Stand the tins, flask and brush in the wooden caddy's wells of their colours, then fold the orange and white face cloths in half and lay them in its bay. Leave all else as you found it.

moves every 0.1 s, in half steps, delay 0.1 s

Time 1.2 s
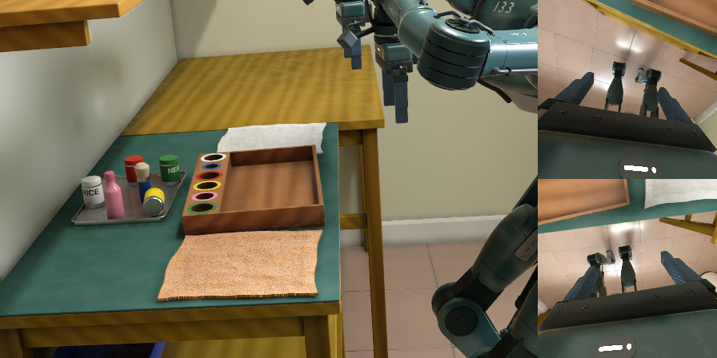C519 R535598703500600500495500600110e566554770 L547606623500600499496501600110e559565551

hold
B502500504
B506501514
B512502527
B518504540
B524505551
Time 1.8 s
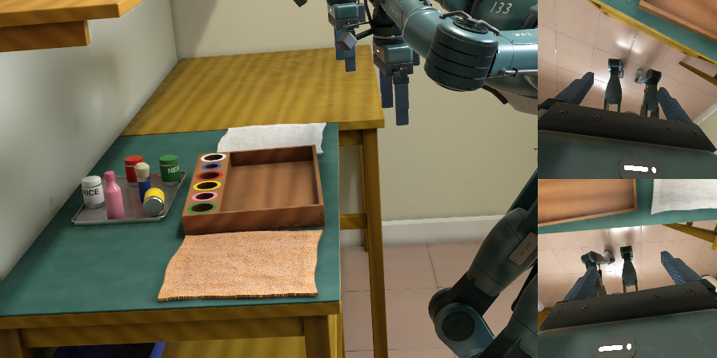C519 R529598697499600500489500599110e559554767 L546606618500600499490501599110e561565548

B528506561
B530507568
B532508574
B533508575
B533508575
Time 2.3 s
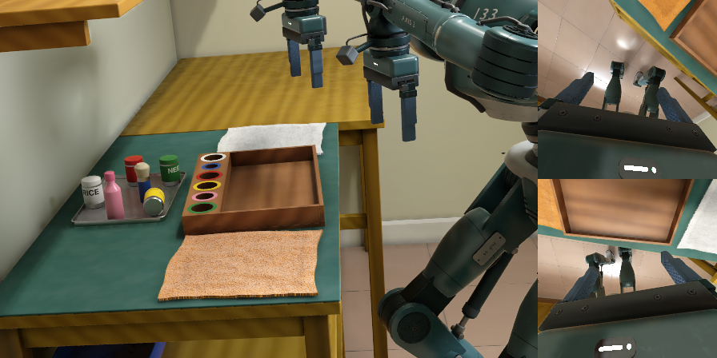C519 R507598665500600500465500594110e520554743 L543606593500600499466501594110e574565530

B532507571
B529506565
B526506558
B521505548
B516503537
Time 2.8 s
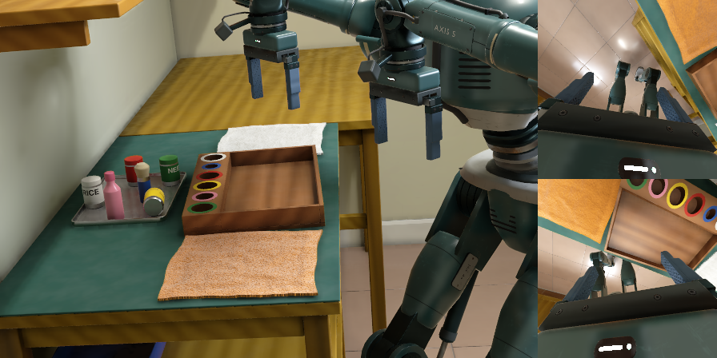C519 R493598630500600500443500582110e486554706 L545606568500600499444500583110e592565515

B510502524
B505501510
hold
hold
hold
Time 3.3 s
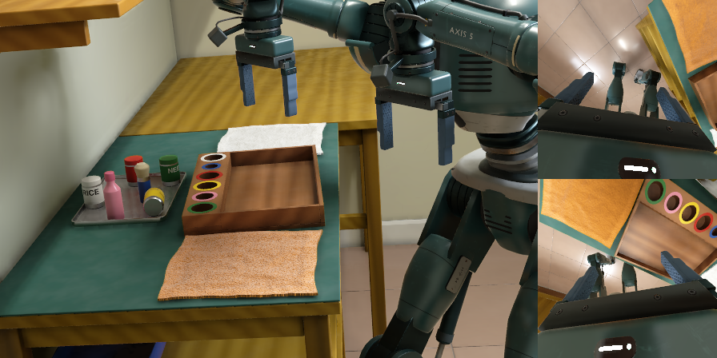C519 R491598621500600500438500579110e478554694 L547606562500600499439501579110e599565511

hold
hold
R487504516500504502500
R473508533498508504500
R456512554496514506500
R443516568496518508500
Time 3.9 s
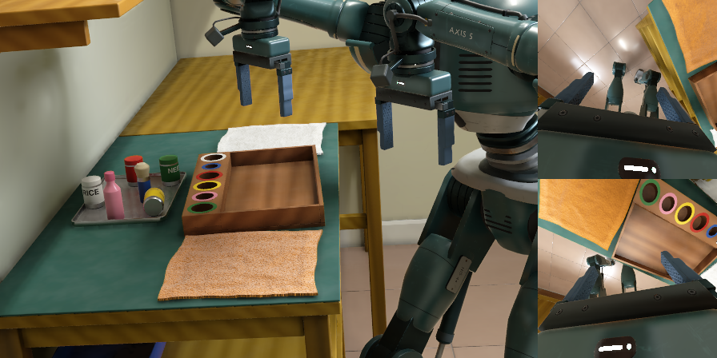C519 R489598624498600499441500581110e478556698 L547606562500600499439501579110e599565511

R437518576496518510500
R435520577496520512500
R435518579496520512500
R435518577498520510500
R435518577498520510500
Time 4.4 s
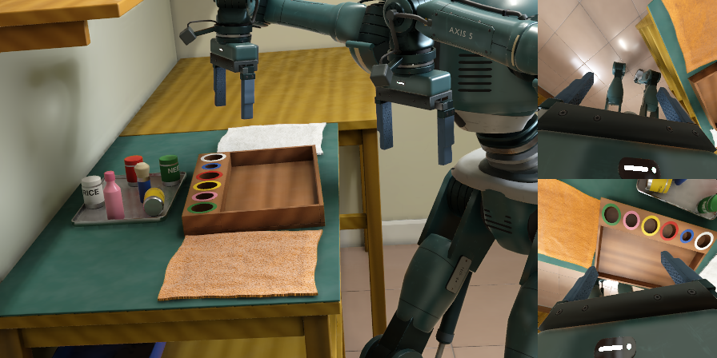C519 R472603644489599495456499590110e486567719 L547606562500600499439501579110e599565511

R435518577496520512500
R437516576496520512500
R441516572496518510500
R454512556498514508500
R469508537498510506500
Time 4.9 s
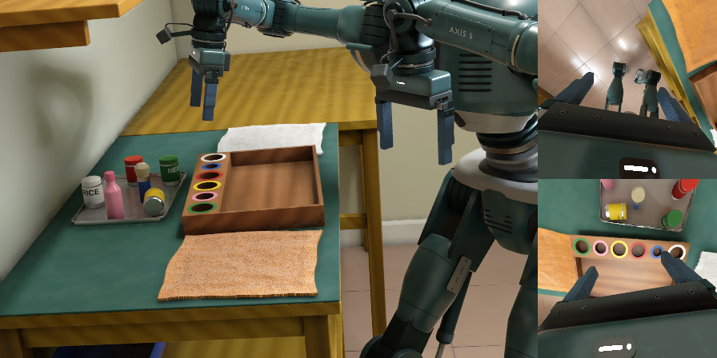C519 R453608667478597494475500597110e499577734 L547606563500600499439501579110e599565511

R483504517
hold
hold
hold
hold
R484508499500502500460
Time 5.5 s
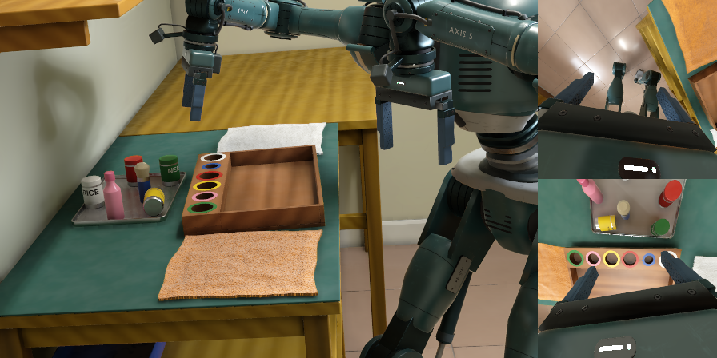C519 R450609670476597494478500597110e500577735 L547606562500600499439501579110e599565511

R464516497500504500460
R440526496500504502460
R424534495500506502466
R414538495500508502500
R410538492500508502500e464482459
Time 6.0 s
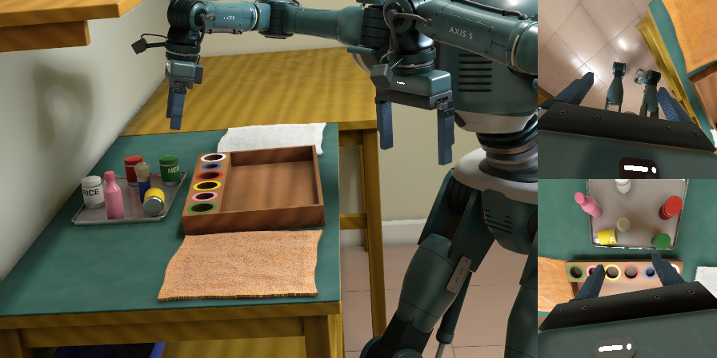C519 R436615669476597495482500598072e494575729 L547606563500600499439501579110e599565511

R410540492500508502500e464482457
R410538494500508504500e460486450
R410540494502508504500e460492444
R410540494500508502500
R412538493500508502500
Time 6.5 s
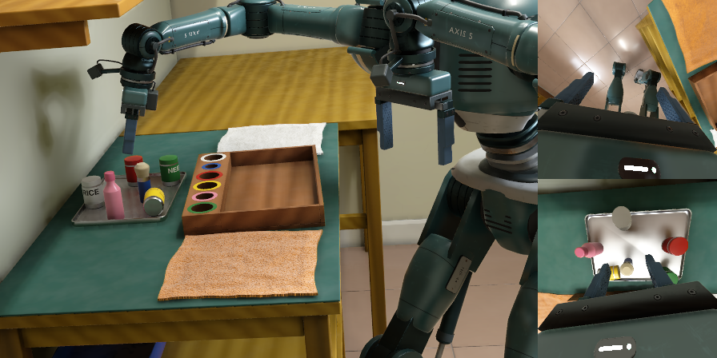C519 R412626667474597498489500599061e483572714 L547606563500600499439501579110e599565511

R420534495500508504500
R438526496
R458518496500504502500
R478508497500502502500
hold
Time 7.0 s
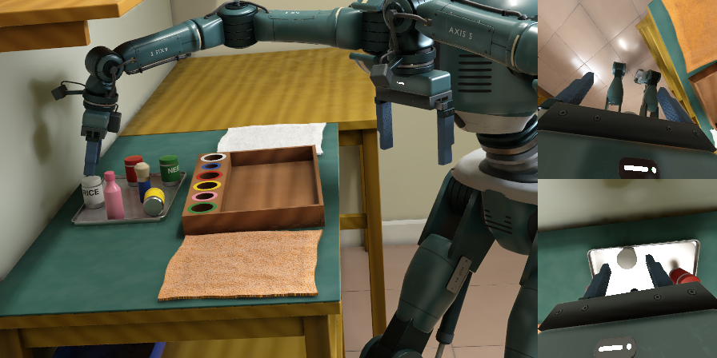C519 R396633666473596499495500600061e477573702 L547606563500600499439501579110e599565511

hold
R500500500
R498502500
R496514500
R494526498
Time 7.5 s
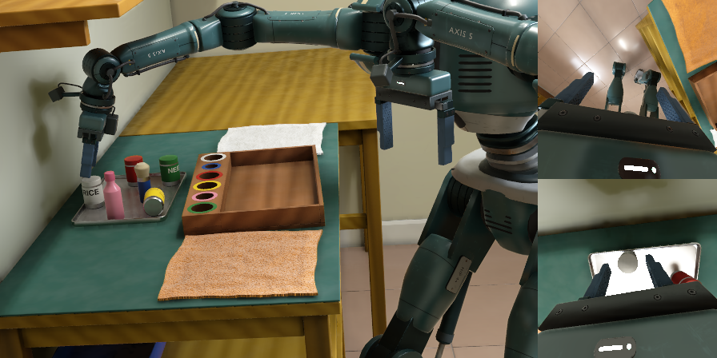C519 R395634666472596499495500600061e476574701 L547606562500600499439501579110e599565511

R494540498
R496546500500500500480
R500542502
R500530500
R500516498
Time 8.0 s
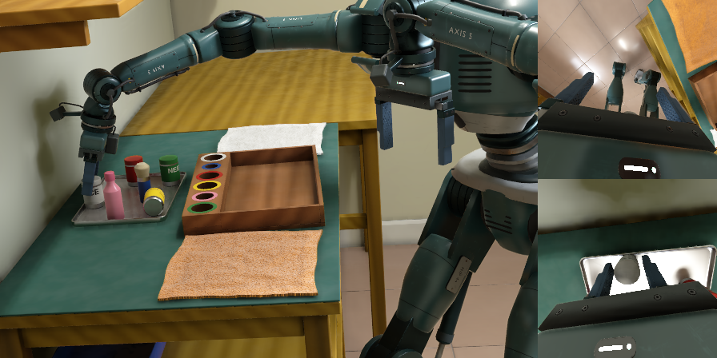C519 R394644666472596499495500600045e475577699 L547606563500600499439501579110e599565511

hold
hold
R500498500500500500494
hold
hold
hold
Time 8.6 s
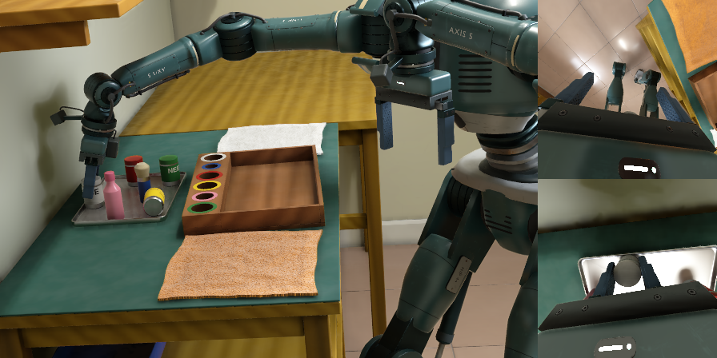C519 R394646666472596499495500600039e475578698 L547606562500600499439501579110e599565511

hold
R500500500500500500495
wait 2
R500480500
R504458502
R518436509
R533426519
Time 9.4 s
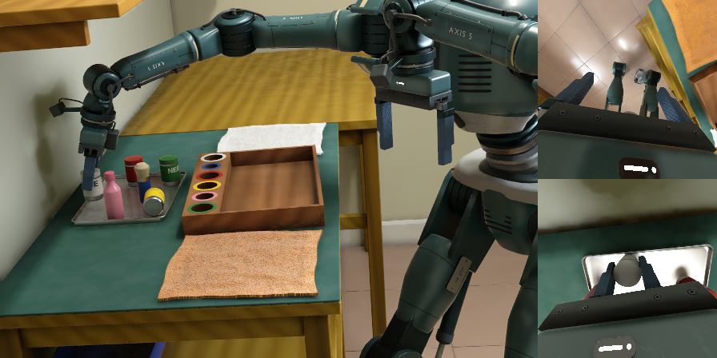C519 R395640666472596499495500600039e476577699 L547606562500600499439501579110e599565511

R555440534500502500500
R574462543
R586480549500502498500
R590490552500502498500
R588494552500504498500
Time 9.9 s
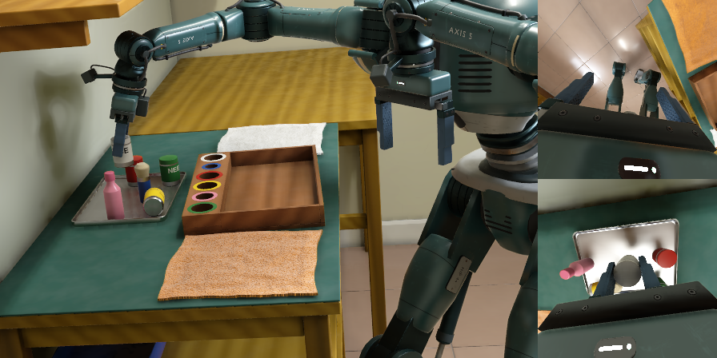C519 R412628676472596499496500600039e486574720 L547606563500600499439501579110e599565511

R588494552
R588496550
R590494550498502500500
R590494552e584536553
R588496552500502498500e580538543
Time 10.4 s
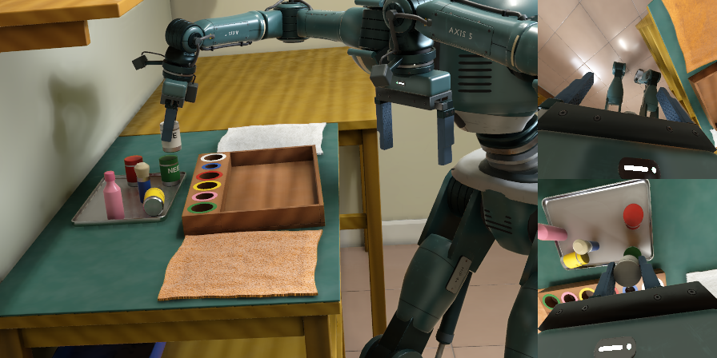C519 R436626690471596499499500600039e505580739 L547606562500600499439501579110e599565511

R582508547e583536537
R574520543500502498500e579528529
R549530528500502498500e555516518
R520534513e522508505
R504524502
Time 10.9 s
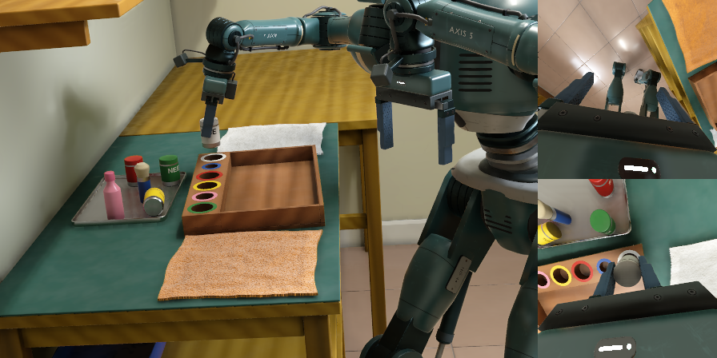C519 R454631701472596500500500600039e526589748 L547606563500600499439501579110e599565511

hold
hold
hold
R502508498
R502516498
R502524498
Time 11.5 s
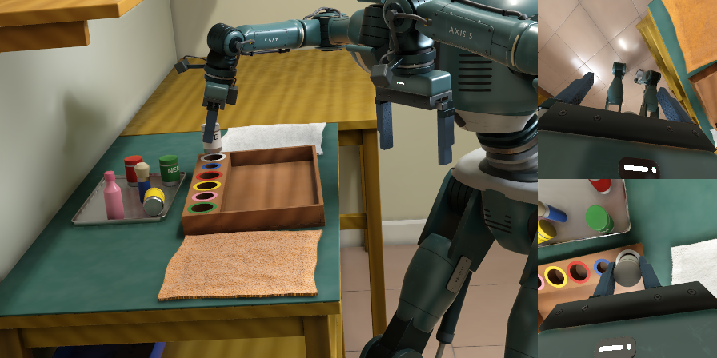C519 R454634700473596500500500600039e527589748 L547606562500600499439501579110e599565511

R500528500
R500528500
R502530500
R502520500
R502512500
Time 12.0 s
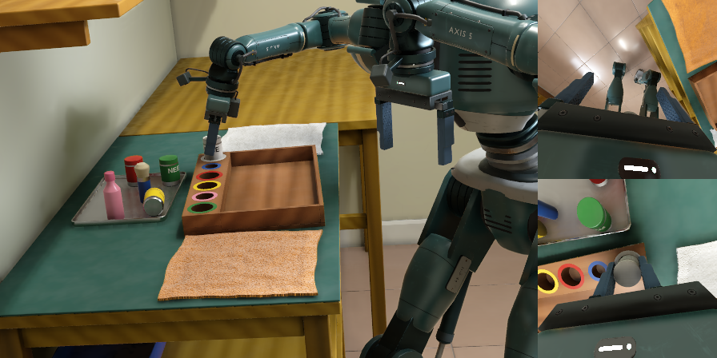C519 R454640700472596500500500600039e527588749 L547606563500600499439501579110e599565511

hold
hold
hold
R502500500500500500510
hold
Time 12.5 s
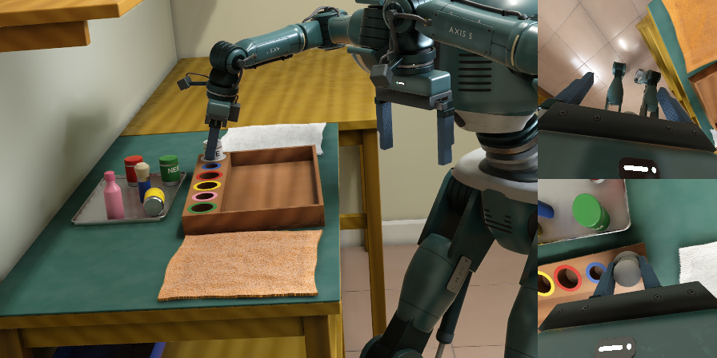C519 R454642700472596500500500600039e527588749 L547606562500600499439501579110e599565511

hold
hold
R500490500
R500472500e498506498
R498450498e492506496
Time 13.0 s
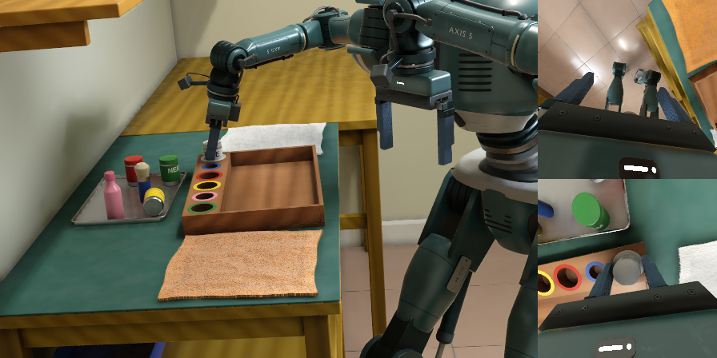C519 R454640700472596500500500600049e527588749 L547606563500600499439501579110e599565511

R494428498e484502493
R478422497500502500512
R452434496500504500500
R428464493502506498500
R414498491502508500500
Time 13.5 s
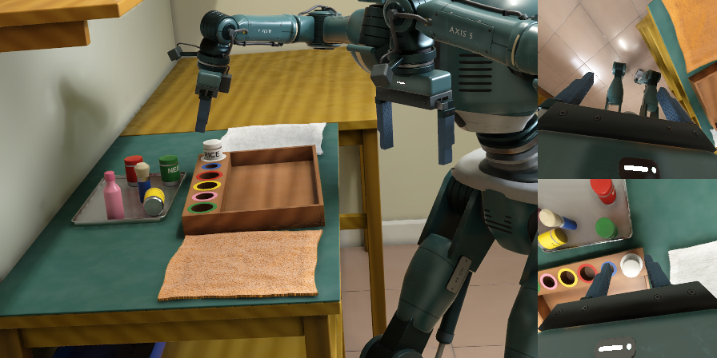C519 R447623699472596500502500600061e517585745 L547606563500600499439501579110e599565511

R408522488500508500500
R408534490500508500500
R412538491500508502500
R416536493500508502500
R430530493500506502500
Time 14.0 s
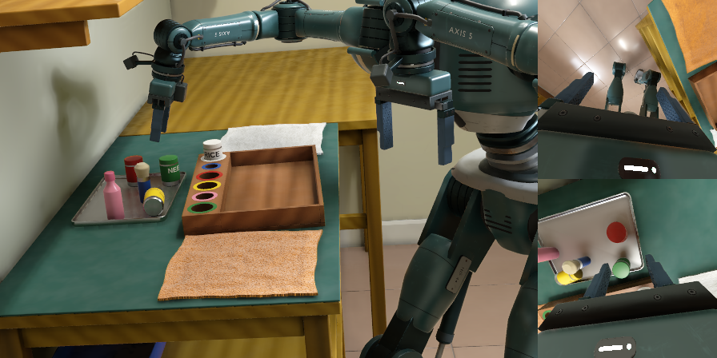C519 R425628697473596502509500600061e503579737 L547606563500600499439501579110e599565511

R448524496500504502500
R470514499
R488506500
R498502500
hold
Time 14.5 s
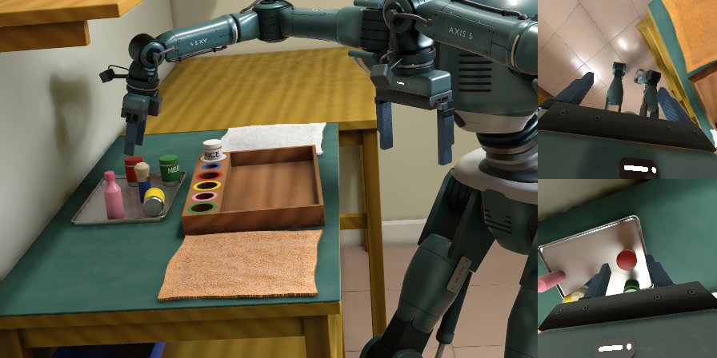C519 R414633696473596503512500599061e494577730 L547606562500600499439501579110e599565511

hold
R492512500
R486526499
R490540500
R496548500502502500480
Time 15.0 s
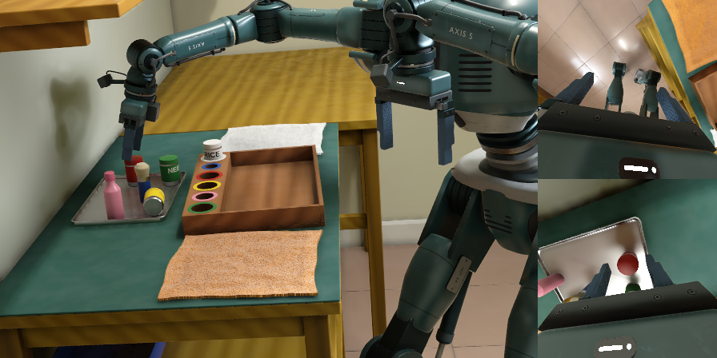C519 R412637695472596503512500599061e493577729 L547606562500600499439501579110e599565511

R498542500
R498530500500500500500
R500516502
hold
hold
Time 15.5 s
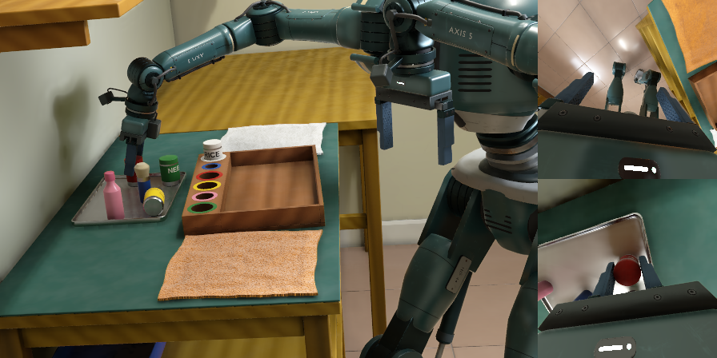C519 R411645695473596504513500599041e492578727 L547606563500600499439501579110e599565511

R500500500500500500494
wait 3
R500500500500500500495
hold
hold
R500480500
R500454498
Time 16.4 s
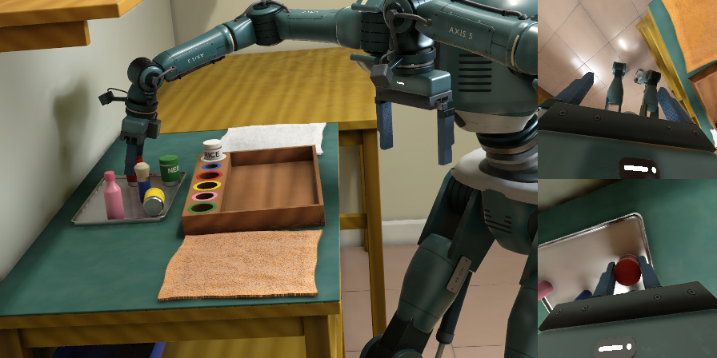C519 R411645695473596504513500599039e492578727 L547606562500600499439501579110e599565511

R506428494
R518414489
R543426474500496500500
R566448461500494500500
R580480451500494500500
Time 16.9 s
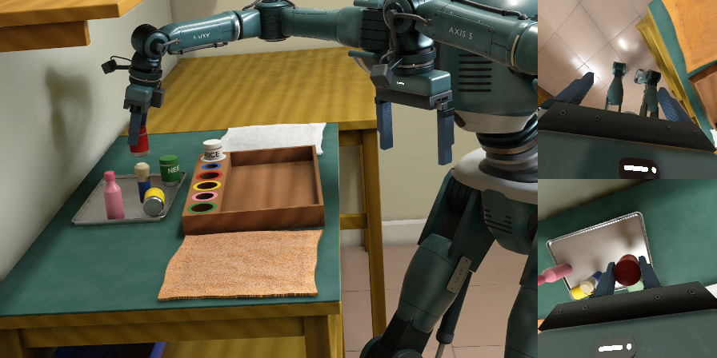C519 R420625690472596503510500599039e497577732 L547606562500600499439501579110e599565511

R588506447500492498500
R590520446500492498500
R590524446498492498500
R590524446498494498500e514512511 Le500500498
R584522449498494498500
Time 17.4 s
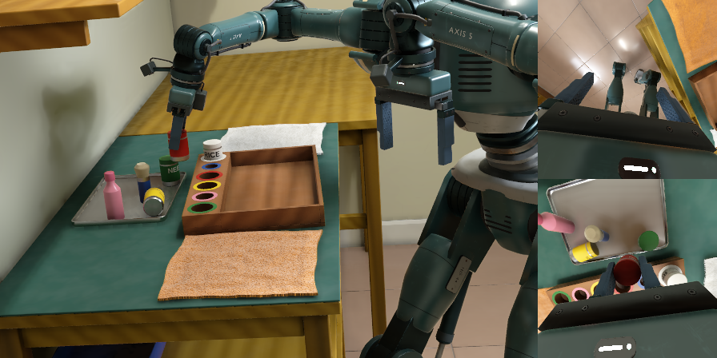C519 R444629676472596501504500600039e502579737 L547606563500600499439501579110e599565511

R564516460500494500500
R545514474500496498500
R523506487
R508502496
R502500500
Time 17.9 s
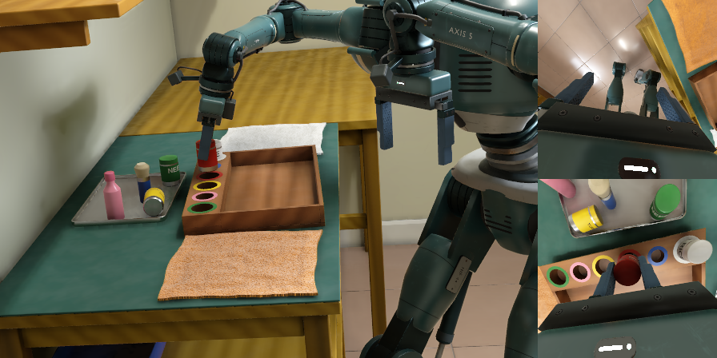C519 R454632670472596500501500600039e503579737 L547606562500600499439501579110e599565511

hold
R498500500
R500510502
R500520502
R500526502
R500530500
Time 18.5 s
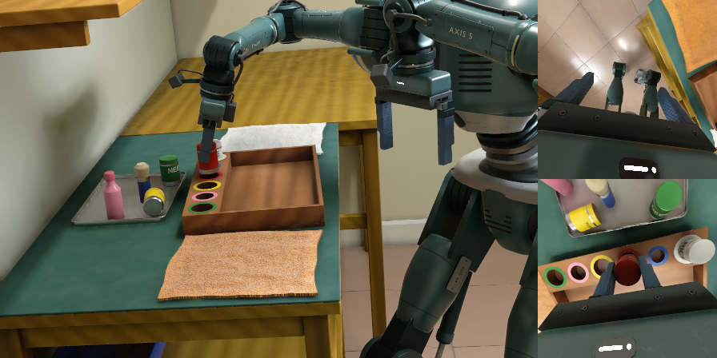C519 R454634670472596500501500600039e503580737 L547606563500600499439501579110e599565511

R500530500
R500526500
R500518500
R500512500
hold
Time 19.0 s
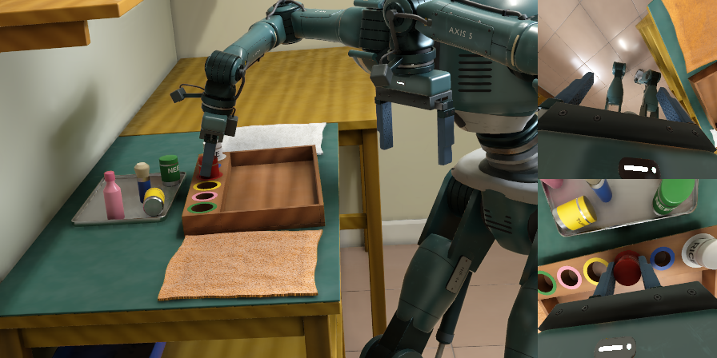C519 R454641670472596500501500600039e502580737 L547606562500600499439501579110e599565511

hold
R500504500500500500510
hold
R500502500
hold
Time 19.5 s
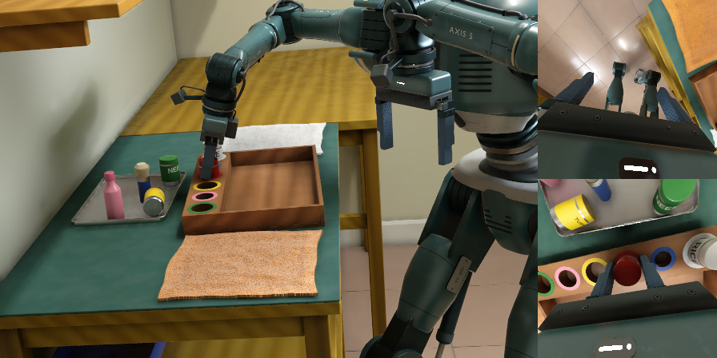C519 R454642670472596501501500600049e502579737 L547606562500600499439501579110e599565511

R500490500
R500474500
R498450502
R496428504
R483426515500502500512
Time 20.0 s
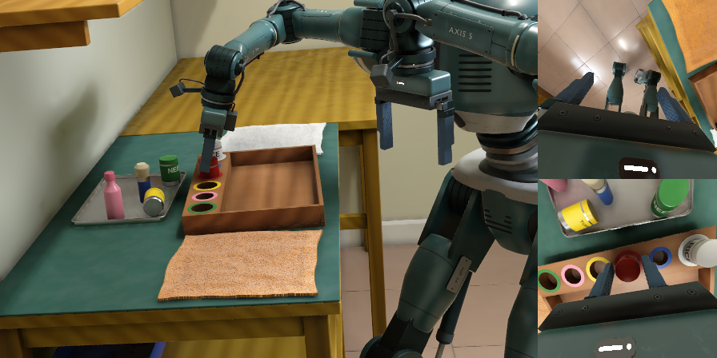C519 R454636670472596500501500600049e503579737 L547606562500600499439501579110e599565511

R465440535500504500500
R448470550500508500500
R442508558500510500500
R442534560502510500500
R444542558502510500500e502508500
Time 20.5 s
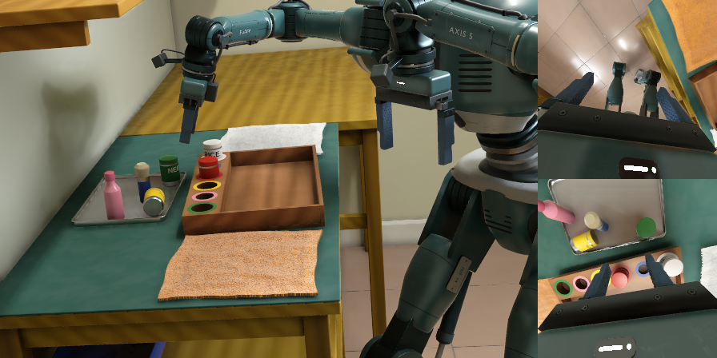C519 R444625680473596501506500600061e505580738 L547606563500600499439501579110e599565511

R452538546500508500500
R465526533500506502500
R481514519
R492506508
hold
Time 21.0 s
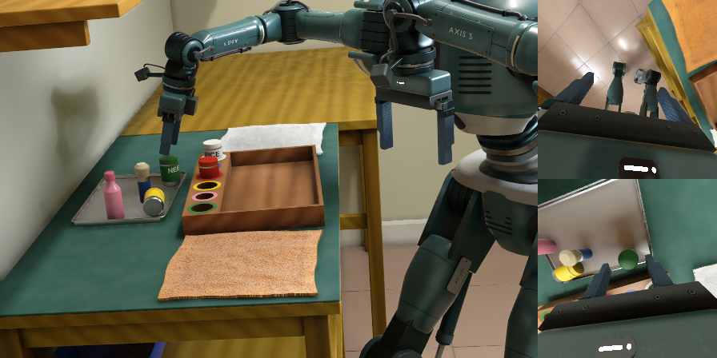C519 R433633691472596504512500599061e505580738 L547606562500600499439501579110e598566511

R500500500
hold
hold
R494512500
R490526502
R492540502
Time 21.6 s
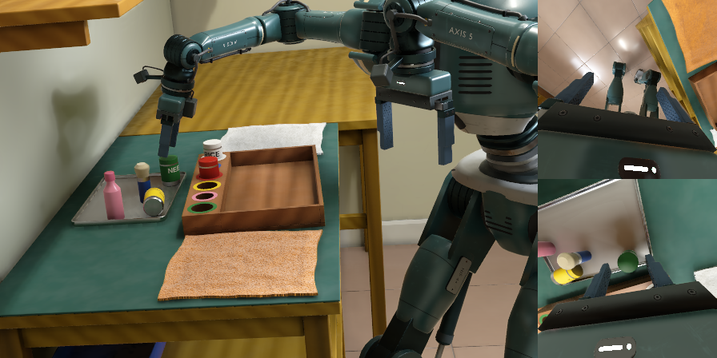C519 R432635691472596504512500599061e504580738 L547606562500600499439501579110e598566511

R496546502500500500480
R498542500
R500530500
R500516500
hold
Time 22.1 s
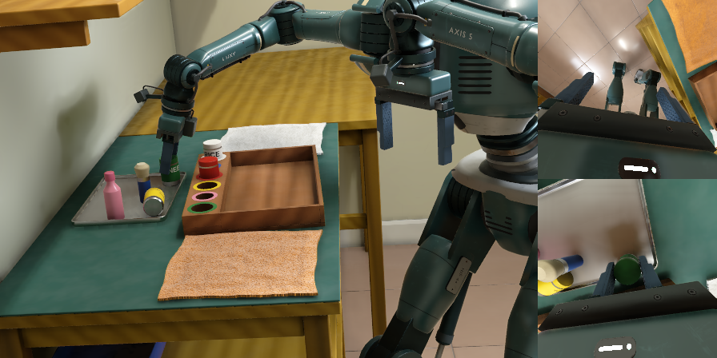C519 R431645692472596504512500599041e503580737 L547606562500600499439501579110e598566511

hold
R500500500500500498494
hold
hold
hold
R500500500500500502495
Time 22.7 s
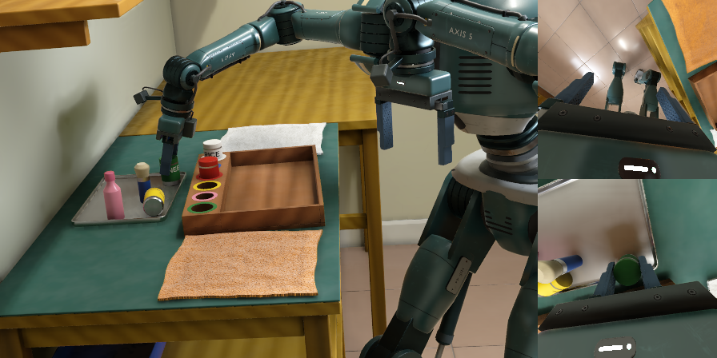C519 R431645691473596504512500599039e503580737 L547606562500600499439501579110e598566511

hold
hold
R500478498
R502456492
R509442468500498500500
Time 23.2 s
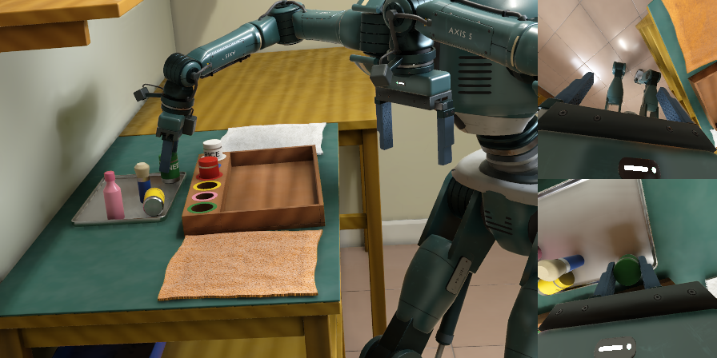C519 R431642691472596504512500599039e503580737 L547606563500600499439501579110e598566511

R518442443
R527462419500496498500
R534484405500494498500
R536498397500494500500
R534500395498494500500
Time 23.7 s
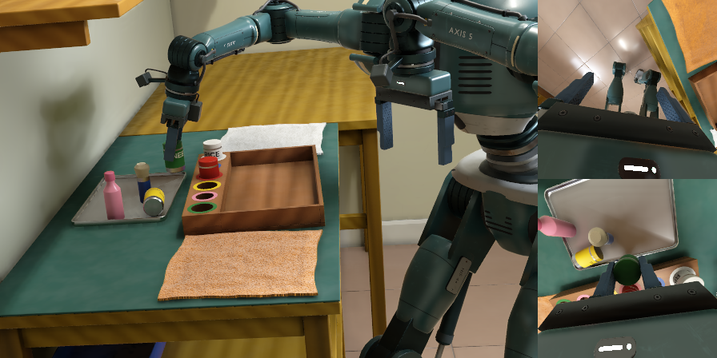C519 R439632669472596503508499600039e495578730 L547606563500600499439501579110e598566511

R534500397
R536498399500496500500e452484440
R536498399500494500500e453482434
R534498399500494500500e455484430
R534500401500494500500e457490422
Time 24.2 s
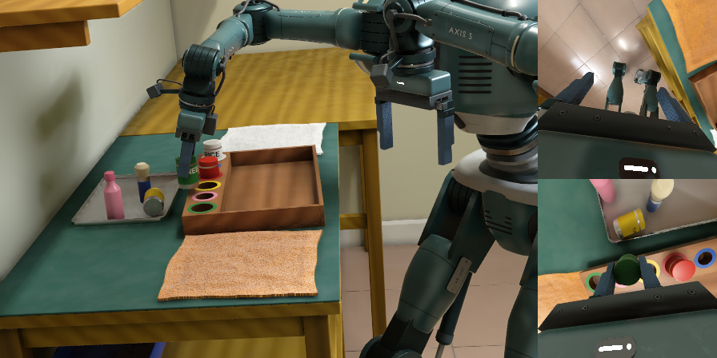C519 R448632641472596502504499600039e482574713 L547606563500600499439501579110e598566511

R532498407498494500500e465490427
R525500427
R516500451
R509500474500498498500
hold
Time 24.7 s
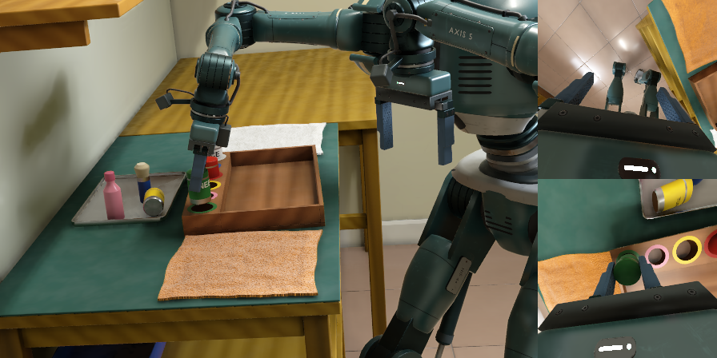C519 R454632625472596500501500600039e476573700 L547606562500600499439501579110e598566511

hold
hold
hold
R498500504
R498504506
R500510504
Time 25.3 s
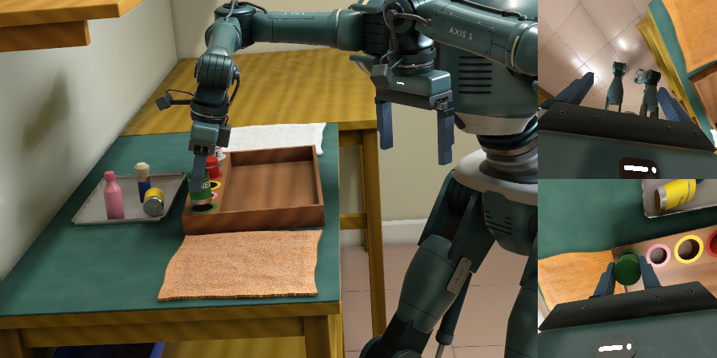C519 R454632625473596500500500600039e476573699 L547606562500600499439501579110e598566511

R500516502
R500524500
R500528500
R500530500
R500526500
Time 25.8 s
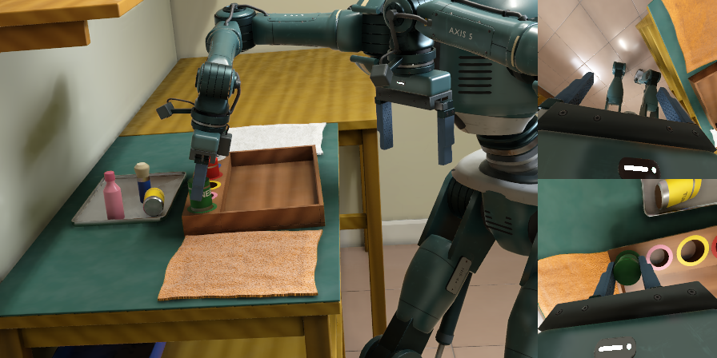C519 R454637625473596500500500600039e476575699 L547606562500600499439501579110e599566511

R500520500
R500512500
hold
hold
R500504500500500500500
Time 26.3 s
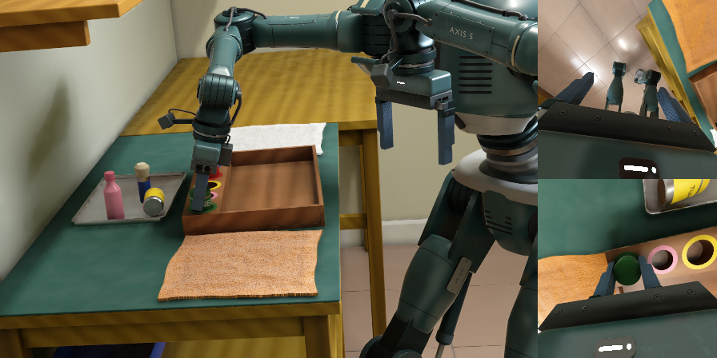C519 R454641625472596500500500600039e475576699 L547606563500600499439501579110e598566511

hold
R500504500500500500510
hold
hold
hold
R502496500
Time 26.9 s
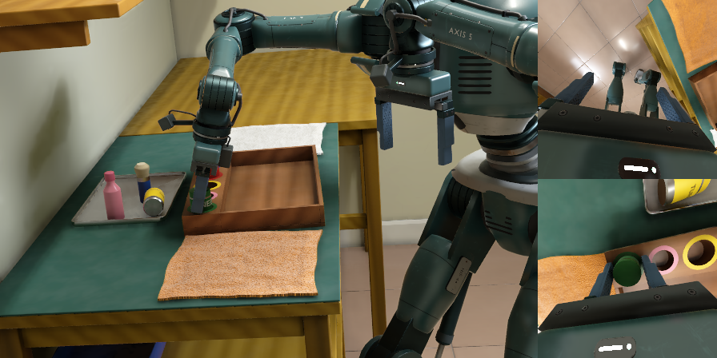C519 R453642625472596500501500600049e475576698 L547606562500600499439501579110e598566511

R500482500
R498460500
R496434504
R494418510500500500503
R479418527e513472529
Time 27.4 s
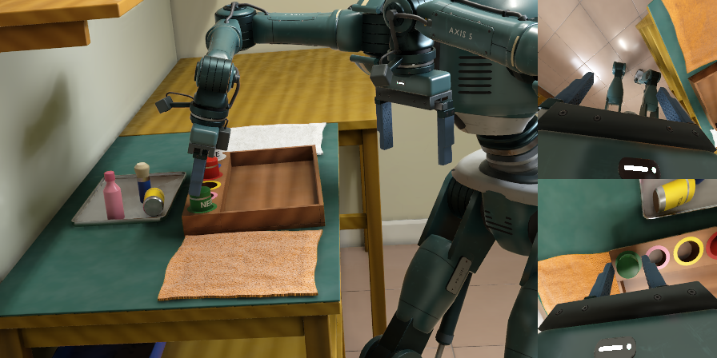C519 R453629626472596500500500600052e476572701 L547606562500600499439501579110e598566511

R464432545500498500500e517480537
R450460562e520494545
R443486572500498500500
R439504578500496500500
R439510578
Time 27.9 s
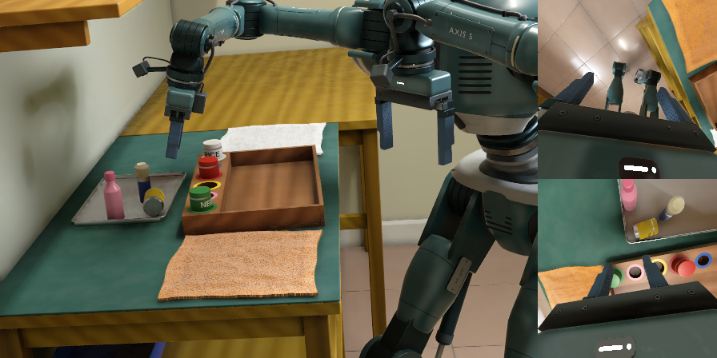C519 R441619641472596499498500600052e481571710 L547606563500600499439501579110e598566511

R439512578502498500500
R439512576
R441512574500496502500
R447516568
R464522547
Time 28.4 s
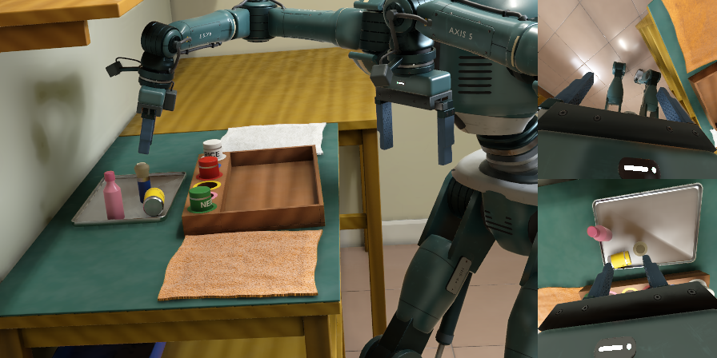C519 R424623663472596498495500600052e487575721 L547606563500600499439501579110e599566511

R483526521
R494518508
hold
R500500500
hold
R500504500
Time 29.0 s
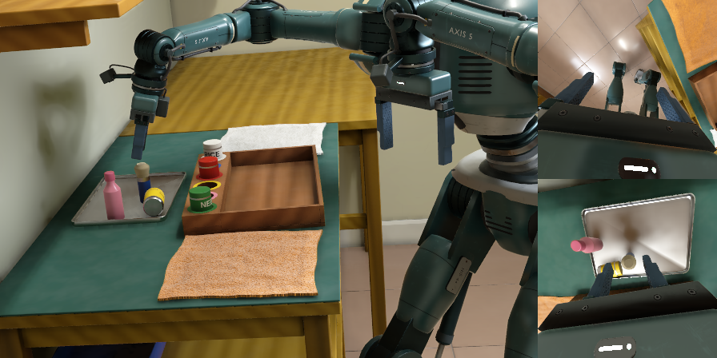C519 R421627666472596499495500600052e488576722 L547606562500600499439501579110e598566511

R496516500
R490532500
R492548500
R496556500500498500480
R500548502
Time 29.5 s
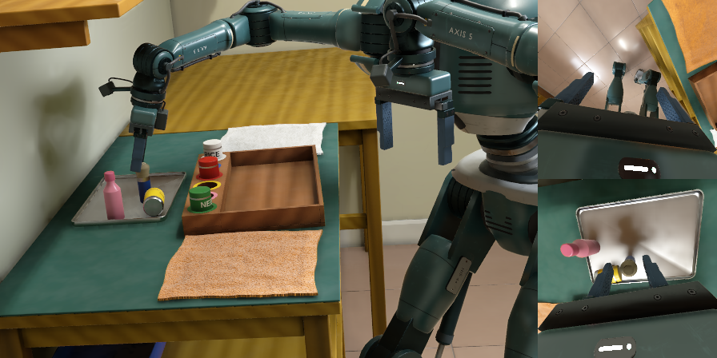C519 R420636666472596499495500600046e487577721 L547606562500600499439501579110e598566511

R502536500500500500500
R500520500
R500506500
hold
R500498500500500500494
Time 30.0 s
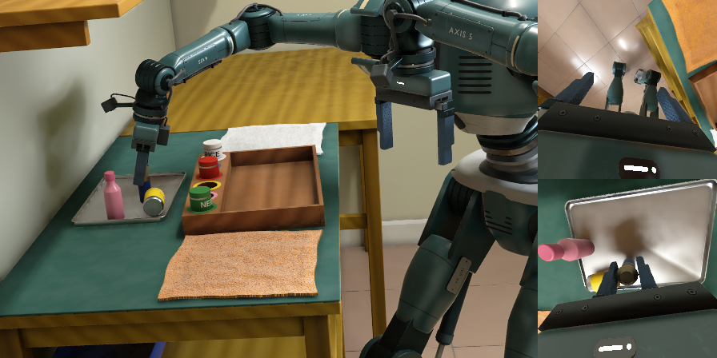C519 R420641666472596499495500600032e487578721 L547606563500600499439501579110e598566511

hold
R500500500
hold
hold
R500500500500500500496
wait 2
R500482500
R504464502
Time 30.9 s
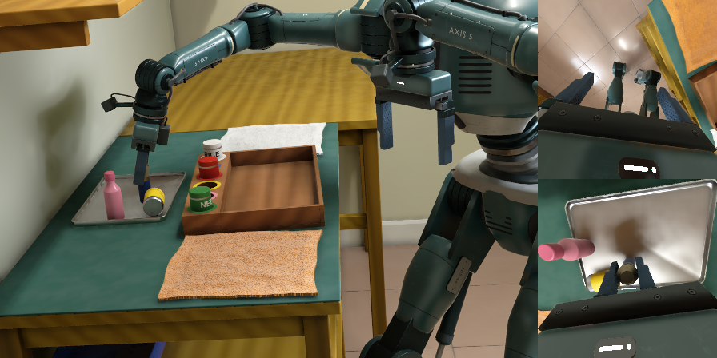C519 R420641666472596499495500600029e487578721 L547606562500600499439501579110e598566511

R518446511
R535440521500502500500
R557456534500504500500
R572480545500504498500
R580494549500504498500
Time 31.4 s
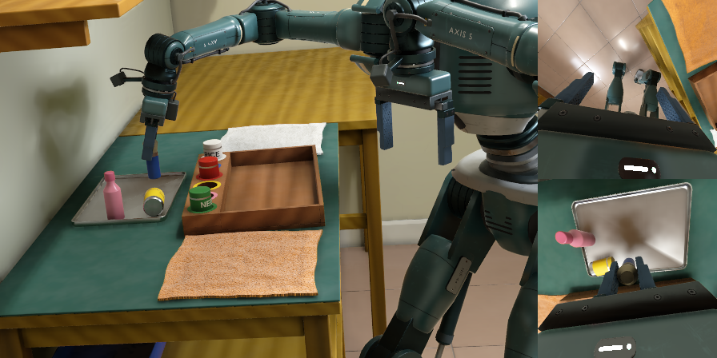C519 R429629672472596499496500600029e496578731 L547606562500600499439501579110e598566511

R580498547
R578500547500504498500e570520549
R572498543500504498500e566524541
R557498532e553520530
R537500521500502500500
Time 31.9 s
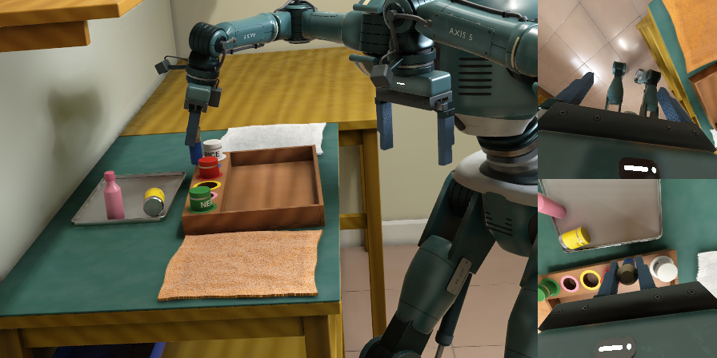C519 R448628683472596500499500600029e510582742 L547606562500600499439501579110e598566511

R518502513
hold
hold
R500500498
hold
R502502494
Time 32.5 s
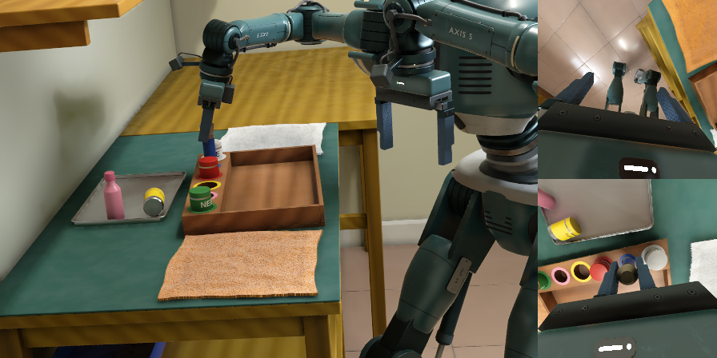C519 R453628686472596500500500600029e515583745 L547606562500600499439501579110e598566511

R502504490
R502510494
R502516498
R500524500
R500530500
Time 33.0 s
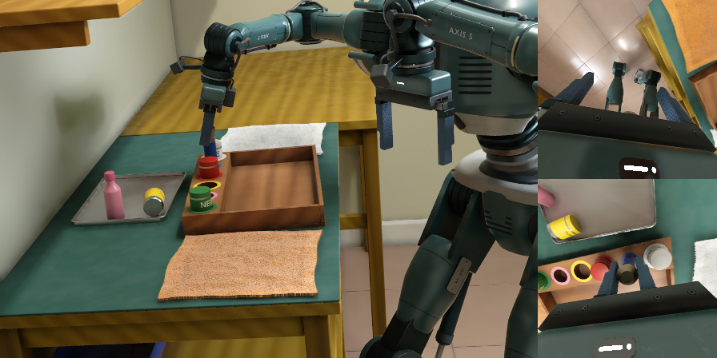C519 R454631685472596500500500600029e515583744 L547606563500600499439501579110e598566511

R500530502
R502528500
R500518500
R500510500
R500506500
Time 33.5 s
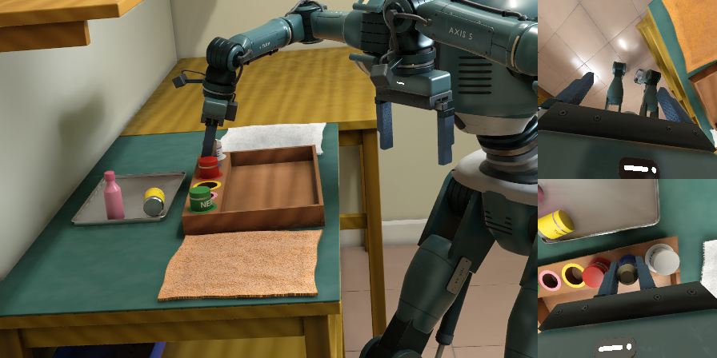C519 R454637685472596500500500600029e515582744 L547606562500600499439501579110e598566511

hold
hold
R500502500500500498510
hold
R500502500500500500500
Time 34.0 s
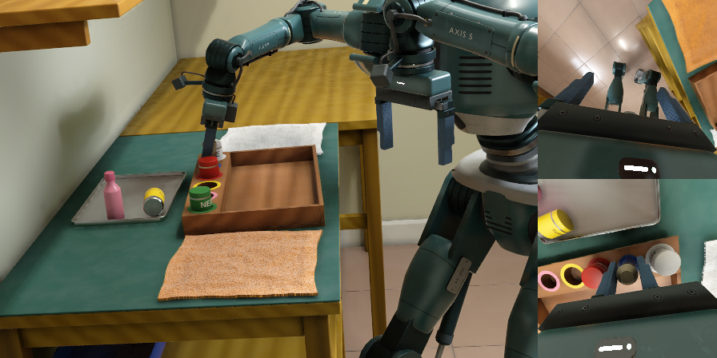C519 R454638685473596500500500600039e515582744 L547606562500600499439501579110e598566511

hold
R500488500
R500468500
R500440500
R496416498e492508496
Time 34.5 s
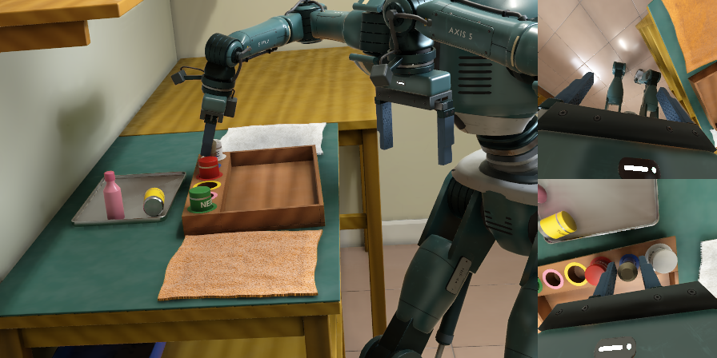C519 R454633685473596500500500600039e515582744 L547606562500600499439501579110e598566511

R490414494498502498522
R481432485494508494500
R481460481490514490500
R485482483487520483500
R490496488483524481500
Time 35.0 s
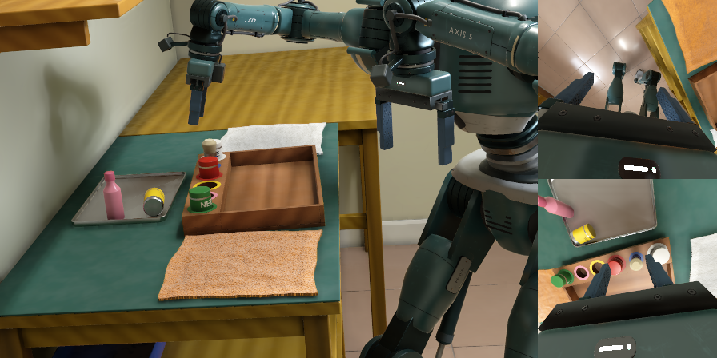C519 R450616682480598496510507599061e508581740 L547606562500600499439501579110e598566511

R490504488483526481500
R490506488483526481500
R489508486483526479500
R487510483481526479500
R487510483481526481500
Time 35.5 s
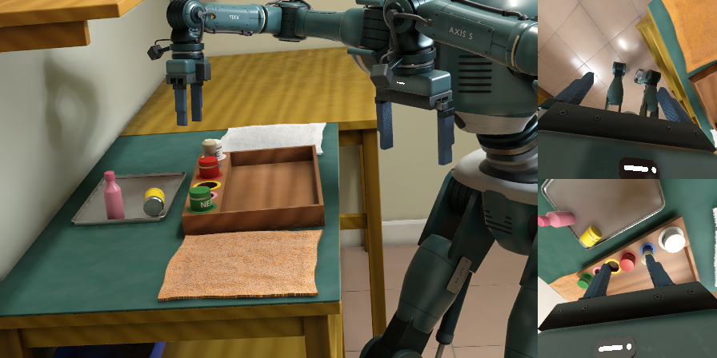C519 R448617678495598483534517593061e504579738 L547606563500600499439501579110e599566511

R487512483483526481500
R485516483483524481500
R483518481481524481500
R483516481483526481500
R483516481483526481500
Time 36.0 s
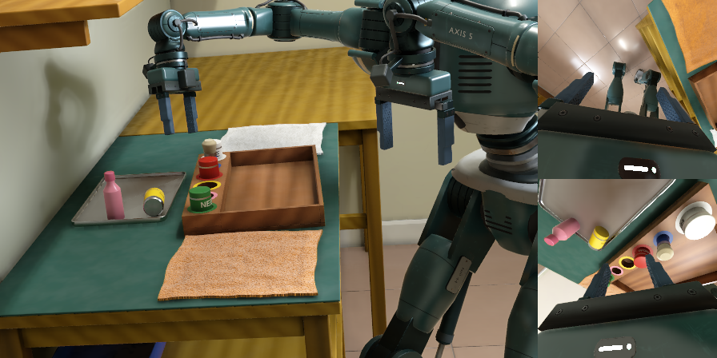C519 R443621673507593465560524576061e500578735 L547606563500600499439501579110e599566511

R483516481481526481500
R481516481481526481500
R481518481483524479500
R481516481483524479500
R481516481483526481500
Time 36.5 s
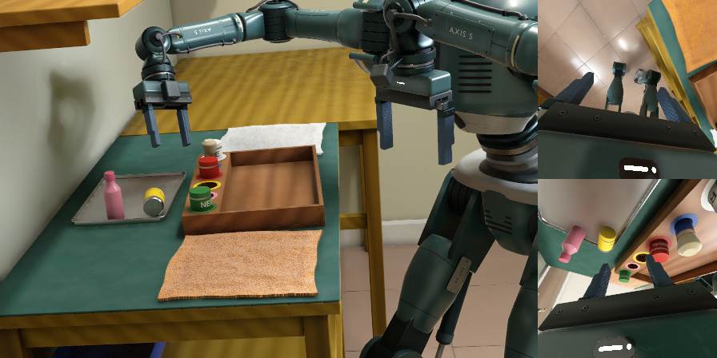C519 R438626668514584447581521555061e496578732 L547606562500600499439501579110e599566511

R481516481483526481500
R481516481481526481500
R481516481481526481500
R481516483483526481500
R481514483483524481500
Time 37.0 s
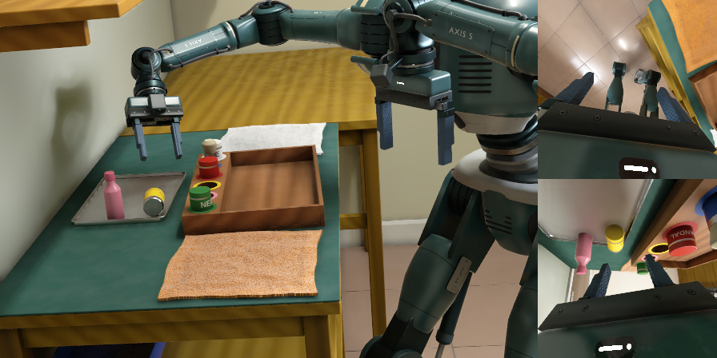C519 R433630663514572432593514533061e494578730 L547606563500600499439501579110e599566511

R481516483481524481500
R483522485483524481500
R484528487487522483500
R486534489490516490500
R490540494494508496500
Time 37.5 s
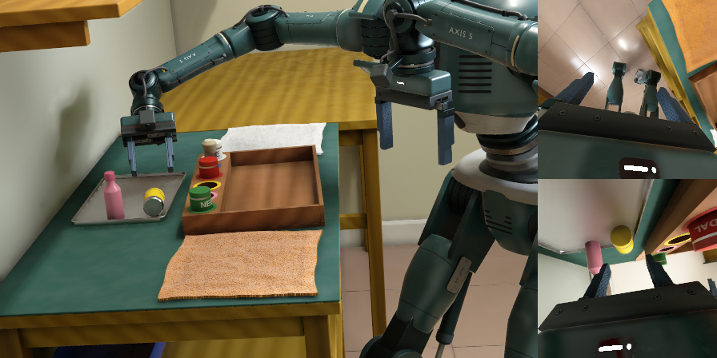C519 R428635659509559420599501511061e491580727 L547606562500600499439501579110e599566511

R496534496
hold
hold
hold
hold
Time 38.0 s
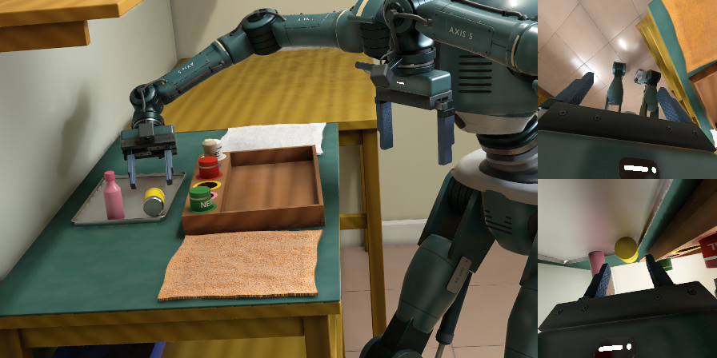C519 R427641658508557418600500509061e490582724 L547606562500600499439501579110e599566511

R502508492500498494500
R505516484500498488500
R505524478501498486500
R505530476503500486480
R505532478
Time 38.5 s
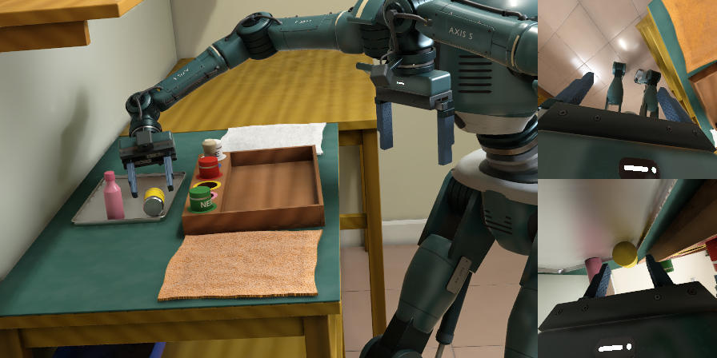C519 R428646654514557419599491511059e486584719 L547606563500600499439501579110e599566511

R503528482500500498500e487504481
R502518490
hold
hold
R500500500500500500493
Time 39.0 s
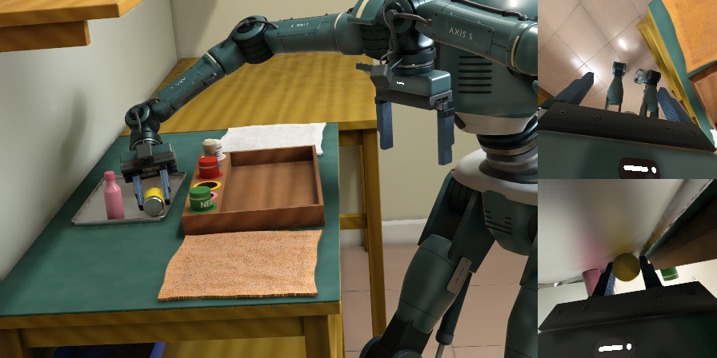C519 R429649651515557419599490511041e484584717 L547606562500600499439501579110e598566511

hold
hold
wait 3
R500478500
R502454498
R514428497
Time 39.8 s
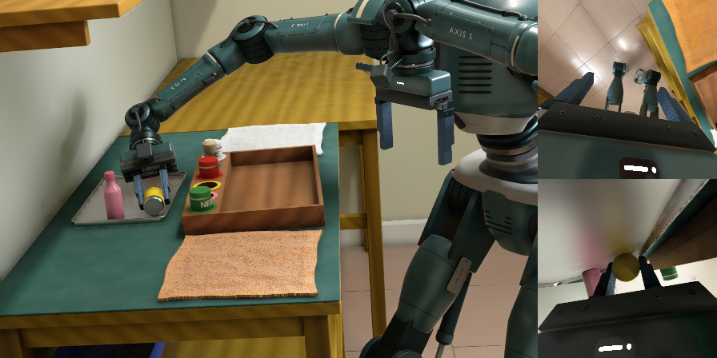C519 R429648651515557419599490511039e485584717 L547606562500600499439501579110e598566511

R526418495502498500500
R524440499514494507500
R516474501524488513500
R512492502529486515500
R512494504529486517500
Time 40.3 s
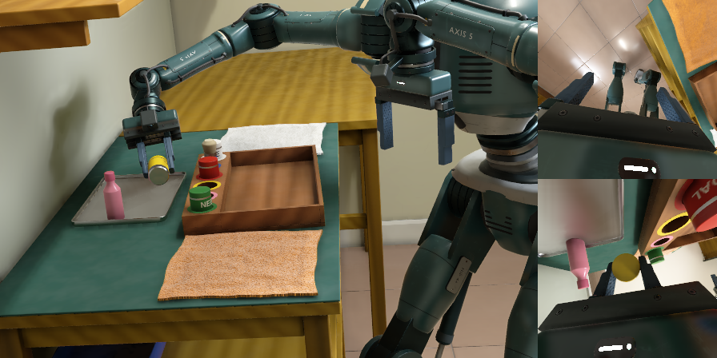C519 R434633651515565426599494514039e490579725 L547606563500600499439501579110e598566511

R514494505529486517500
R514496503531486515500
R514496503531486515500
R516496503531486517500
R516498505529486517500
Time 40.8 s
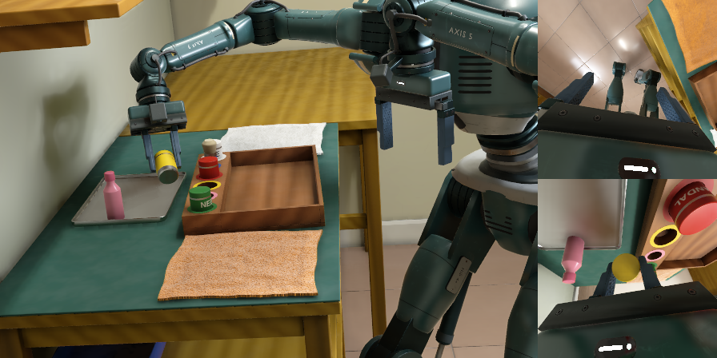C519 R437632652511586450596503526039e490577725 L547606562500600499439501579110e598566511

R516498505529486517500
R518498505531486515500
R520498503531486515500
R518498503529486515500
R518498503529488517500e492486488
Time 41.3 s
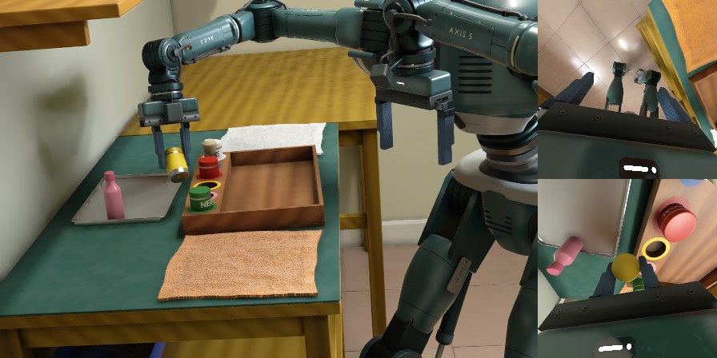C519 R442631653500598480591509541039e489575723 L547606562500600499439501579110e598566511

R520498503531488517500
R520498503531486515500
R518500505531486515500
R518498503531486515500
R518496503529486515500
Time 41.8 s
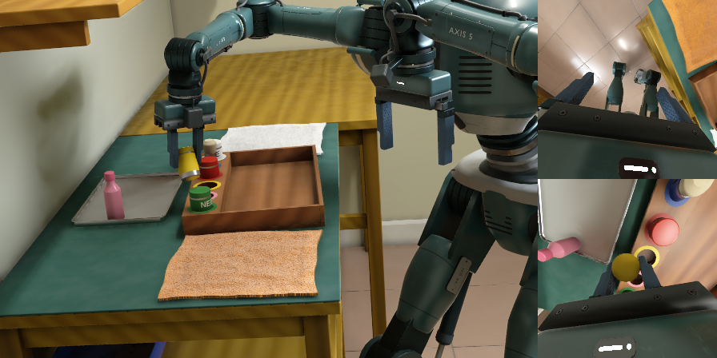C519 R447631654487599505584509553039e486572719 L547606562500600499439501579110e598566511

R518494503529486517500
R518494503531488517500
R516496503531488515500
R514498503529486515500e483484465
R512502502527488515500
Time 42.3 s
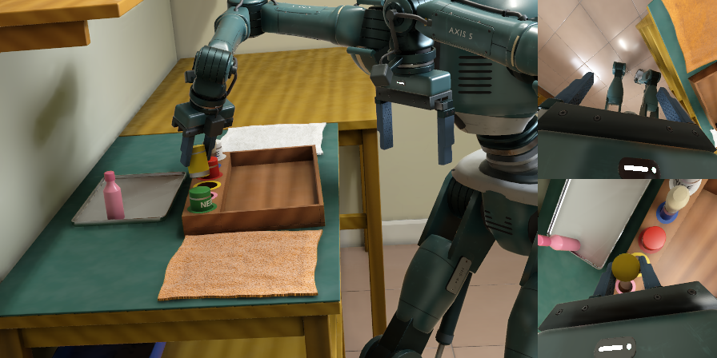C519 R451629655469590530576504565039e481569711 L547606562500600499439501579110e598566511

R510510500518492511500
R510520500510496504500
hold
R502504500
hold
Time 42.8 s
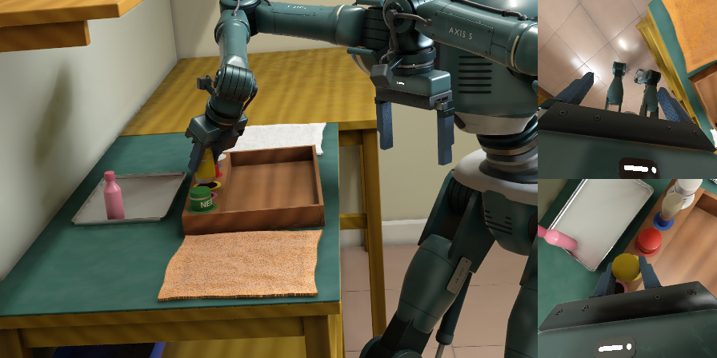C519 R454632655460582541571500570039e479568705 L547606563500600499439501579110e598566511

hold
R500502504
R502506506
R502510506
R500512502
R500512500
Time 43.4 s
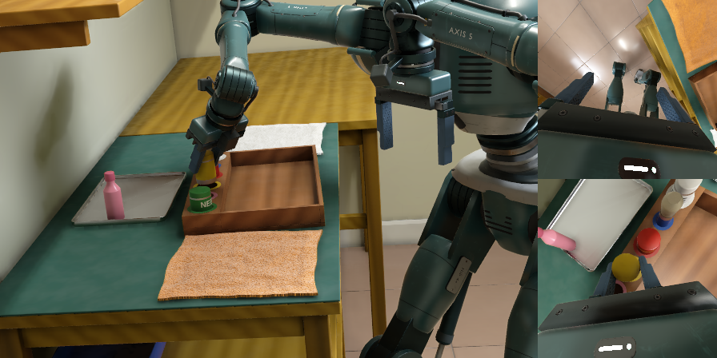C519 R454633656460582541571500570039e479569706 L547606563500600499439501579110e599566511

R500512500
R500512500
R500512500
hold
hold
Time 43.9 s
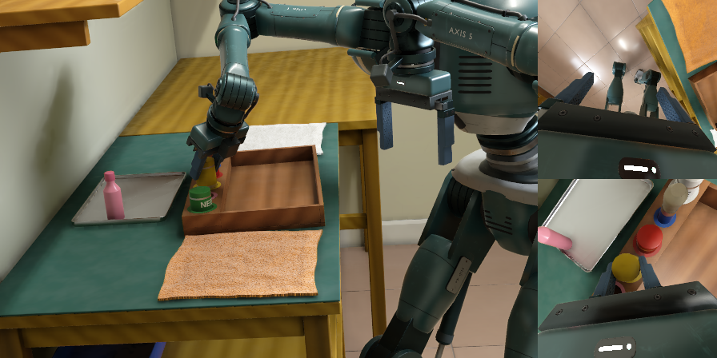C519 R454637656460582541571500570039e478570706 L547606562500600499439501579110e599566511

hold
R500510500
R500520500
R500522500
R500520500
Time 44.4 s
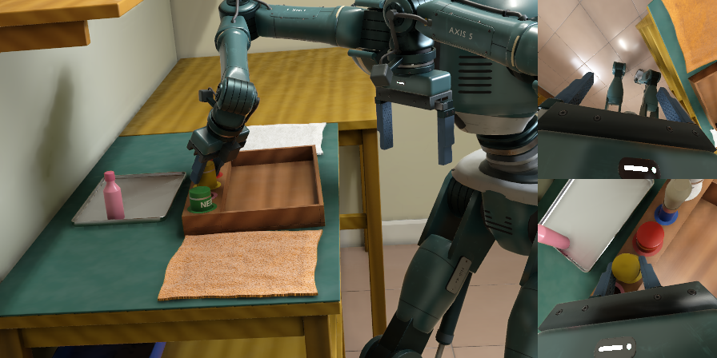C519 R454640656460582541571500570039e478571705 L547606562500600499439501579110e598566511

R502512500
hold
hold
R500506500500500498510
hold
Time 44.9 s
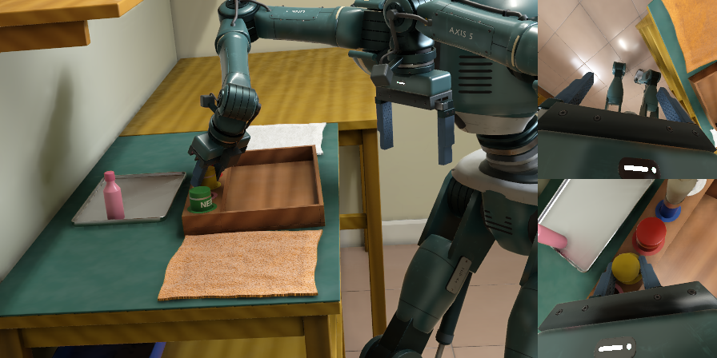C519 R454641656459582541571500570039e478571704 L547606563500600499439501579110e598566511

hold
hold
R500500500
R500484500
R500460498
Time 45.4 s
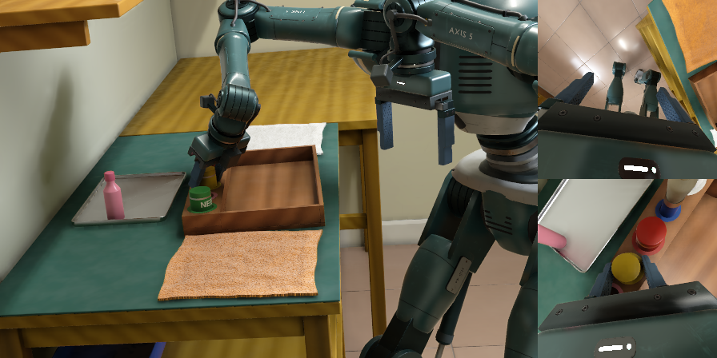C519 R454641656460582541571500570049e478571704 L547606562500600499439501579110e599566511

R496432498
R488416498500498498506e510470510
R474424495500492496500
R462442491498486496500
R456464488496478492500
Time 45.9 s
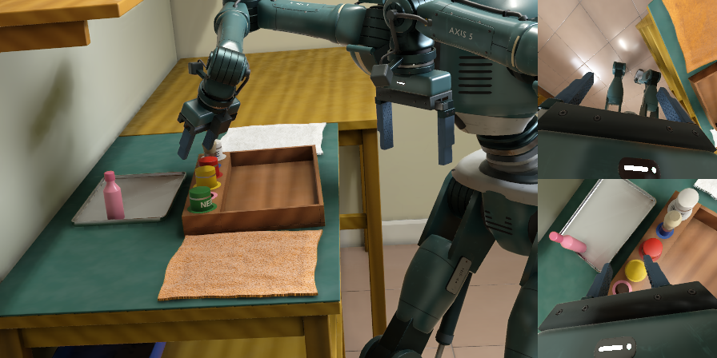C519 R449622655460583538567499574055e480565708 L547606562500600499439501579110e599566511

R457480486496472490500
R453492486496468488500
R449500484494468488500
R447506484494468488500
R445508484494466488500
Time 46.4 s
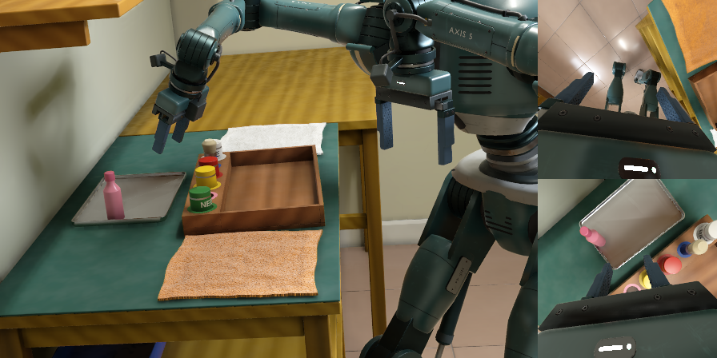C519 R438620651461589524546496589055e481565710 L547606563500600499439501579110e598566511

R443508482494466488500
R443510482494468490500
R443510484496468490500
R443508484496468488500
R447508484494468488500e489496474
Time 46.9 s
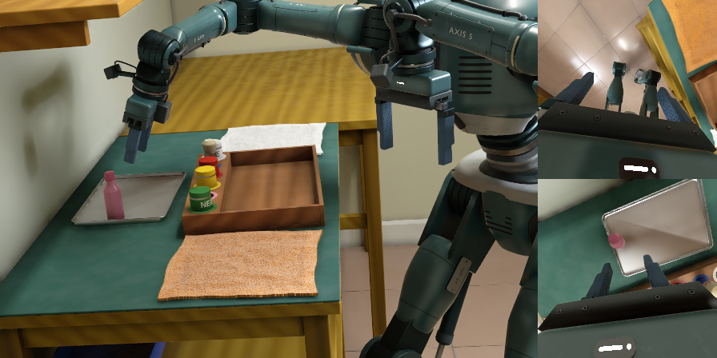C519 R420622646467594508514497599055e479567705 L547606563500600499439501579110e598566511

R451508486494470490500
R460506488496476494500
R474504493498484496500
R486500495498492498500
hold
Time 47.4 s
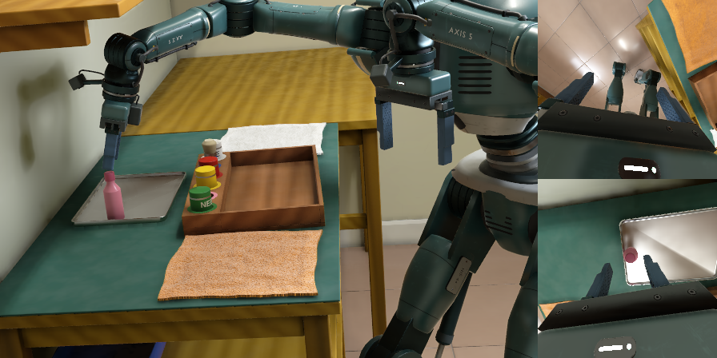C519 R411623644473596499495500600055e477567700 L547606562500600499439501579110e598566511

hold
hold
R492514506
R484532509
R486550507
R494560504
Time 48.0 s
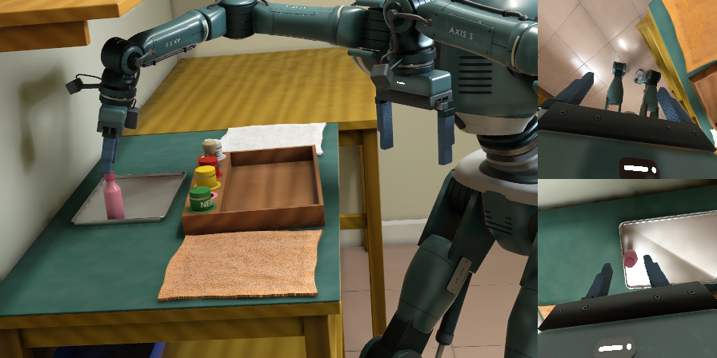C519 R409628645473596498495500600055e476569699 L547606563500600499439501579110e598566511

R500564502
R500562500500500500480
R500552500
R500540500
R500520502
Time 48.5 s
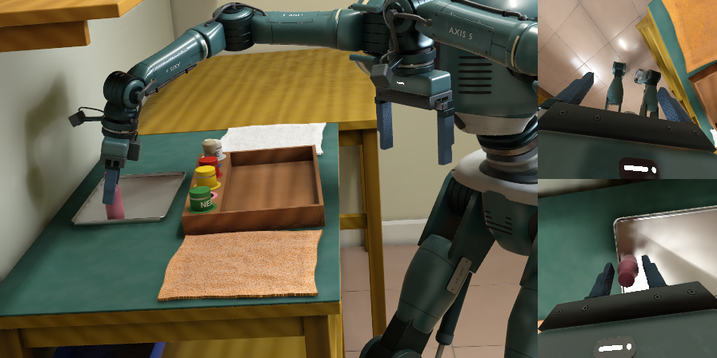C519 R409643645473596499494500600044e475574697 L547606562500600499439501579110e598566511

R500506500
hold
R500500500500500500494
hold
hold
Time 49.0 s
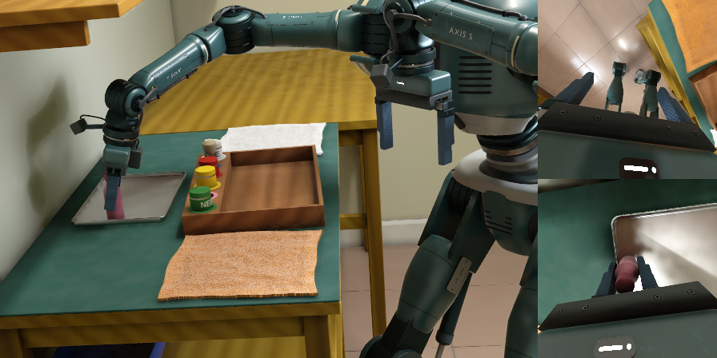C519 R409645645473596499495500600033e475575697 L547606562500600499439501579110e598566511

hold
R500500500500500500495
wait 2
R502480500
R506458500
R528440497500502500500
R556440492e513470531
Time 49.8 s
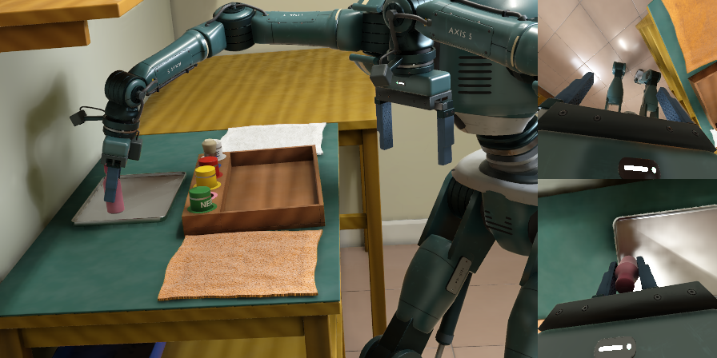C519 R410640645473596499495500600032e476573698 L547606562500600499439501579110e598566511

R580460489500504500500
R596484490
R604496490500504498500
R607498488500504498500
R605500488500504498500
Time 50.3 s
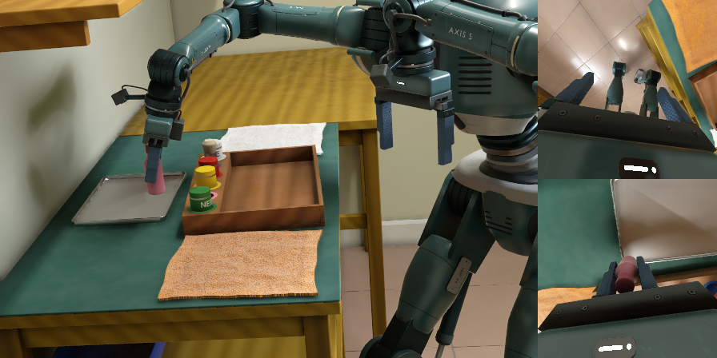C519 R433632642472596500498500600032e480569709 L547606563500600499439501579110e598566511

R596500490500504500500
R576498491
R550498494500502498500
R526500497
hold
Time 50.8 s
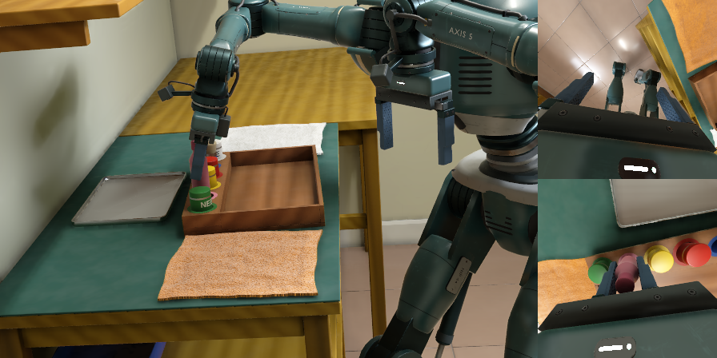C519 R453632640472596500501500600032e482570713 L547606562500600499439501579110e598566511

hold
hold
R500510498
R502520498
R502526498
R502528498
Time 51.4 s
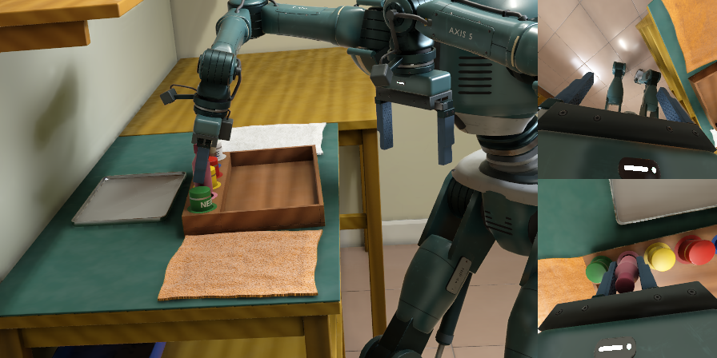C519 R454635640473596501501500600032e482571713 L547606562500600499439501579110e598566511

R500530500
R500528502e498498496
R500520500e498500498
R500510500e498502496
hold
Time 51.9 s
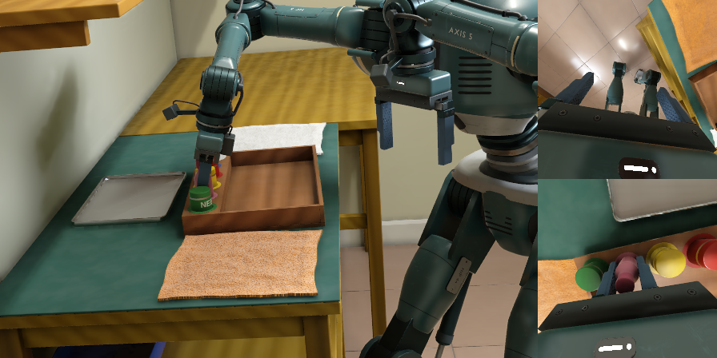C519 R454642640473596500501500600032e481572712 L547606562500600499439501579110e598566511

hold
hold
R500504500500500500510
hold
hold
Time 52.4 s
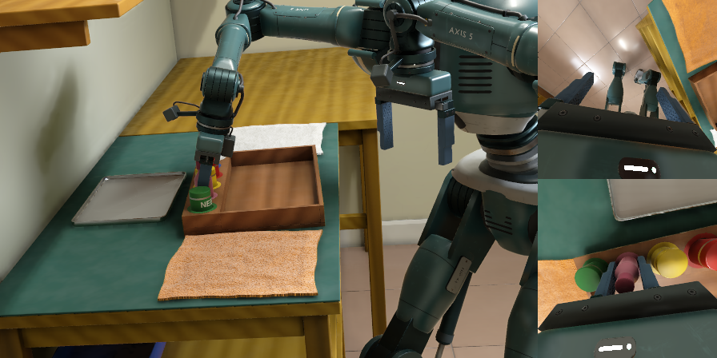C519 R454642640473596500501500600040e481572712 L547606563500600499439501579110e599566511

hold
R500496502 L500500498500502500460
R500478502 L501504486500508500460
R500454500 L501508470500514500460
R502428496 L504512450500522500460
R504410494500502500506 L507516436500530500460
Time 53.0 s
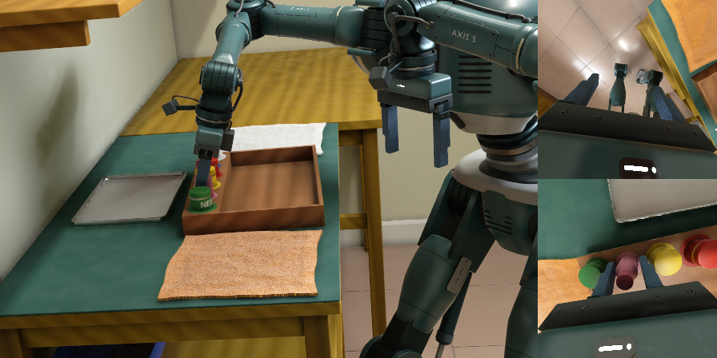C519 R454637640473596500501500600042e482571713 L547606559500600499444501583089e601567510

R517412487500504498500 L507518428500536500468
R529430477500510494500 L505520428500536500500
R535458475498520488500e491472472 L505520428500536502500
R535482475497528482500 L505520426500536502500
R537496475497530480500 L505518426498536500500
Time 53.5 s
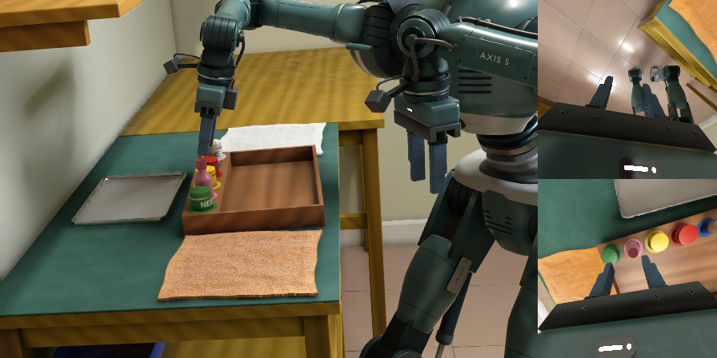C519 R460618636477597501509501600048e481564710 L549611541500600500472500596048e614573507

R541502472495530480500 L505518426498536500500
R545508470495530482500 L505518426500536500500
R545512470497528482500 L505518428500536500500
R535512475497522486500 L505518430498536500500e522500501
R525508481496516490500 L505518434498534500500
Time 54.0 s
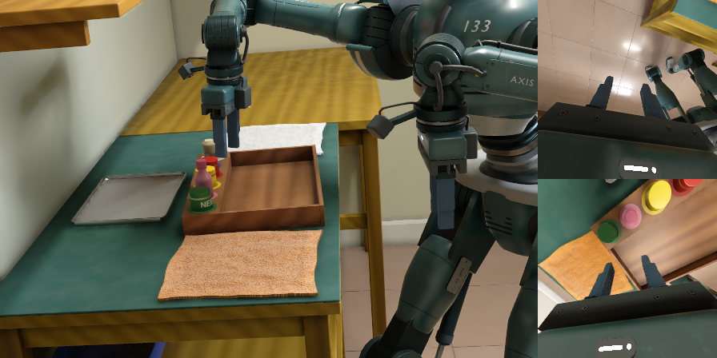C519 R471618628495600502536500593048e478563702 L551616521500600501505499600048e622577507

R512504490498508494500 L504512448498526502500
L503510464500518500500
R500500500 L501504482
hold
hold
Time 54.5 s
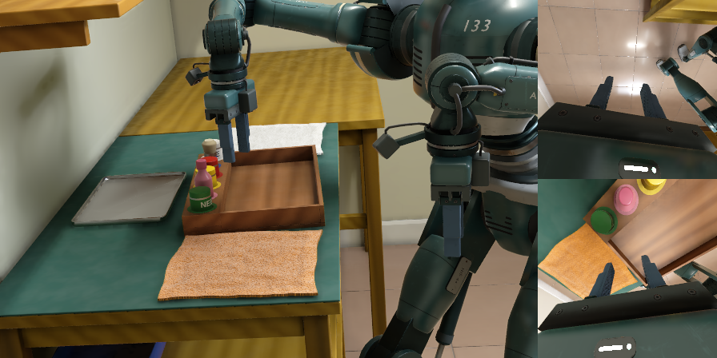C519 R474620626500600500543500590048e478563700 L552620509500600500526499597048e625578507

hold
hold
B499498495
B495494483
B490487466
B486481450
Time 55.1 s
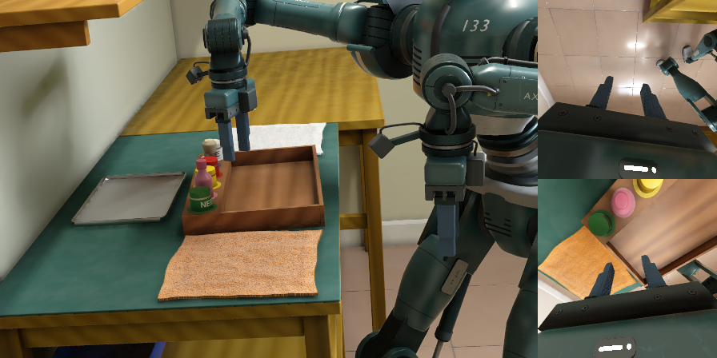C519 R474620631500600500546499589048e481563710 L548620512500600500529500596048e618578509

B483478439
B482477435
B482477437
B484479444
B488483455
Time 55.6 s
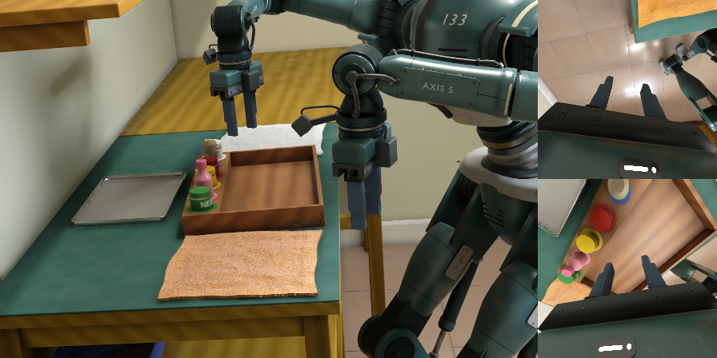C519 R476620670500600500563500578048e497563742 L524619538501600500548500588048e594578519

B493490471
hold
hold
hold
hold
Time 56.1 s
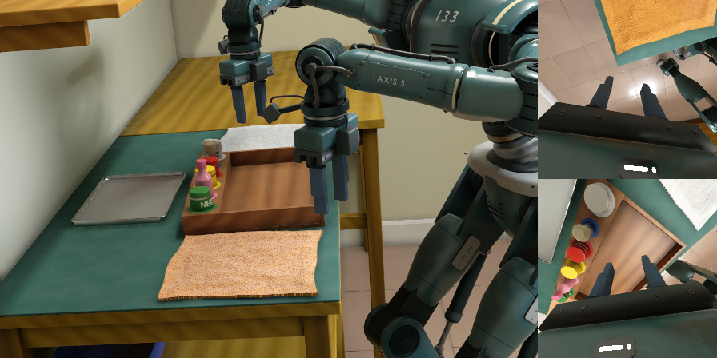C519 R479619687500600500570500572048e507563757 L515619551501600500556500583048e583578526

hold
hold
R500500496 L498502500
R501504482500506500500 L490506502500508500500
R499510464500512500500 L480510503500516500500
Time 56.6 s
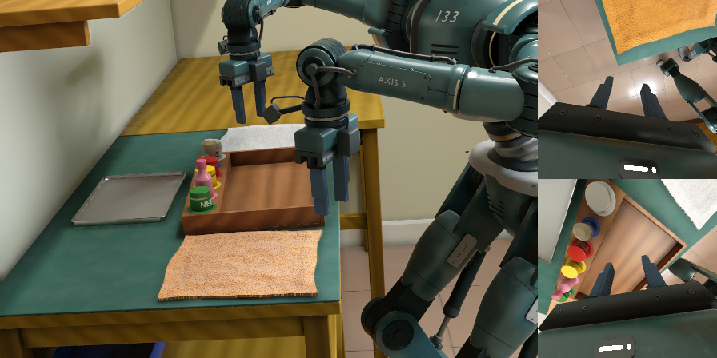C519 R479620686500600500570500571048e506562755 L514620551500600500556500583048e582578526

R498518440500520500500 L468518503500524500500
R499522420500526500500 L458522504500532500500
R500524410500530500500 L454526504500536500500
R500526408500530500500e461492412 L452526506500536502500
R500526406500530502500 L452526506500536502500
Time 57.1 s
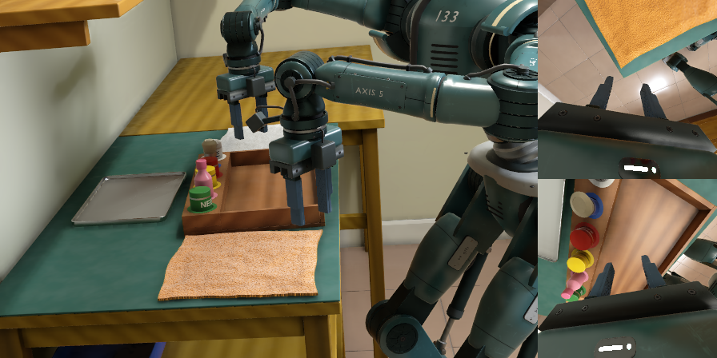C519 R479625667501600500584499554048e496561737 L504625552501600500576499565048e573580529

R500526406500530502500 L452526504500536502500
R500526406498530500500 L454526504500536500500
R500526406498532500500 L454524506498536500500
R500526408500532502500 L452524506498536502500
R500526408500530502500 L452526506500536502500
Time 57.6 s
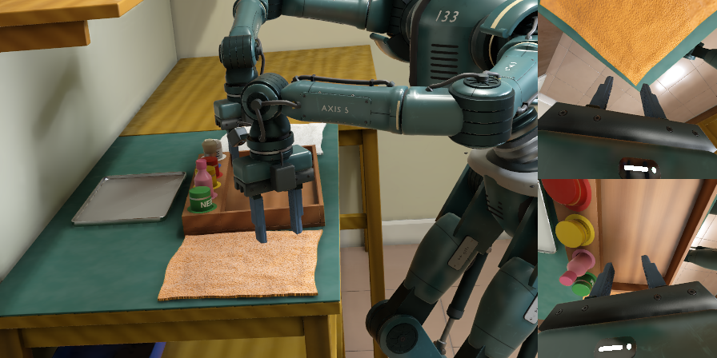C519 R479631644501600500595499530048e491562716 L492631554501600500592499538048e564582534

R500524406498530500500 L452526504500536502500
R498524406498530500500e508516406 L452526506500536502500
R497524412500528502500 L456524506500536500500
R499522418500526502500 L458522504500534500500
R501518436500522502500 L466518503500526502500
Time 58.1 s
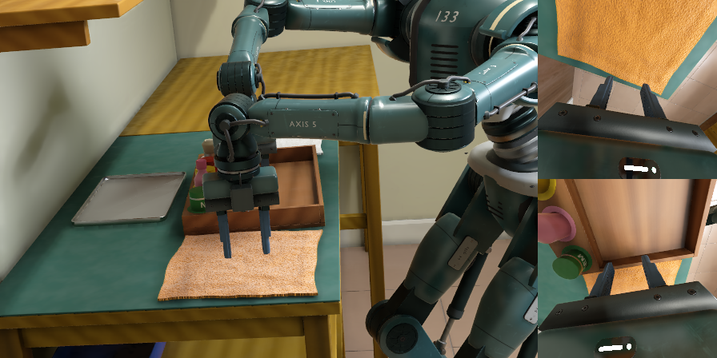C519 R479638619500600501600500502048e492567691 L480638555501600500600499505048e553585542

R500512456498514500500 L476512503498518502500
R499506480498506500500 L488504502
hold
L500500500
hold
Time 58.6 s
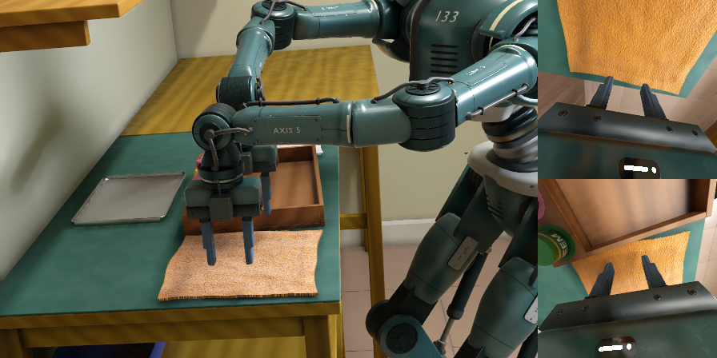C519 R479641608500600500600500491048e495571680 L474641555500600500600500491048e548586547

R500502500 L502504500
R500518504500496500500 L506518500502496500500e506502494
R502536508500492500500 L512534500502494500500
R500550508 L510548500500496500500
R502554504 L508556500
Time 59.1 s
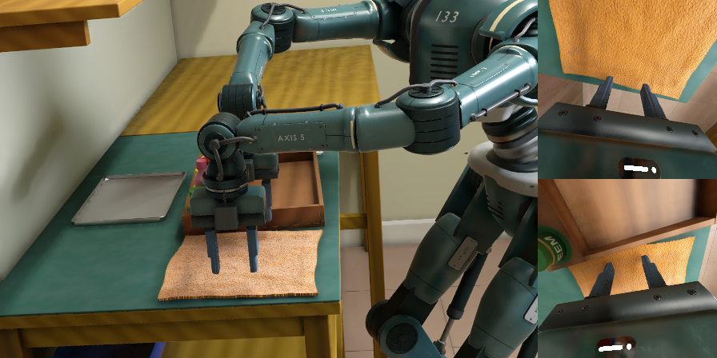C519 R479646609500600500600500494048e494573681 L476646556500600500600500494048e549587546

R500544500 L502546502
R500530500 L500530500
R500516500 L500514500
L500512500
hold
hold
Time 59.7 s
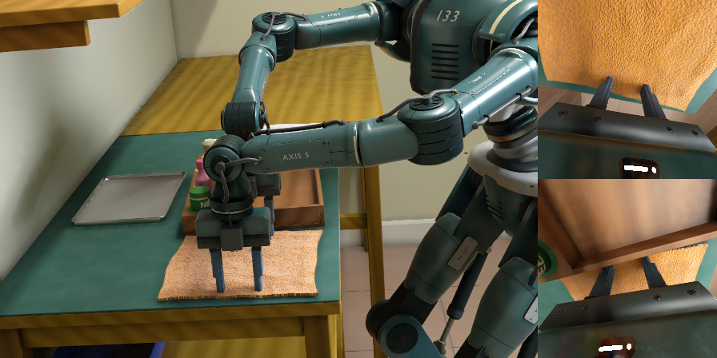C519 R479653610500600500600500494048e494577680 L476654556500600500600500494048e550591546

R498510500500500500490 L500510500500498500490
R498506500500500500490 L498508500500498500490
R498504500500500500490 L496508500502500500490
R496506502502500500490 L496508500502500500490
R496506502502500500490 L496508500500500500490
R498506502500500500490 L498508500500500500490
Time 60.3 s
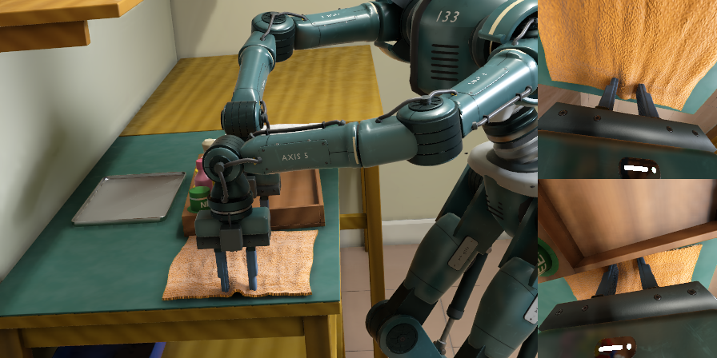C519 R479653610499600500600501495029e494577680 L476654556500600500600500495027e549591546

R498506500500500498490 L498508500500500500490
R498506500500500498490 L498508500500500500490
R498506500500500500491 L498508500500500500491
R500506502500500500495 L500508500500500500495
R500506502502500500495
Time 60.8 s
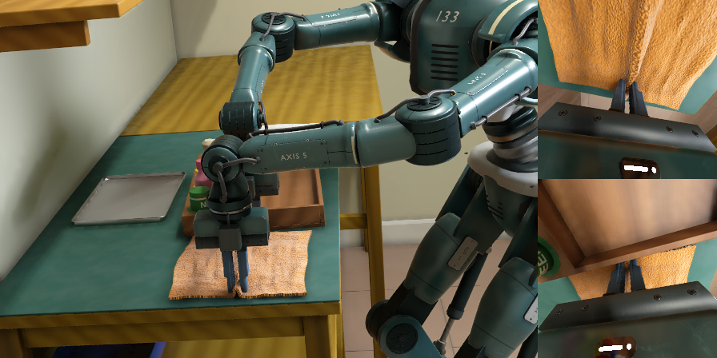C519 R478653610500600499600500495010e494577680 L476654556500600500600500495008e549591547

hold
hold
R502484500 L502488500
R502460500500500500490 L502462500500502498490
R500428500 L502428498
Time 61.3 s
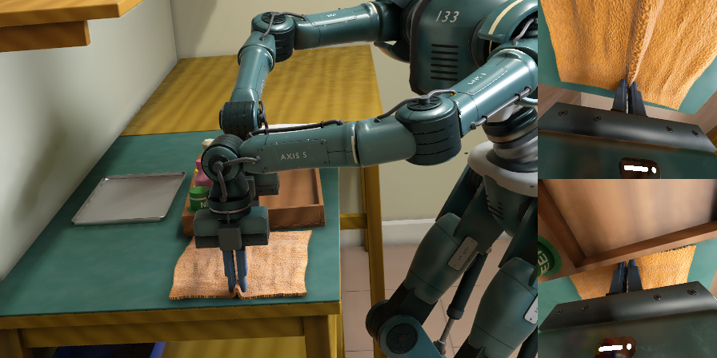C519 R479652610500600500600500495004e494577680 L476653556500600500600500495005e549591546

R500404500 L502404500500500500500e500452492
R500394500 L500394500e502446494
R500394500 L500394500e496448498
R500396506 L500394504
R497402516 L499398514
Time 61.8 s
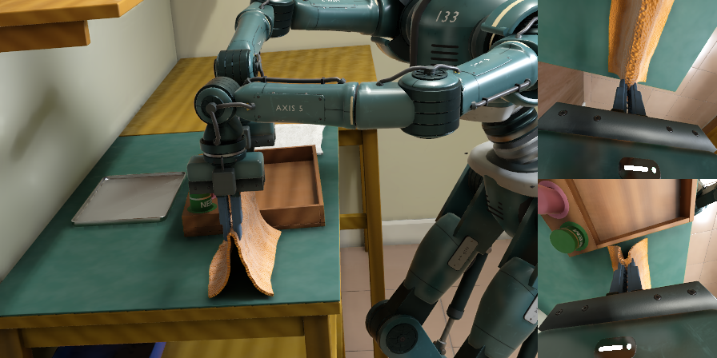C519 R479624610499600500600500495004e495561684 L476626556500600500600500494004e549576545

R496430550 L500428546
R495464584e487470582 L499460582500498500500
R492488602500498498500e486482600 L498484602
R494500606e492488604 L498496606500498500500
R494504606502498500500e498496602 L498504606
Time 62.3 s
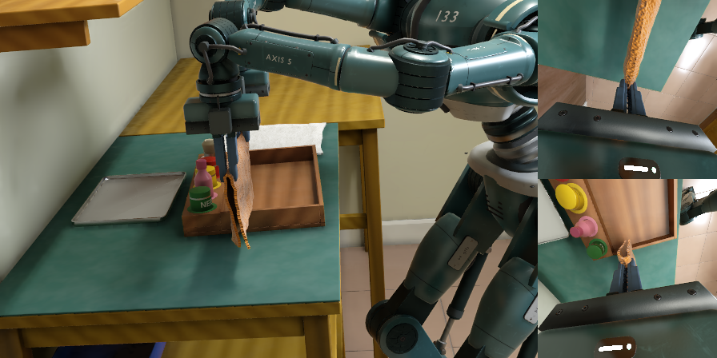C519 R478611626500600499600500495004e493554700 L475612571500600500600500495004e545572550

R494502606502498500500e504500600 L498504606502498500500
R494502606 L498502606
R494502608502496500500 L498502608500498500500e470494551
R494502606 L498504608500498500500e468492557
R494502606 L498502606500498500500
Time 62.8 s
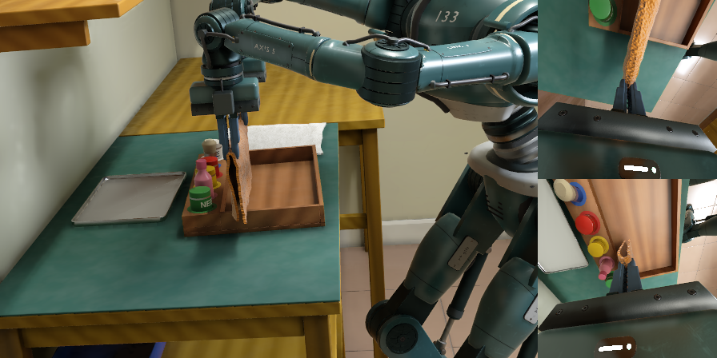C519 R476612658500600500600500498004e496555733 L475612603500600500600500497004e535571565

R492502606500498500500 L498502606
R494504606 L498506606500498500500
R494512598500498500500 L498512600
R497524586 L501522588502498500500
R504544550502498500500 L504542552
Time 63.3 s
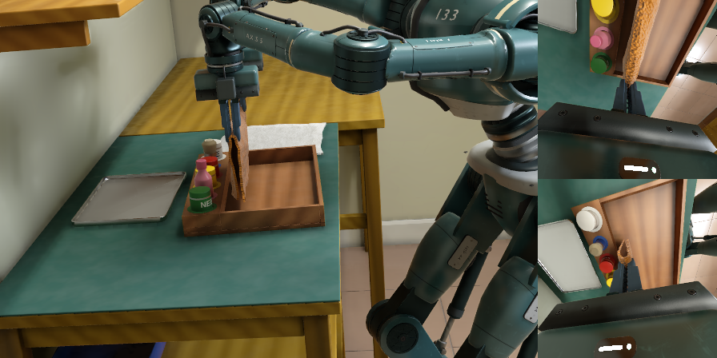C519 R474613683500600499600500499004e504559752 L474614629500600500600500498004e529572581

R513560519 L513560519500498502500e498526498
R530560501 L530562501e505528472
R546550498 L544552500e507528462
R554544498e509512514 L552544500
R554542500e510506512 L554542498
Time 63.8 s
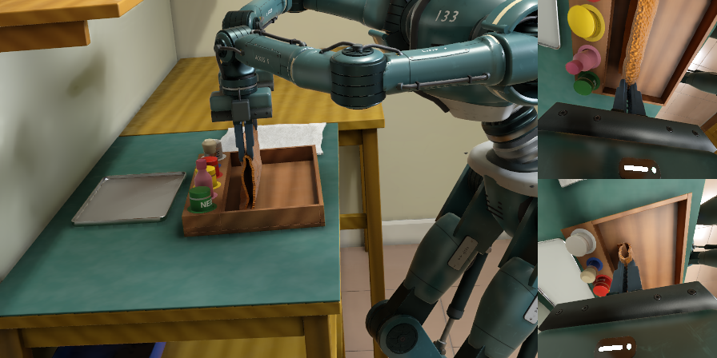C519 R481628690499600500600501499004e509567760 L481629636499600500600501499004e529580578

R552540500 L554540498
R552542500 L552544498
R546540500 L546542500
R542542500498498498500 L540542500
R534540499 L534540499
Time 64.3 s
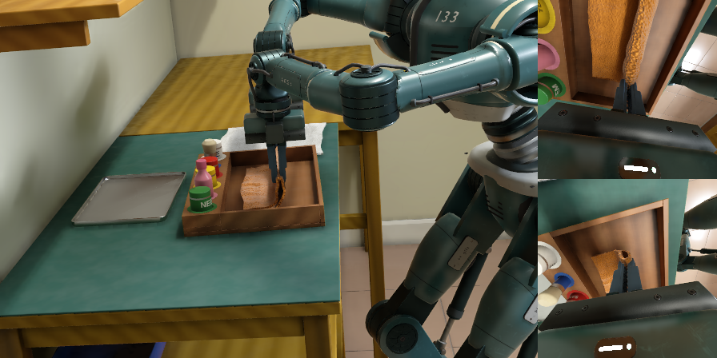C519 R494639690499600500600501499004e510570762 L494639636499600500600501499004e532585572

R528538499 L528540499
R524536499 L522536499
R520532499 L518532499
R510518500 L512520500
R504508500
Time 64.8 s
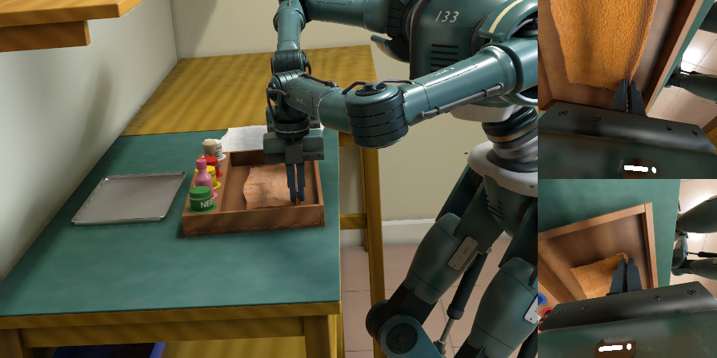C519 R501649690500600500600500500004e509573762 L501649636499600500600501499004e534591569

L500508498500500498500
hold
R500504502502500498518 L500506498500500498518
L500504498
R498496500500500500500 L500500498
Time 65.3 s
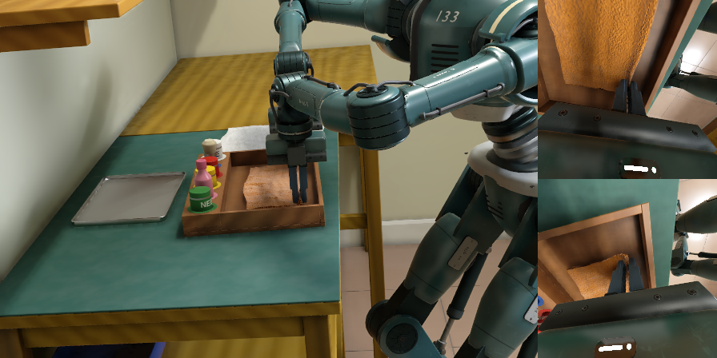C519 R502649690500600500600500500016e509574761 L502650636500600500600500499012e534591569

R500476500 L498478500
R498458500500500500526 L498456500500500500526
R490434500e508472504 L492432502
R482416499e510464504 L484416499
R474412501 L474410501
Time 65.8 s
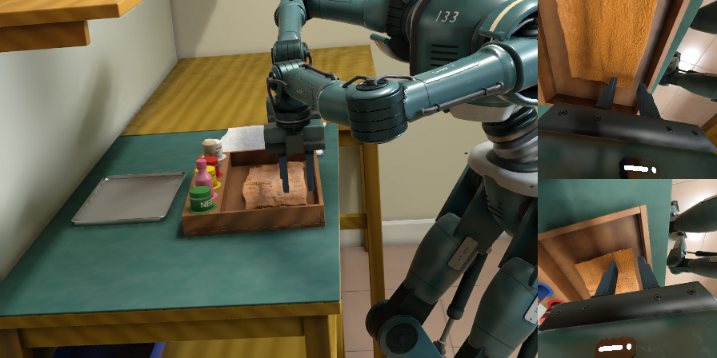C519 R500638690500600500600500500044e511568763 L500639636500600500600500499044e533585569

R468418501 L470416501
R472436499 L474436501
R482456499 L482456501
R490478500 L490478502
hold
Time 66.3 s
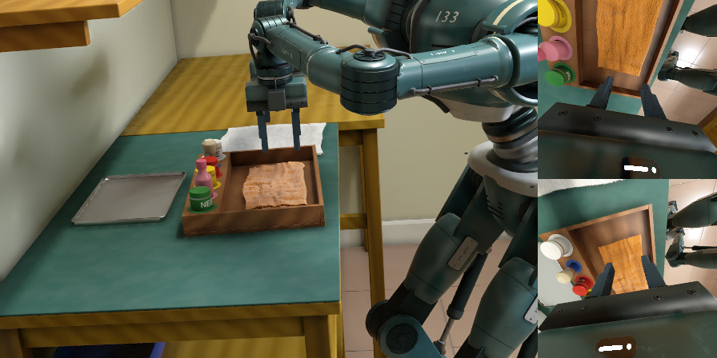C519 R494621690500600500600500500048e512564763 L494621636500600500600500499048e531577572

hold
hold
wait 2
B499496493
B498490479
L500500502 B496482464
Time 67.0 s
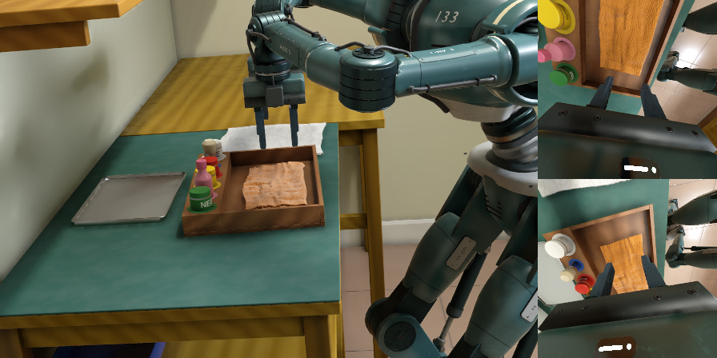C519 R494620690500600500600500499048e512564764 L494621637500600501600500499048e531577573

B494476452
B493471443
B492469437
B492468435
B492468436
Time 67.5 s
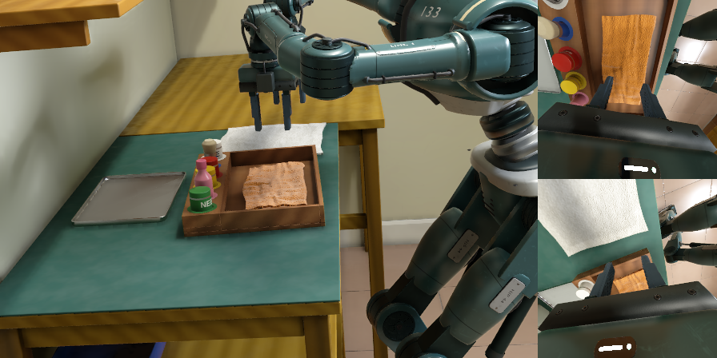C519 R501621722500600500598500481048e532564791 L491621670500600500598500480048e515577600

B492471441
B493475449
B495481461
B497487474
B499494489
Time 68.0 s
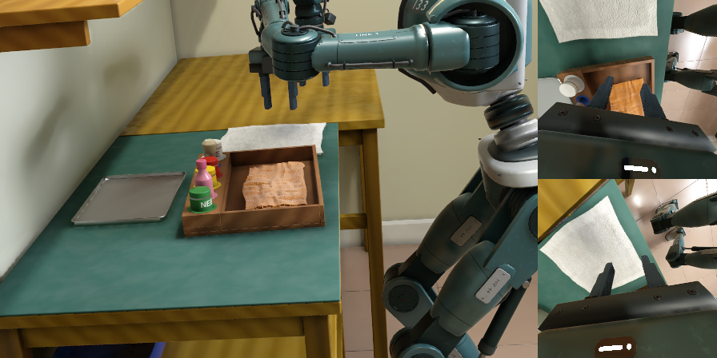C519 R516621756500600500592500461048e561564816 L495621707500600500592500461048e505577633

hold
hold
hold
hold
R488510512500496500500 L494508510500496500500
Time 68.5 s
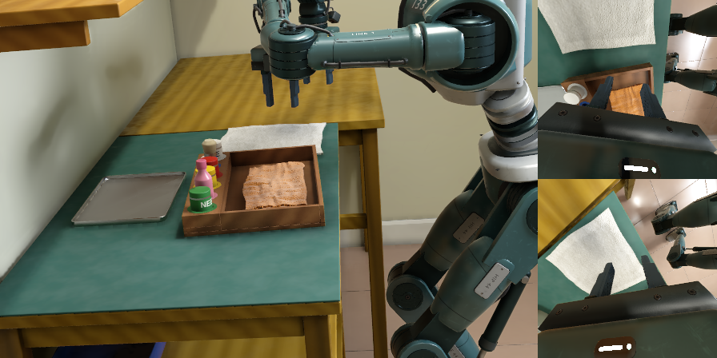C519 R517621759500600500591500459048e563564818 L496621710500600500591500459048e504577636

R471520523500490500500 L487520518500490500500
R452532538500484500500 L481534531500484500500
R438540550500480500500 L476542541500480500500
R432546555500478500500 L472548547500478500500
R430548555500478502500 L468552551500476500500
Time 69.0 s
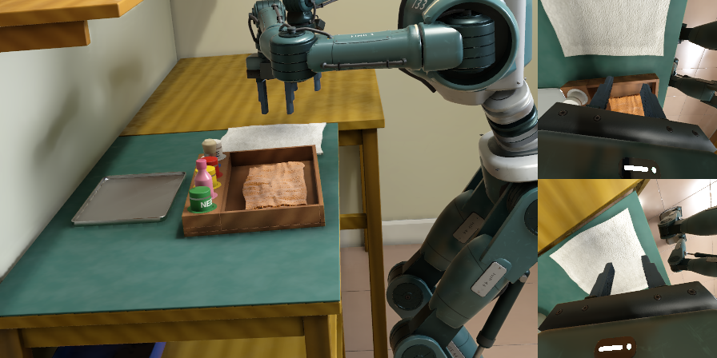C519 R506628768501600500596499471048e561568818 L491629717500600500596500471048e505581646

R432546555500478502500 L470548549500476502500
R436542552500480502500e474508489 L474542543500480502500
R450532538500484500500e476504489 L481532531500486500500
R467520527502488500500e482504491 L487522520500490500500
R483510513e492500496 L494510510500494502500
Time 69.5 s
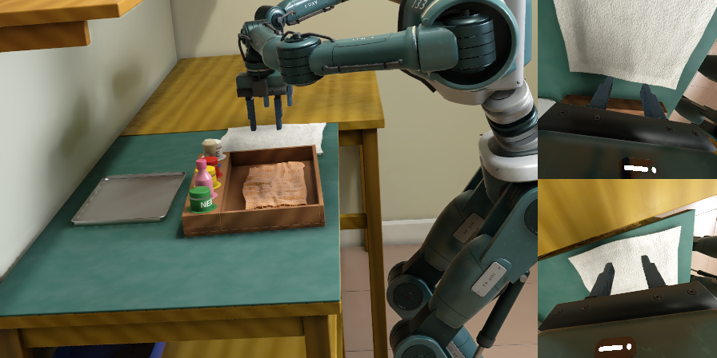C519 R491638780501600499599499488048e556570816 L485639728500600500599499488048e508585657

hold
hold
L500500500
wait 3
R498500498
hold
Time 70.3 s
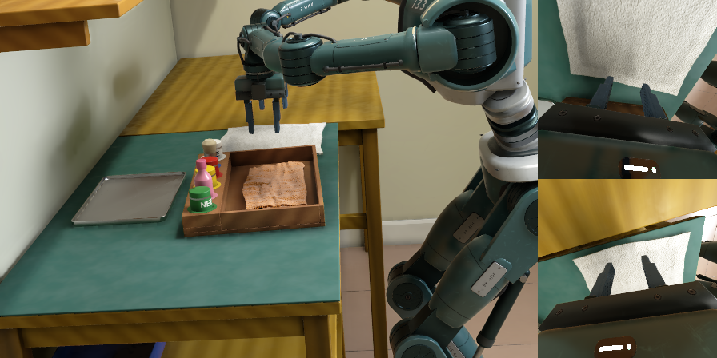C519 R489640782500600500600500490048e554570815 L484641729500600499600500490048e508586659

hold
hold
R504518504498498500500 L506518496502498500500
R508536508498496500500 L510536494502496498500
R508550508500496500500 L508550494
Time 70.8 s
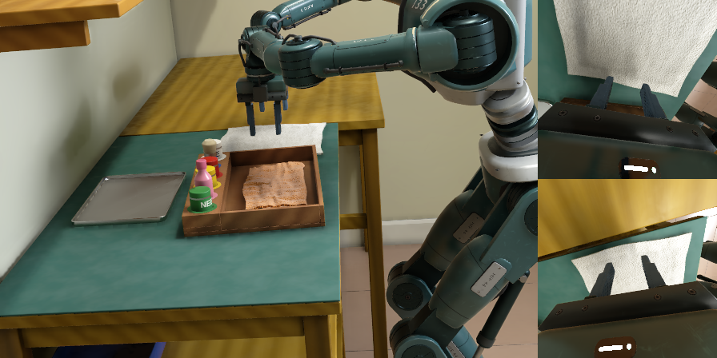C519 R489643782500600499600500492048e555572816 L485644728500600500600500492048e508588657

R506554506 L506554496
R504546502 L504546498
R500532500500500500460 L500532500500500500460
R498514500500500502460 L500516500500500502460
R500506500500500500490 L500506500500500502490
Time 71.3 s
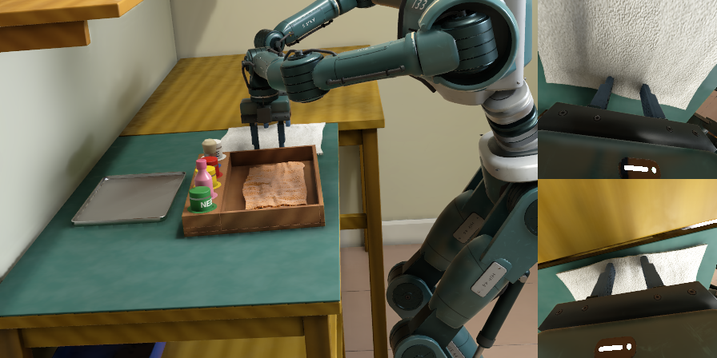C519 R490653783500600500600500493040e554575815 L486654728500600500600500492042e509593657

R500506502500500500490 L496508500500500500490
R498506502500500500490 L496508500500500498490
R498506502500500498490 L496506500498498500490
R498506502500500498490 L496506500498500500490
R500506502500500500490 L496508500500500500490
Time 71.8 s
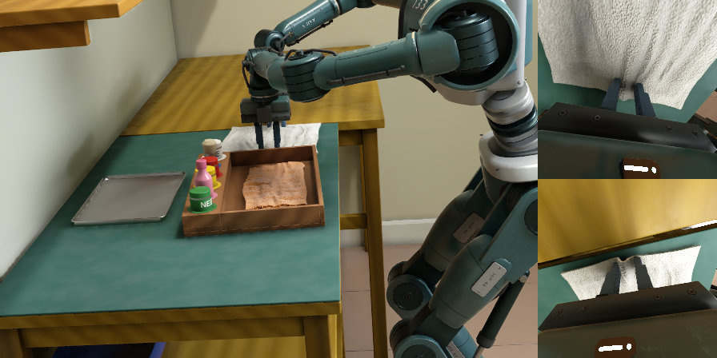C519 R490653783500600500600500493024e554575815 L485654728500600500600500492021e509593657

R500506502500500500490 L498508498500500500491
R500506500500500498493 L498506498500500500492
R500506500500500498493 Le498494500
hold
hold
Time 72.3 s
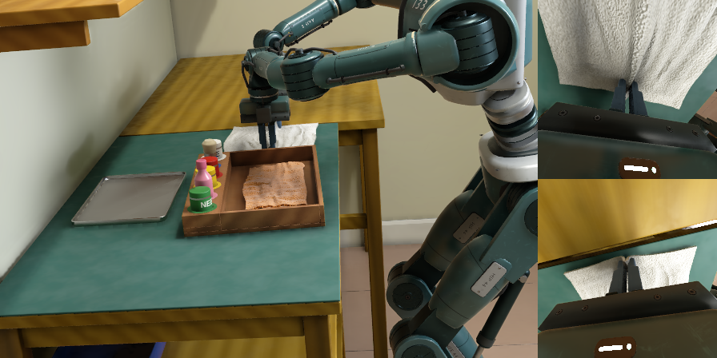C519 R489653783500600500600500493005e553575815 L485654728500600501600500492007e509593657

R502484500 L500486500
R502458500 L500460500
R500426500 L502426500500500500495
R500402500 L502402498
R500392500e514460503 L500394500
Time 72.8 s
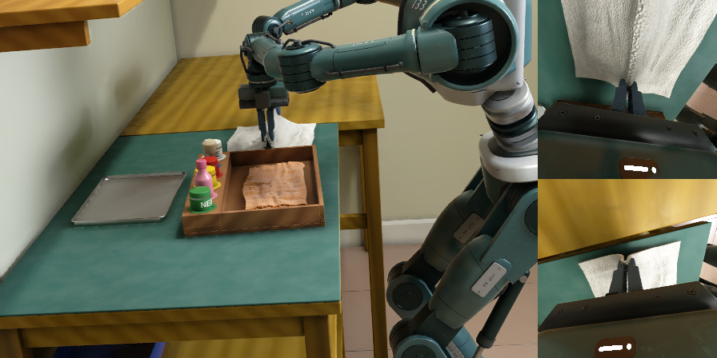C519 R490639783500600500600500493005e556571816 L485640728500600501600500492004e508586656

R500392500 L500392500
R498392498 L500392498
R496396490 L498398490e500440502
R490422460 L494422460498498500500
R483452425 L485450425
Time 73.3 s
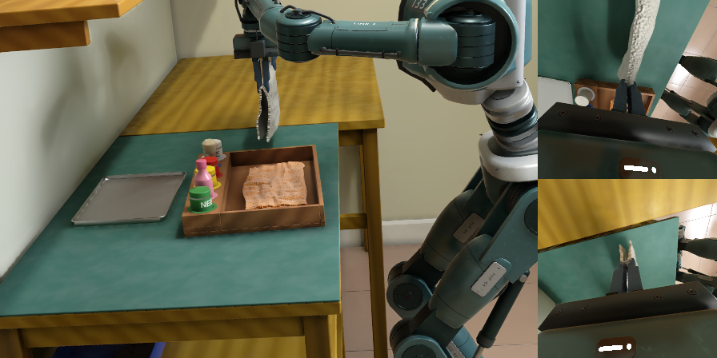C519 R489613781500600499600500493005e557563815 L485614726500600500600500492004e508573657

R478480403500498500500 L480480403500498498500
R476494395 L480496397500498498500
R476504395500498500500e440482446 L480502395500496500500e492506400
R476502395500498500500e440480440 L480502395e502504402
R476502393500496500500e441486436 L478502391e508502406
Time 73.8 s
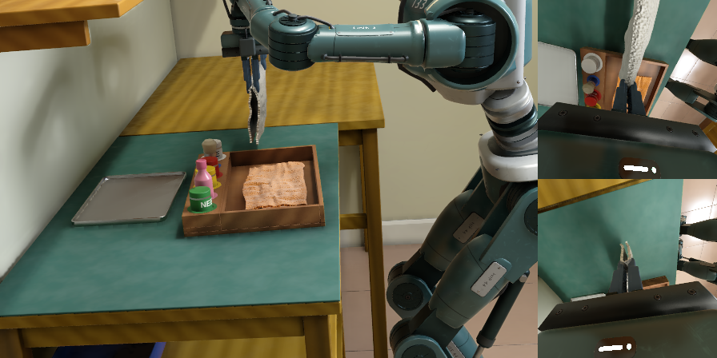C519 R483609755500600500600500494005e543557804 L480610700500600501600500495004e504572634

R474502395e443490432 L478502393498498500500e516488407
R474502397e447492428 L478502395498496500500e521486413
R476502395498498502500e451494422 L480502393500496500500e521498413
R476502393500496502500 L480502393e527504419
R476502393 L478502393500496500500
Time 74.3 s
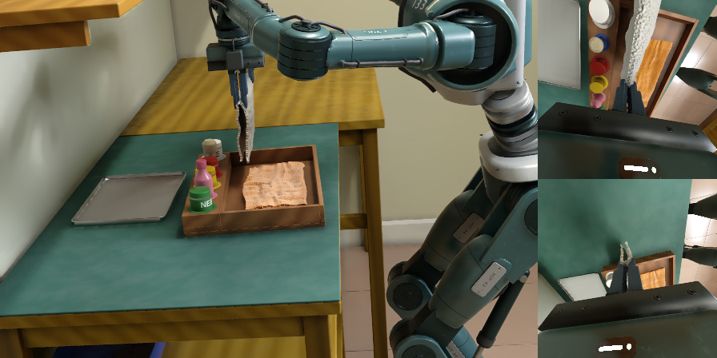C519 R477609726500600500600500497005e528554785 L475611671500600501600500496004e508571608

R476502395500498500500 L478502395
R476504397498498500500 L480502395
R476506397498496502500 L480506395498496500500
R478512405 L482514403
R489536433500498500500 L491538434
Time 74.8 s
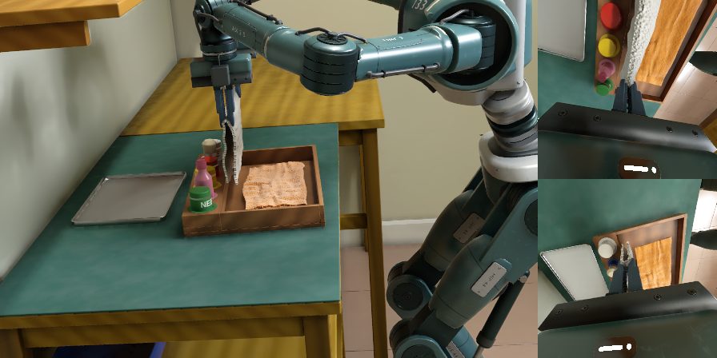C519 R470611695500600500600500499005e517557753 L470612640500600500600500499004e519574587

R501558468 L501558468e519516475
R520564491 L520562491
R538556500 L540554500
R552546500e501502532 L552548500
R556542500 L556542498
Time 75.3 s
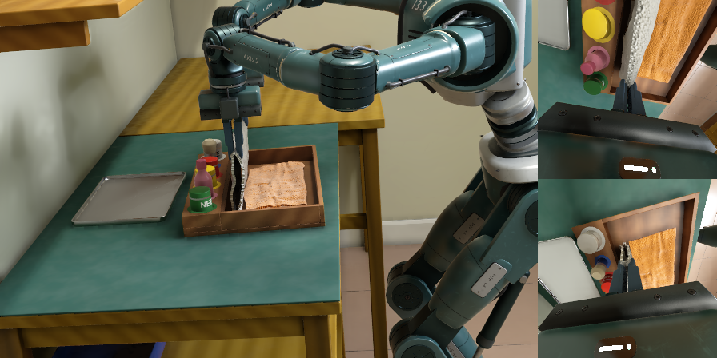C519 R477626690500600500600500500005e516562754 L477627635500600500600500499004e525579580

R556540500 L556538500
R556540500 L554540500
R552538500 L550540500e525526479
R546540500 L546540500
R536540501 L536540499
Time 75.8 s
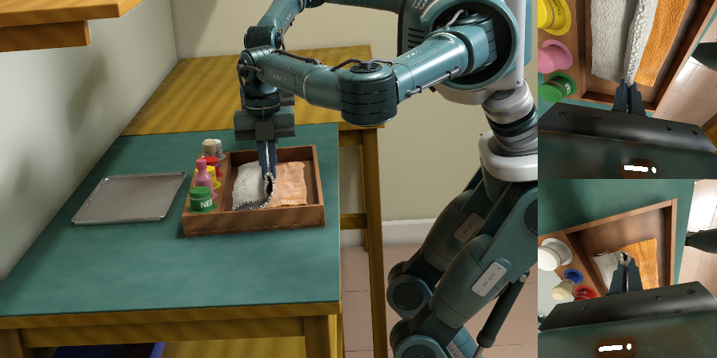C519 R491637690500600500600500499005e516564759 L491638636500600500600500499004e532585574

R530538501 L530540499500498500500
R524536499 L524536499
R520532499 L518532499
R512520500 L512520500
L504506500
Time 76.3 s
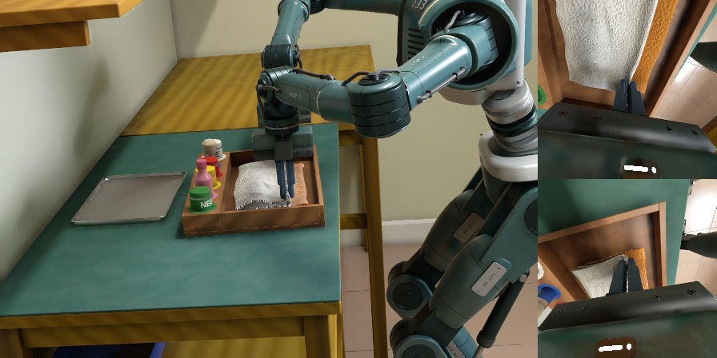C519 R497645690500600500600500499005e515567759 L496647635500600500600500499004e535587572

hold
hold
R500498500500500500517 L500498500500500498518
R500492500 L500494500
R500478500 L500480500
R498464500500500500527 L498462500500498502532
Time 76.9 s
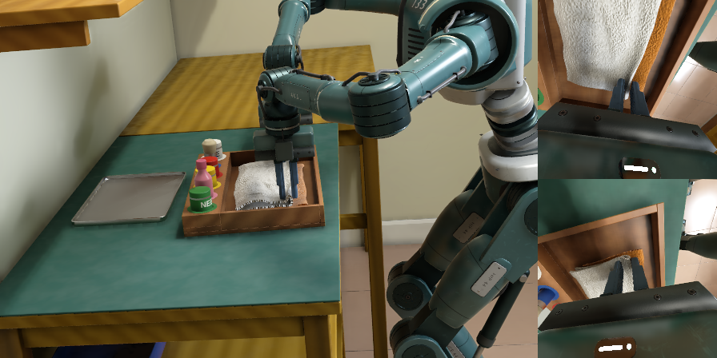C519 R497645690500600500600500499021e515567760 L497646635501600500600499499016e535587572

R494442500 L492440500
R486426499 L486424499500500500500
R474424501 L476420501
R466430501e508466494 L468426501
R470446501 L472444501e484476511
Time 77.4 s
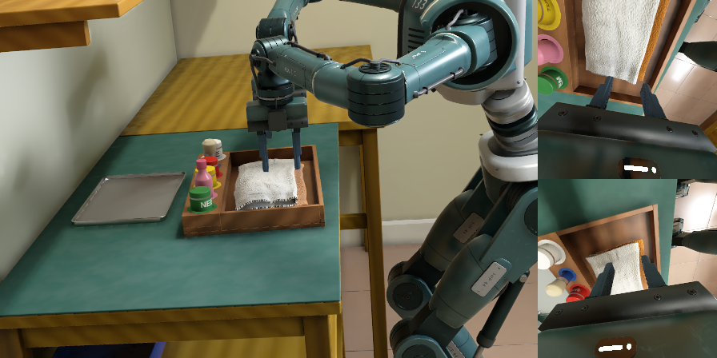C519 R494629690500600500600500500048e517560761 L494630635500600500600500500048e533582573

R480464499 L480462501e488482510
R490482500 L490480500e494490504
hold
hold
hold
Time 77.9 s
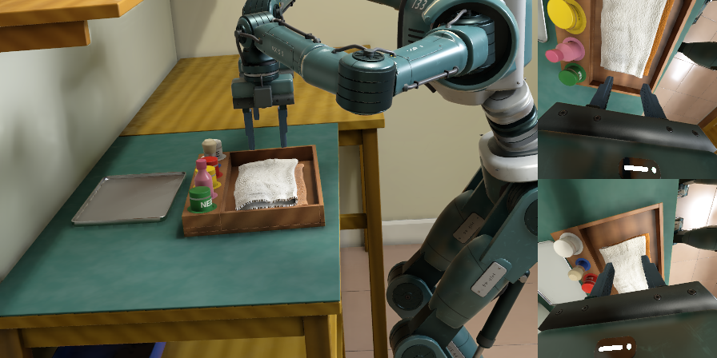C519 R489620690500600500600500500048e518556759 L489621635500600500600500500048e530579575

hold
hold
R500502500
hold
hold
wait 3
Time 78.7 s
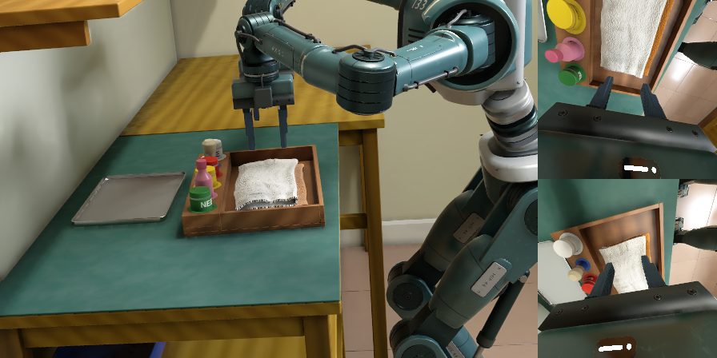C519 R489621690500600500600500500048e518556759 L489621635500600500600500500048e531579575

hold
hold
hold
hold
hold
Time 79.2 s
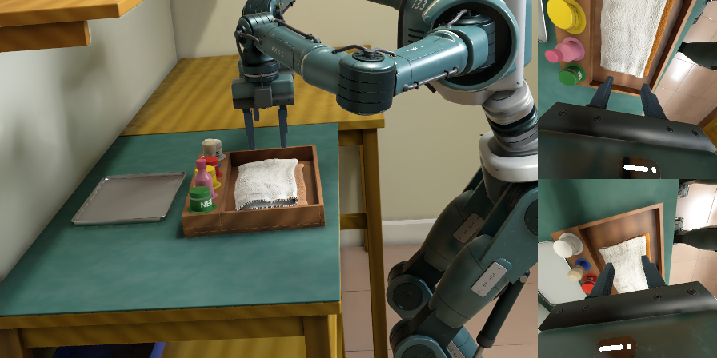C519 R489621690500600500600500500048e518556759 L489621635500600500600500500048e531579575

done
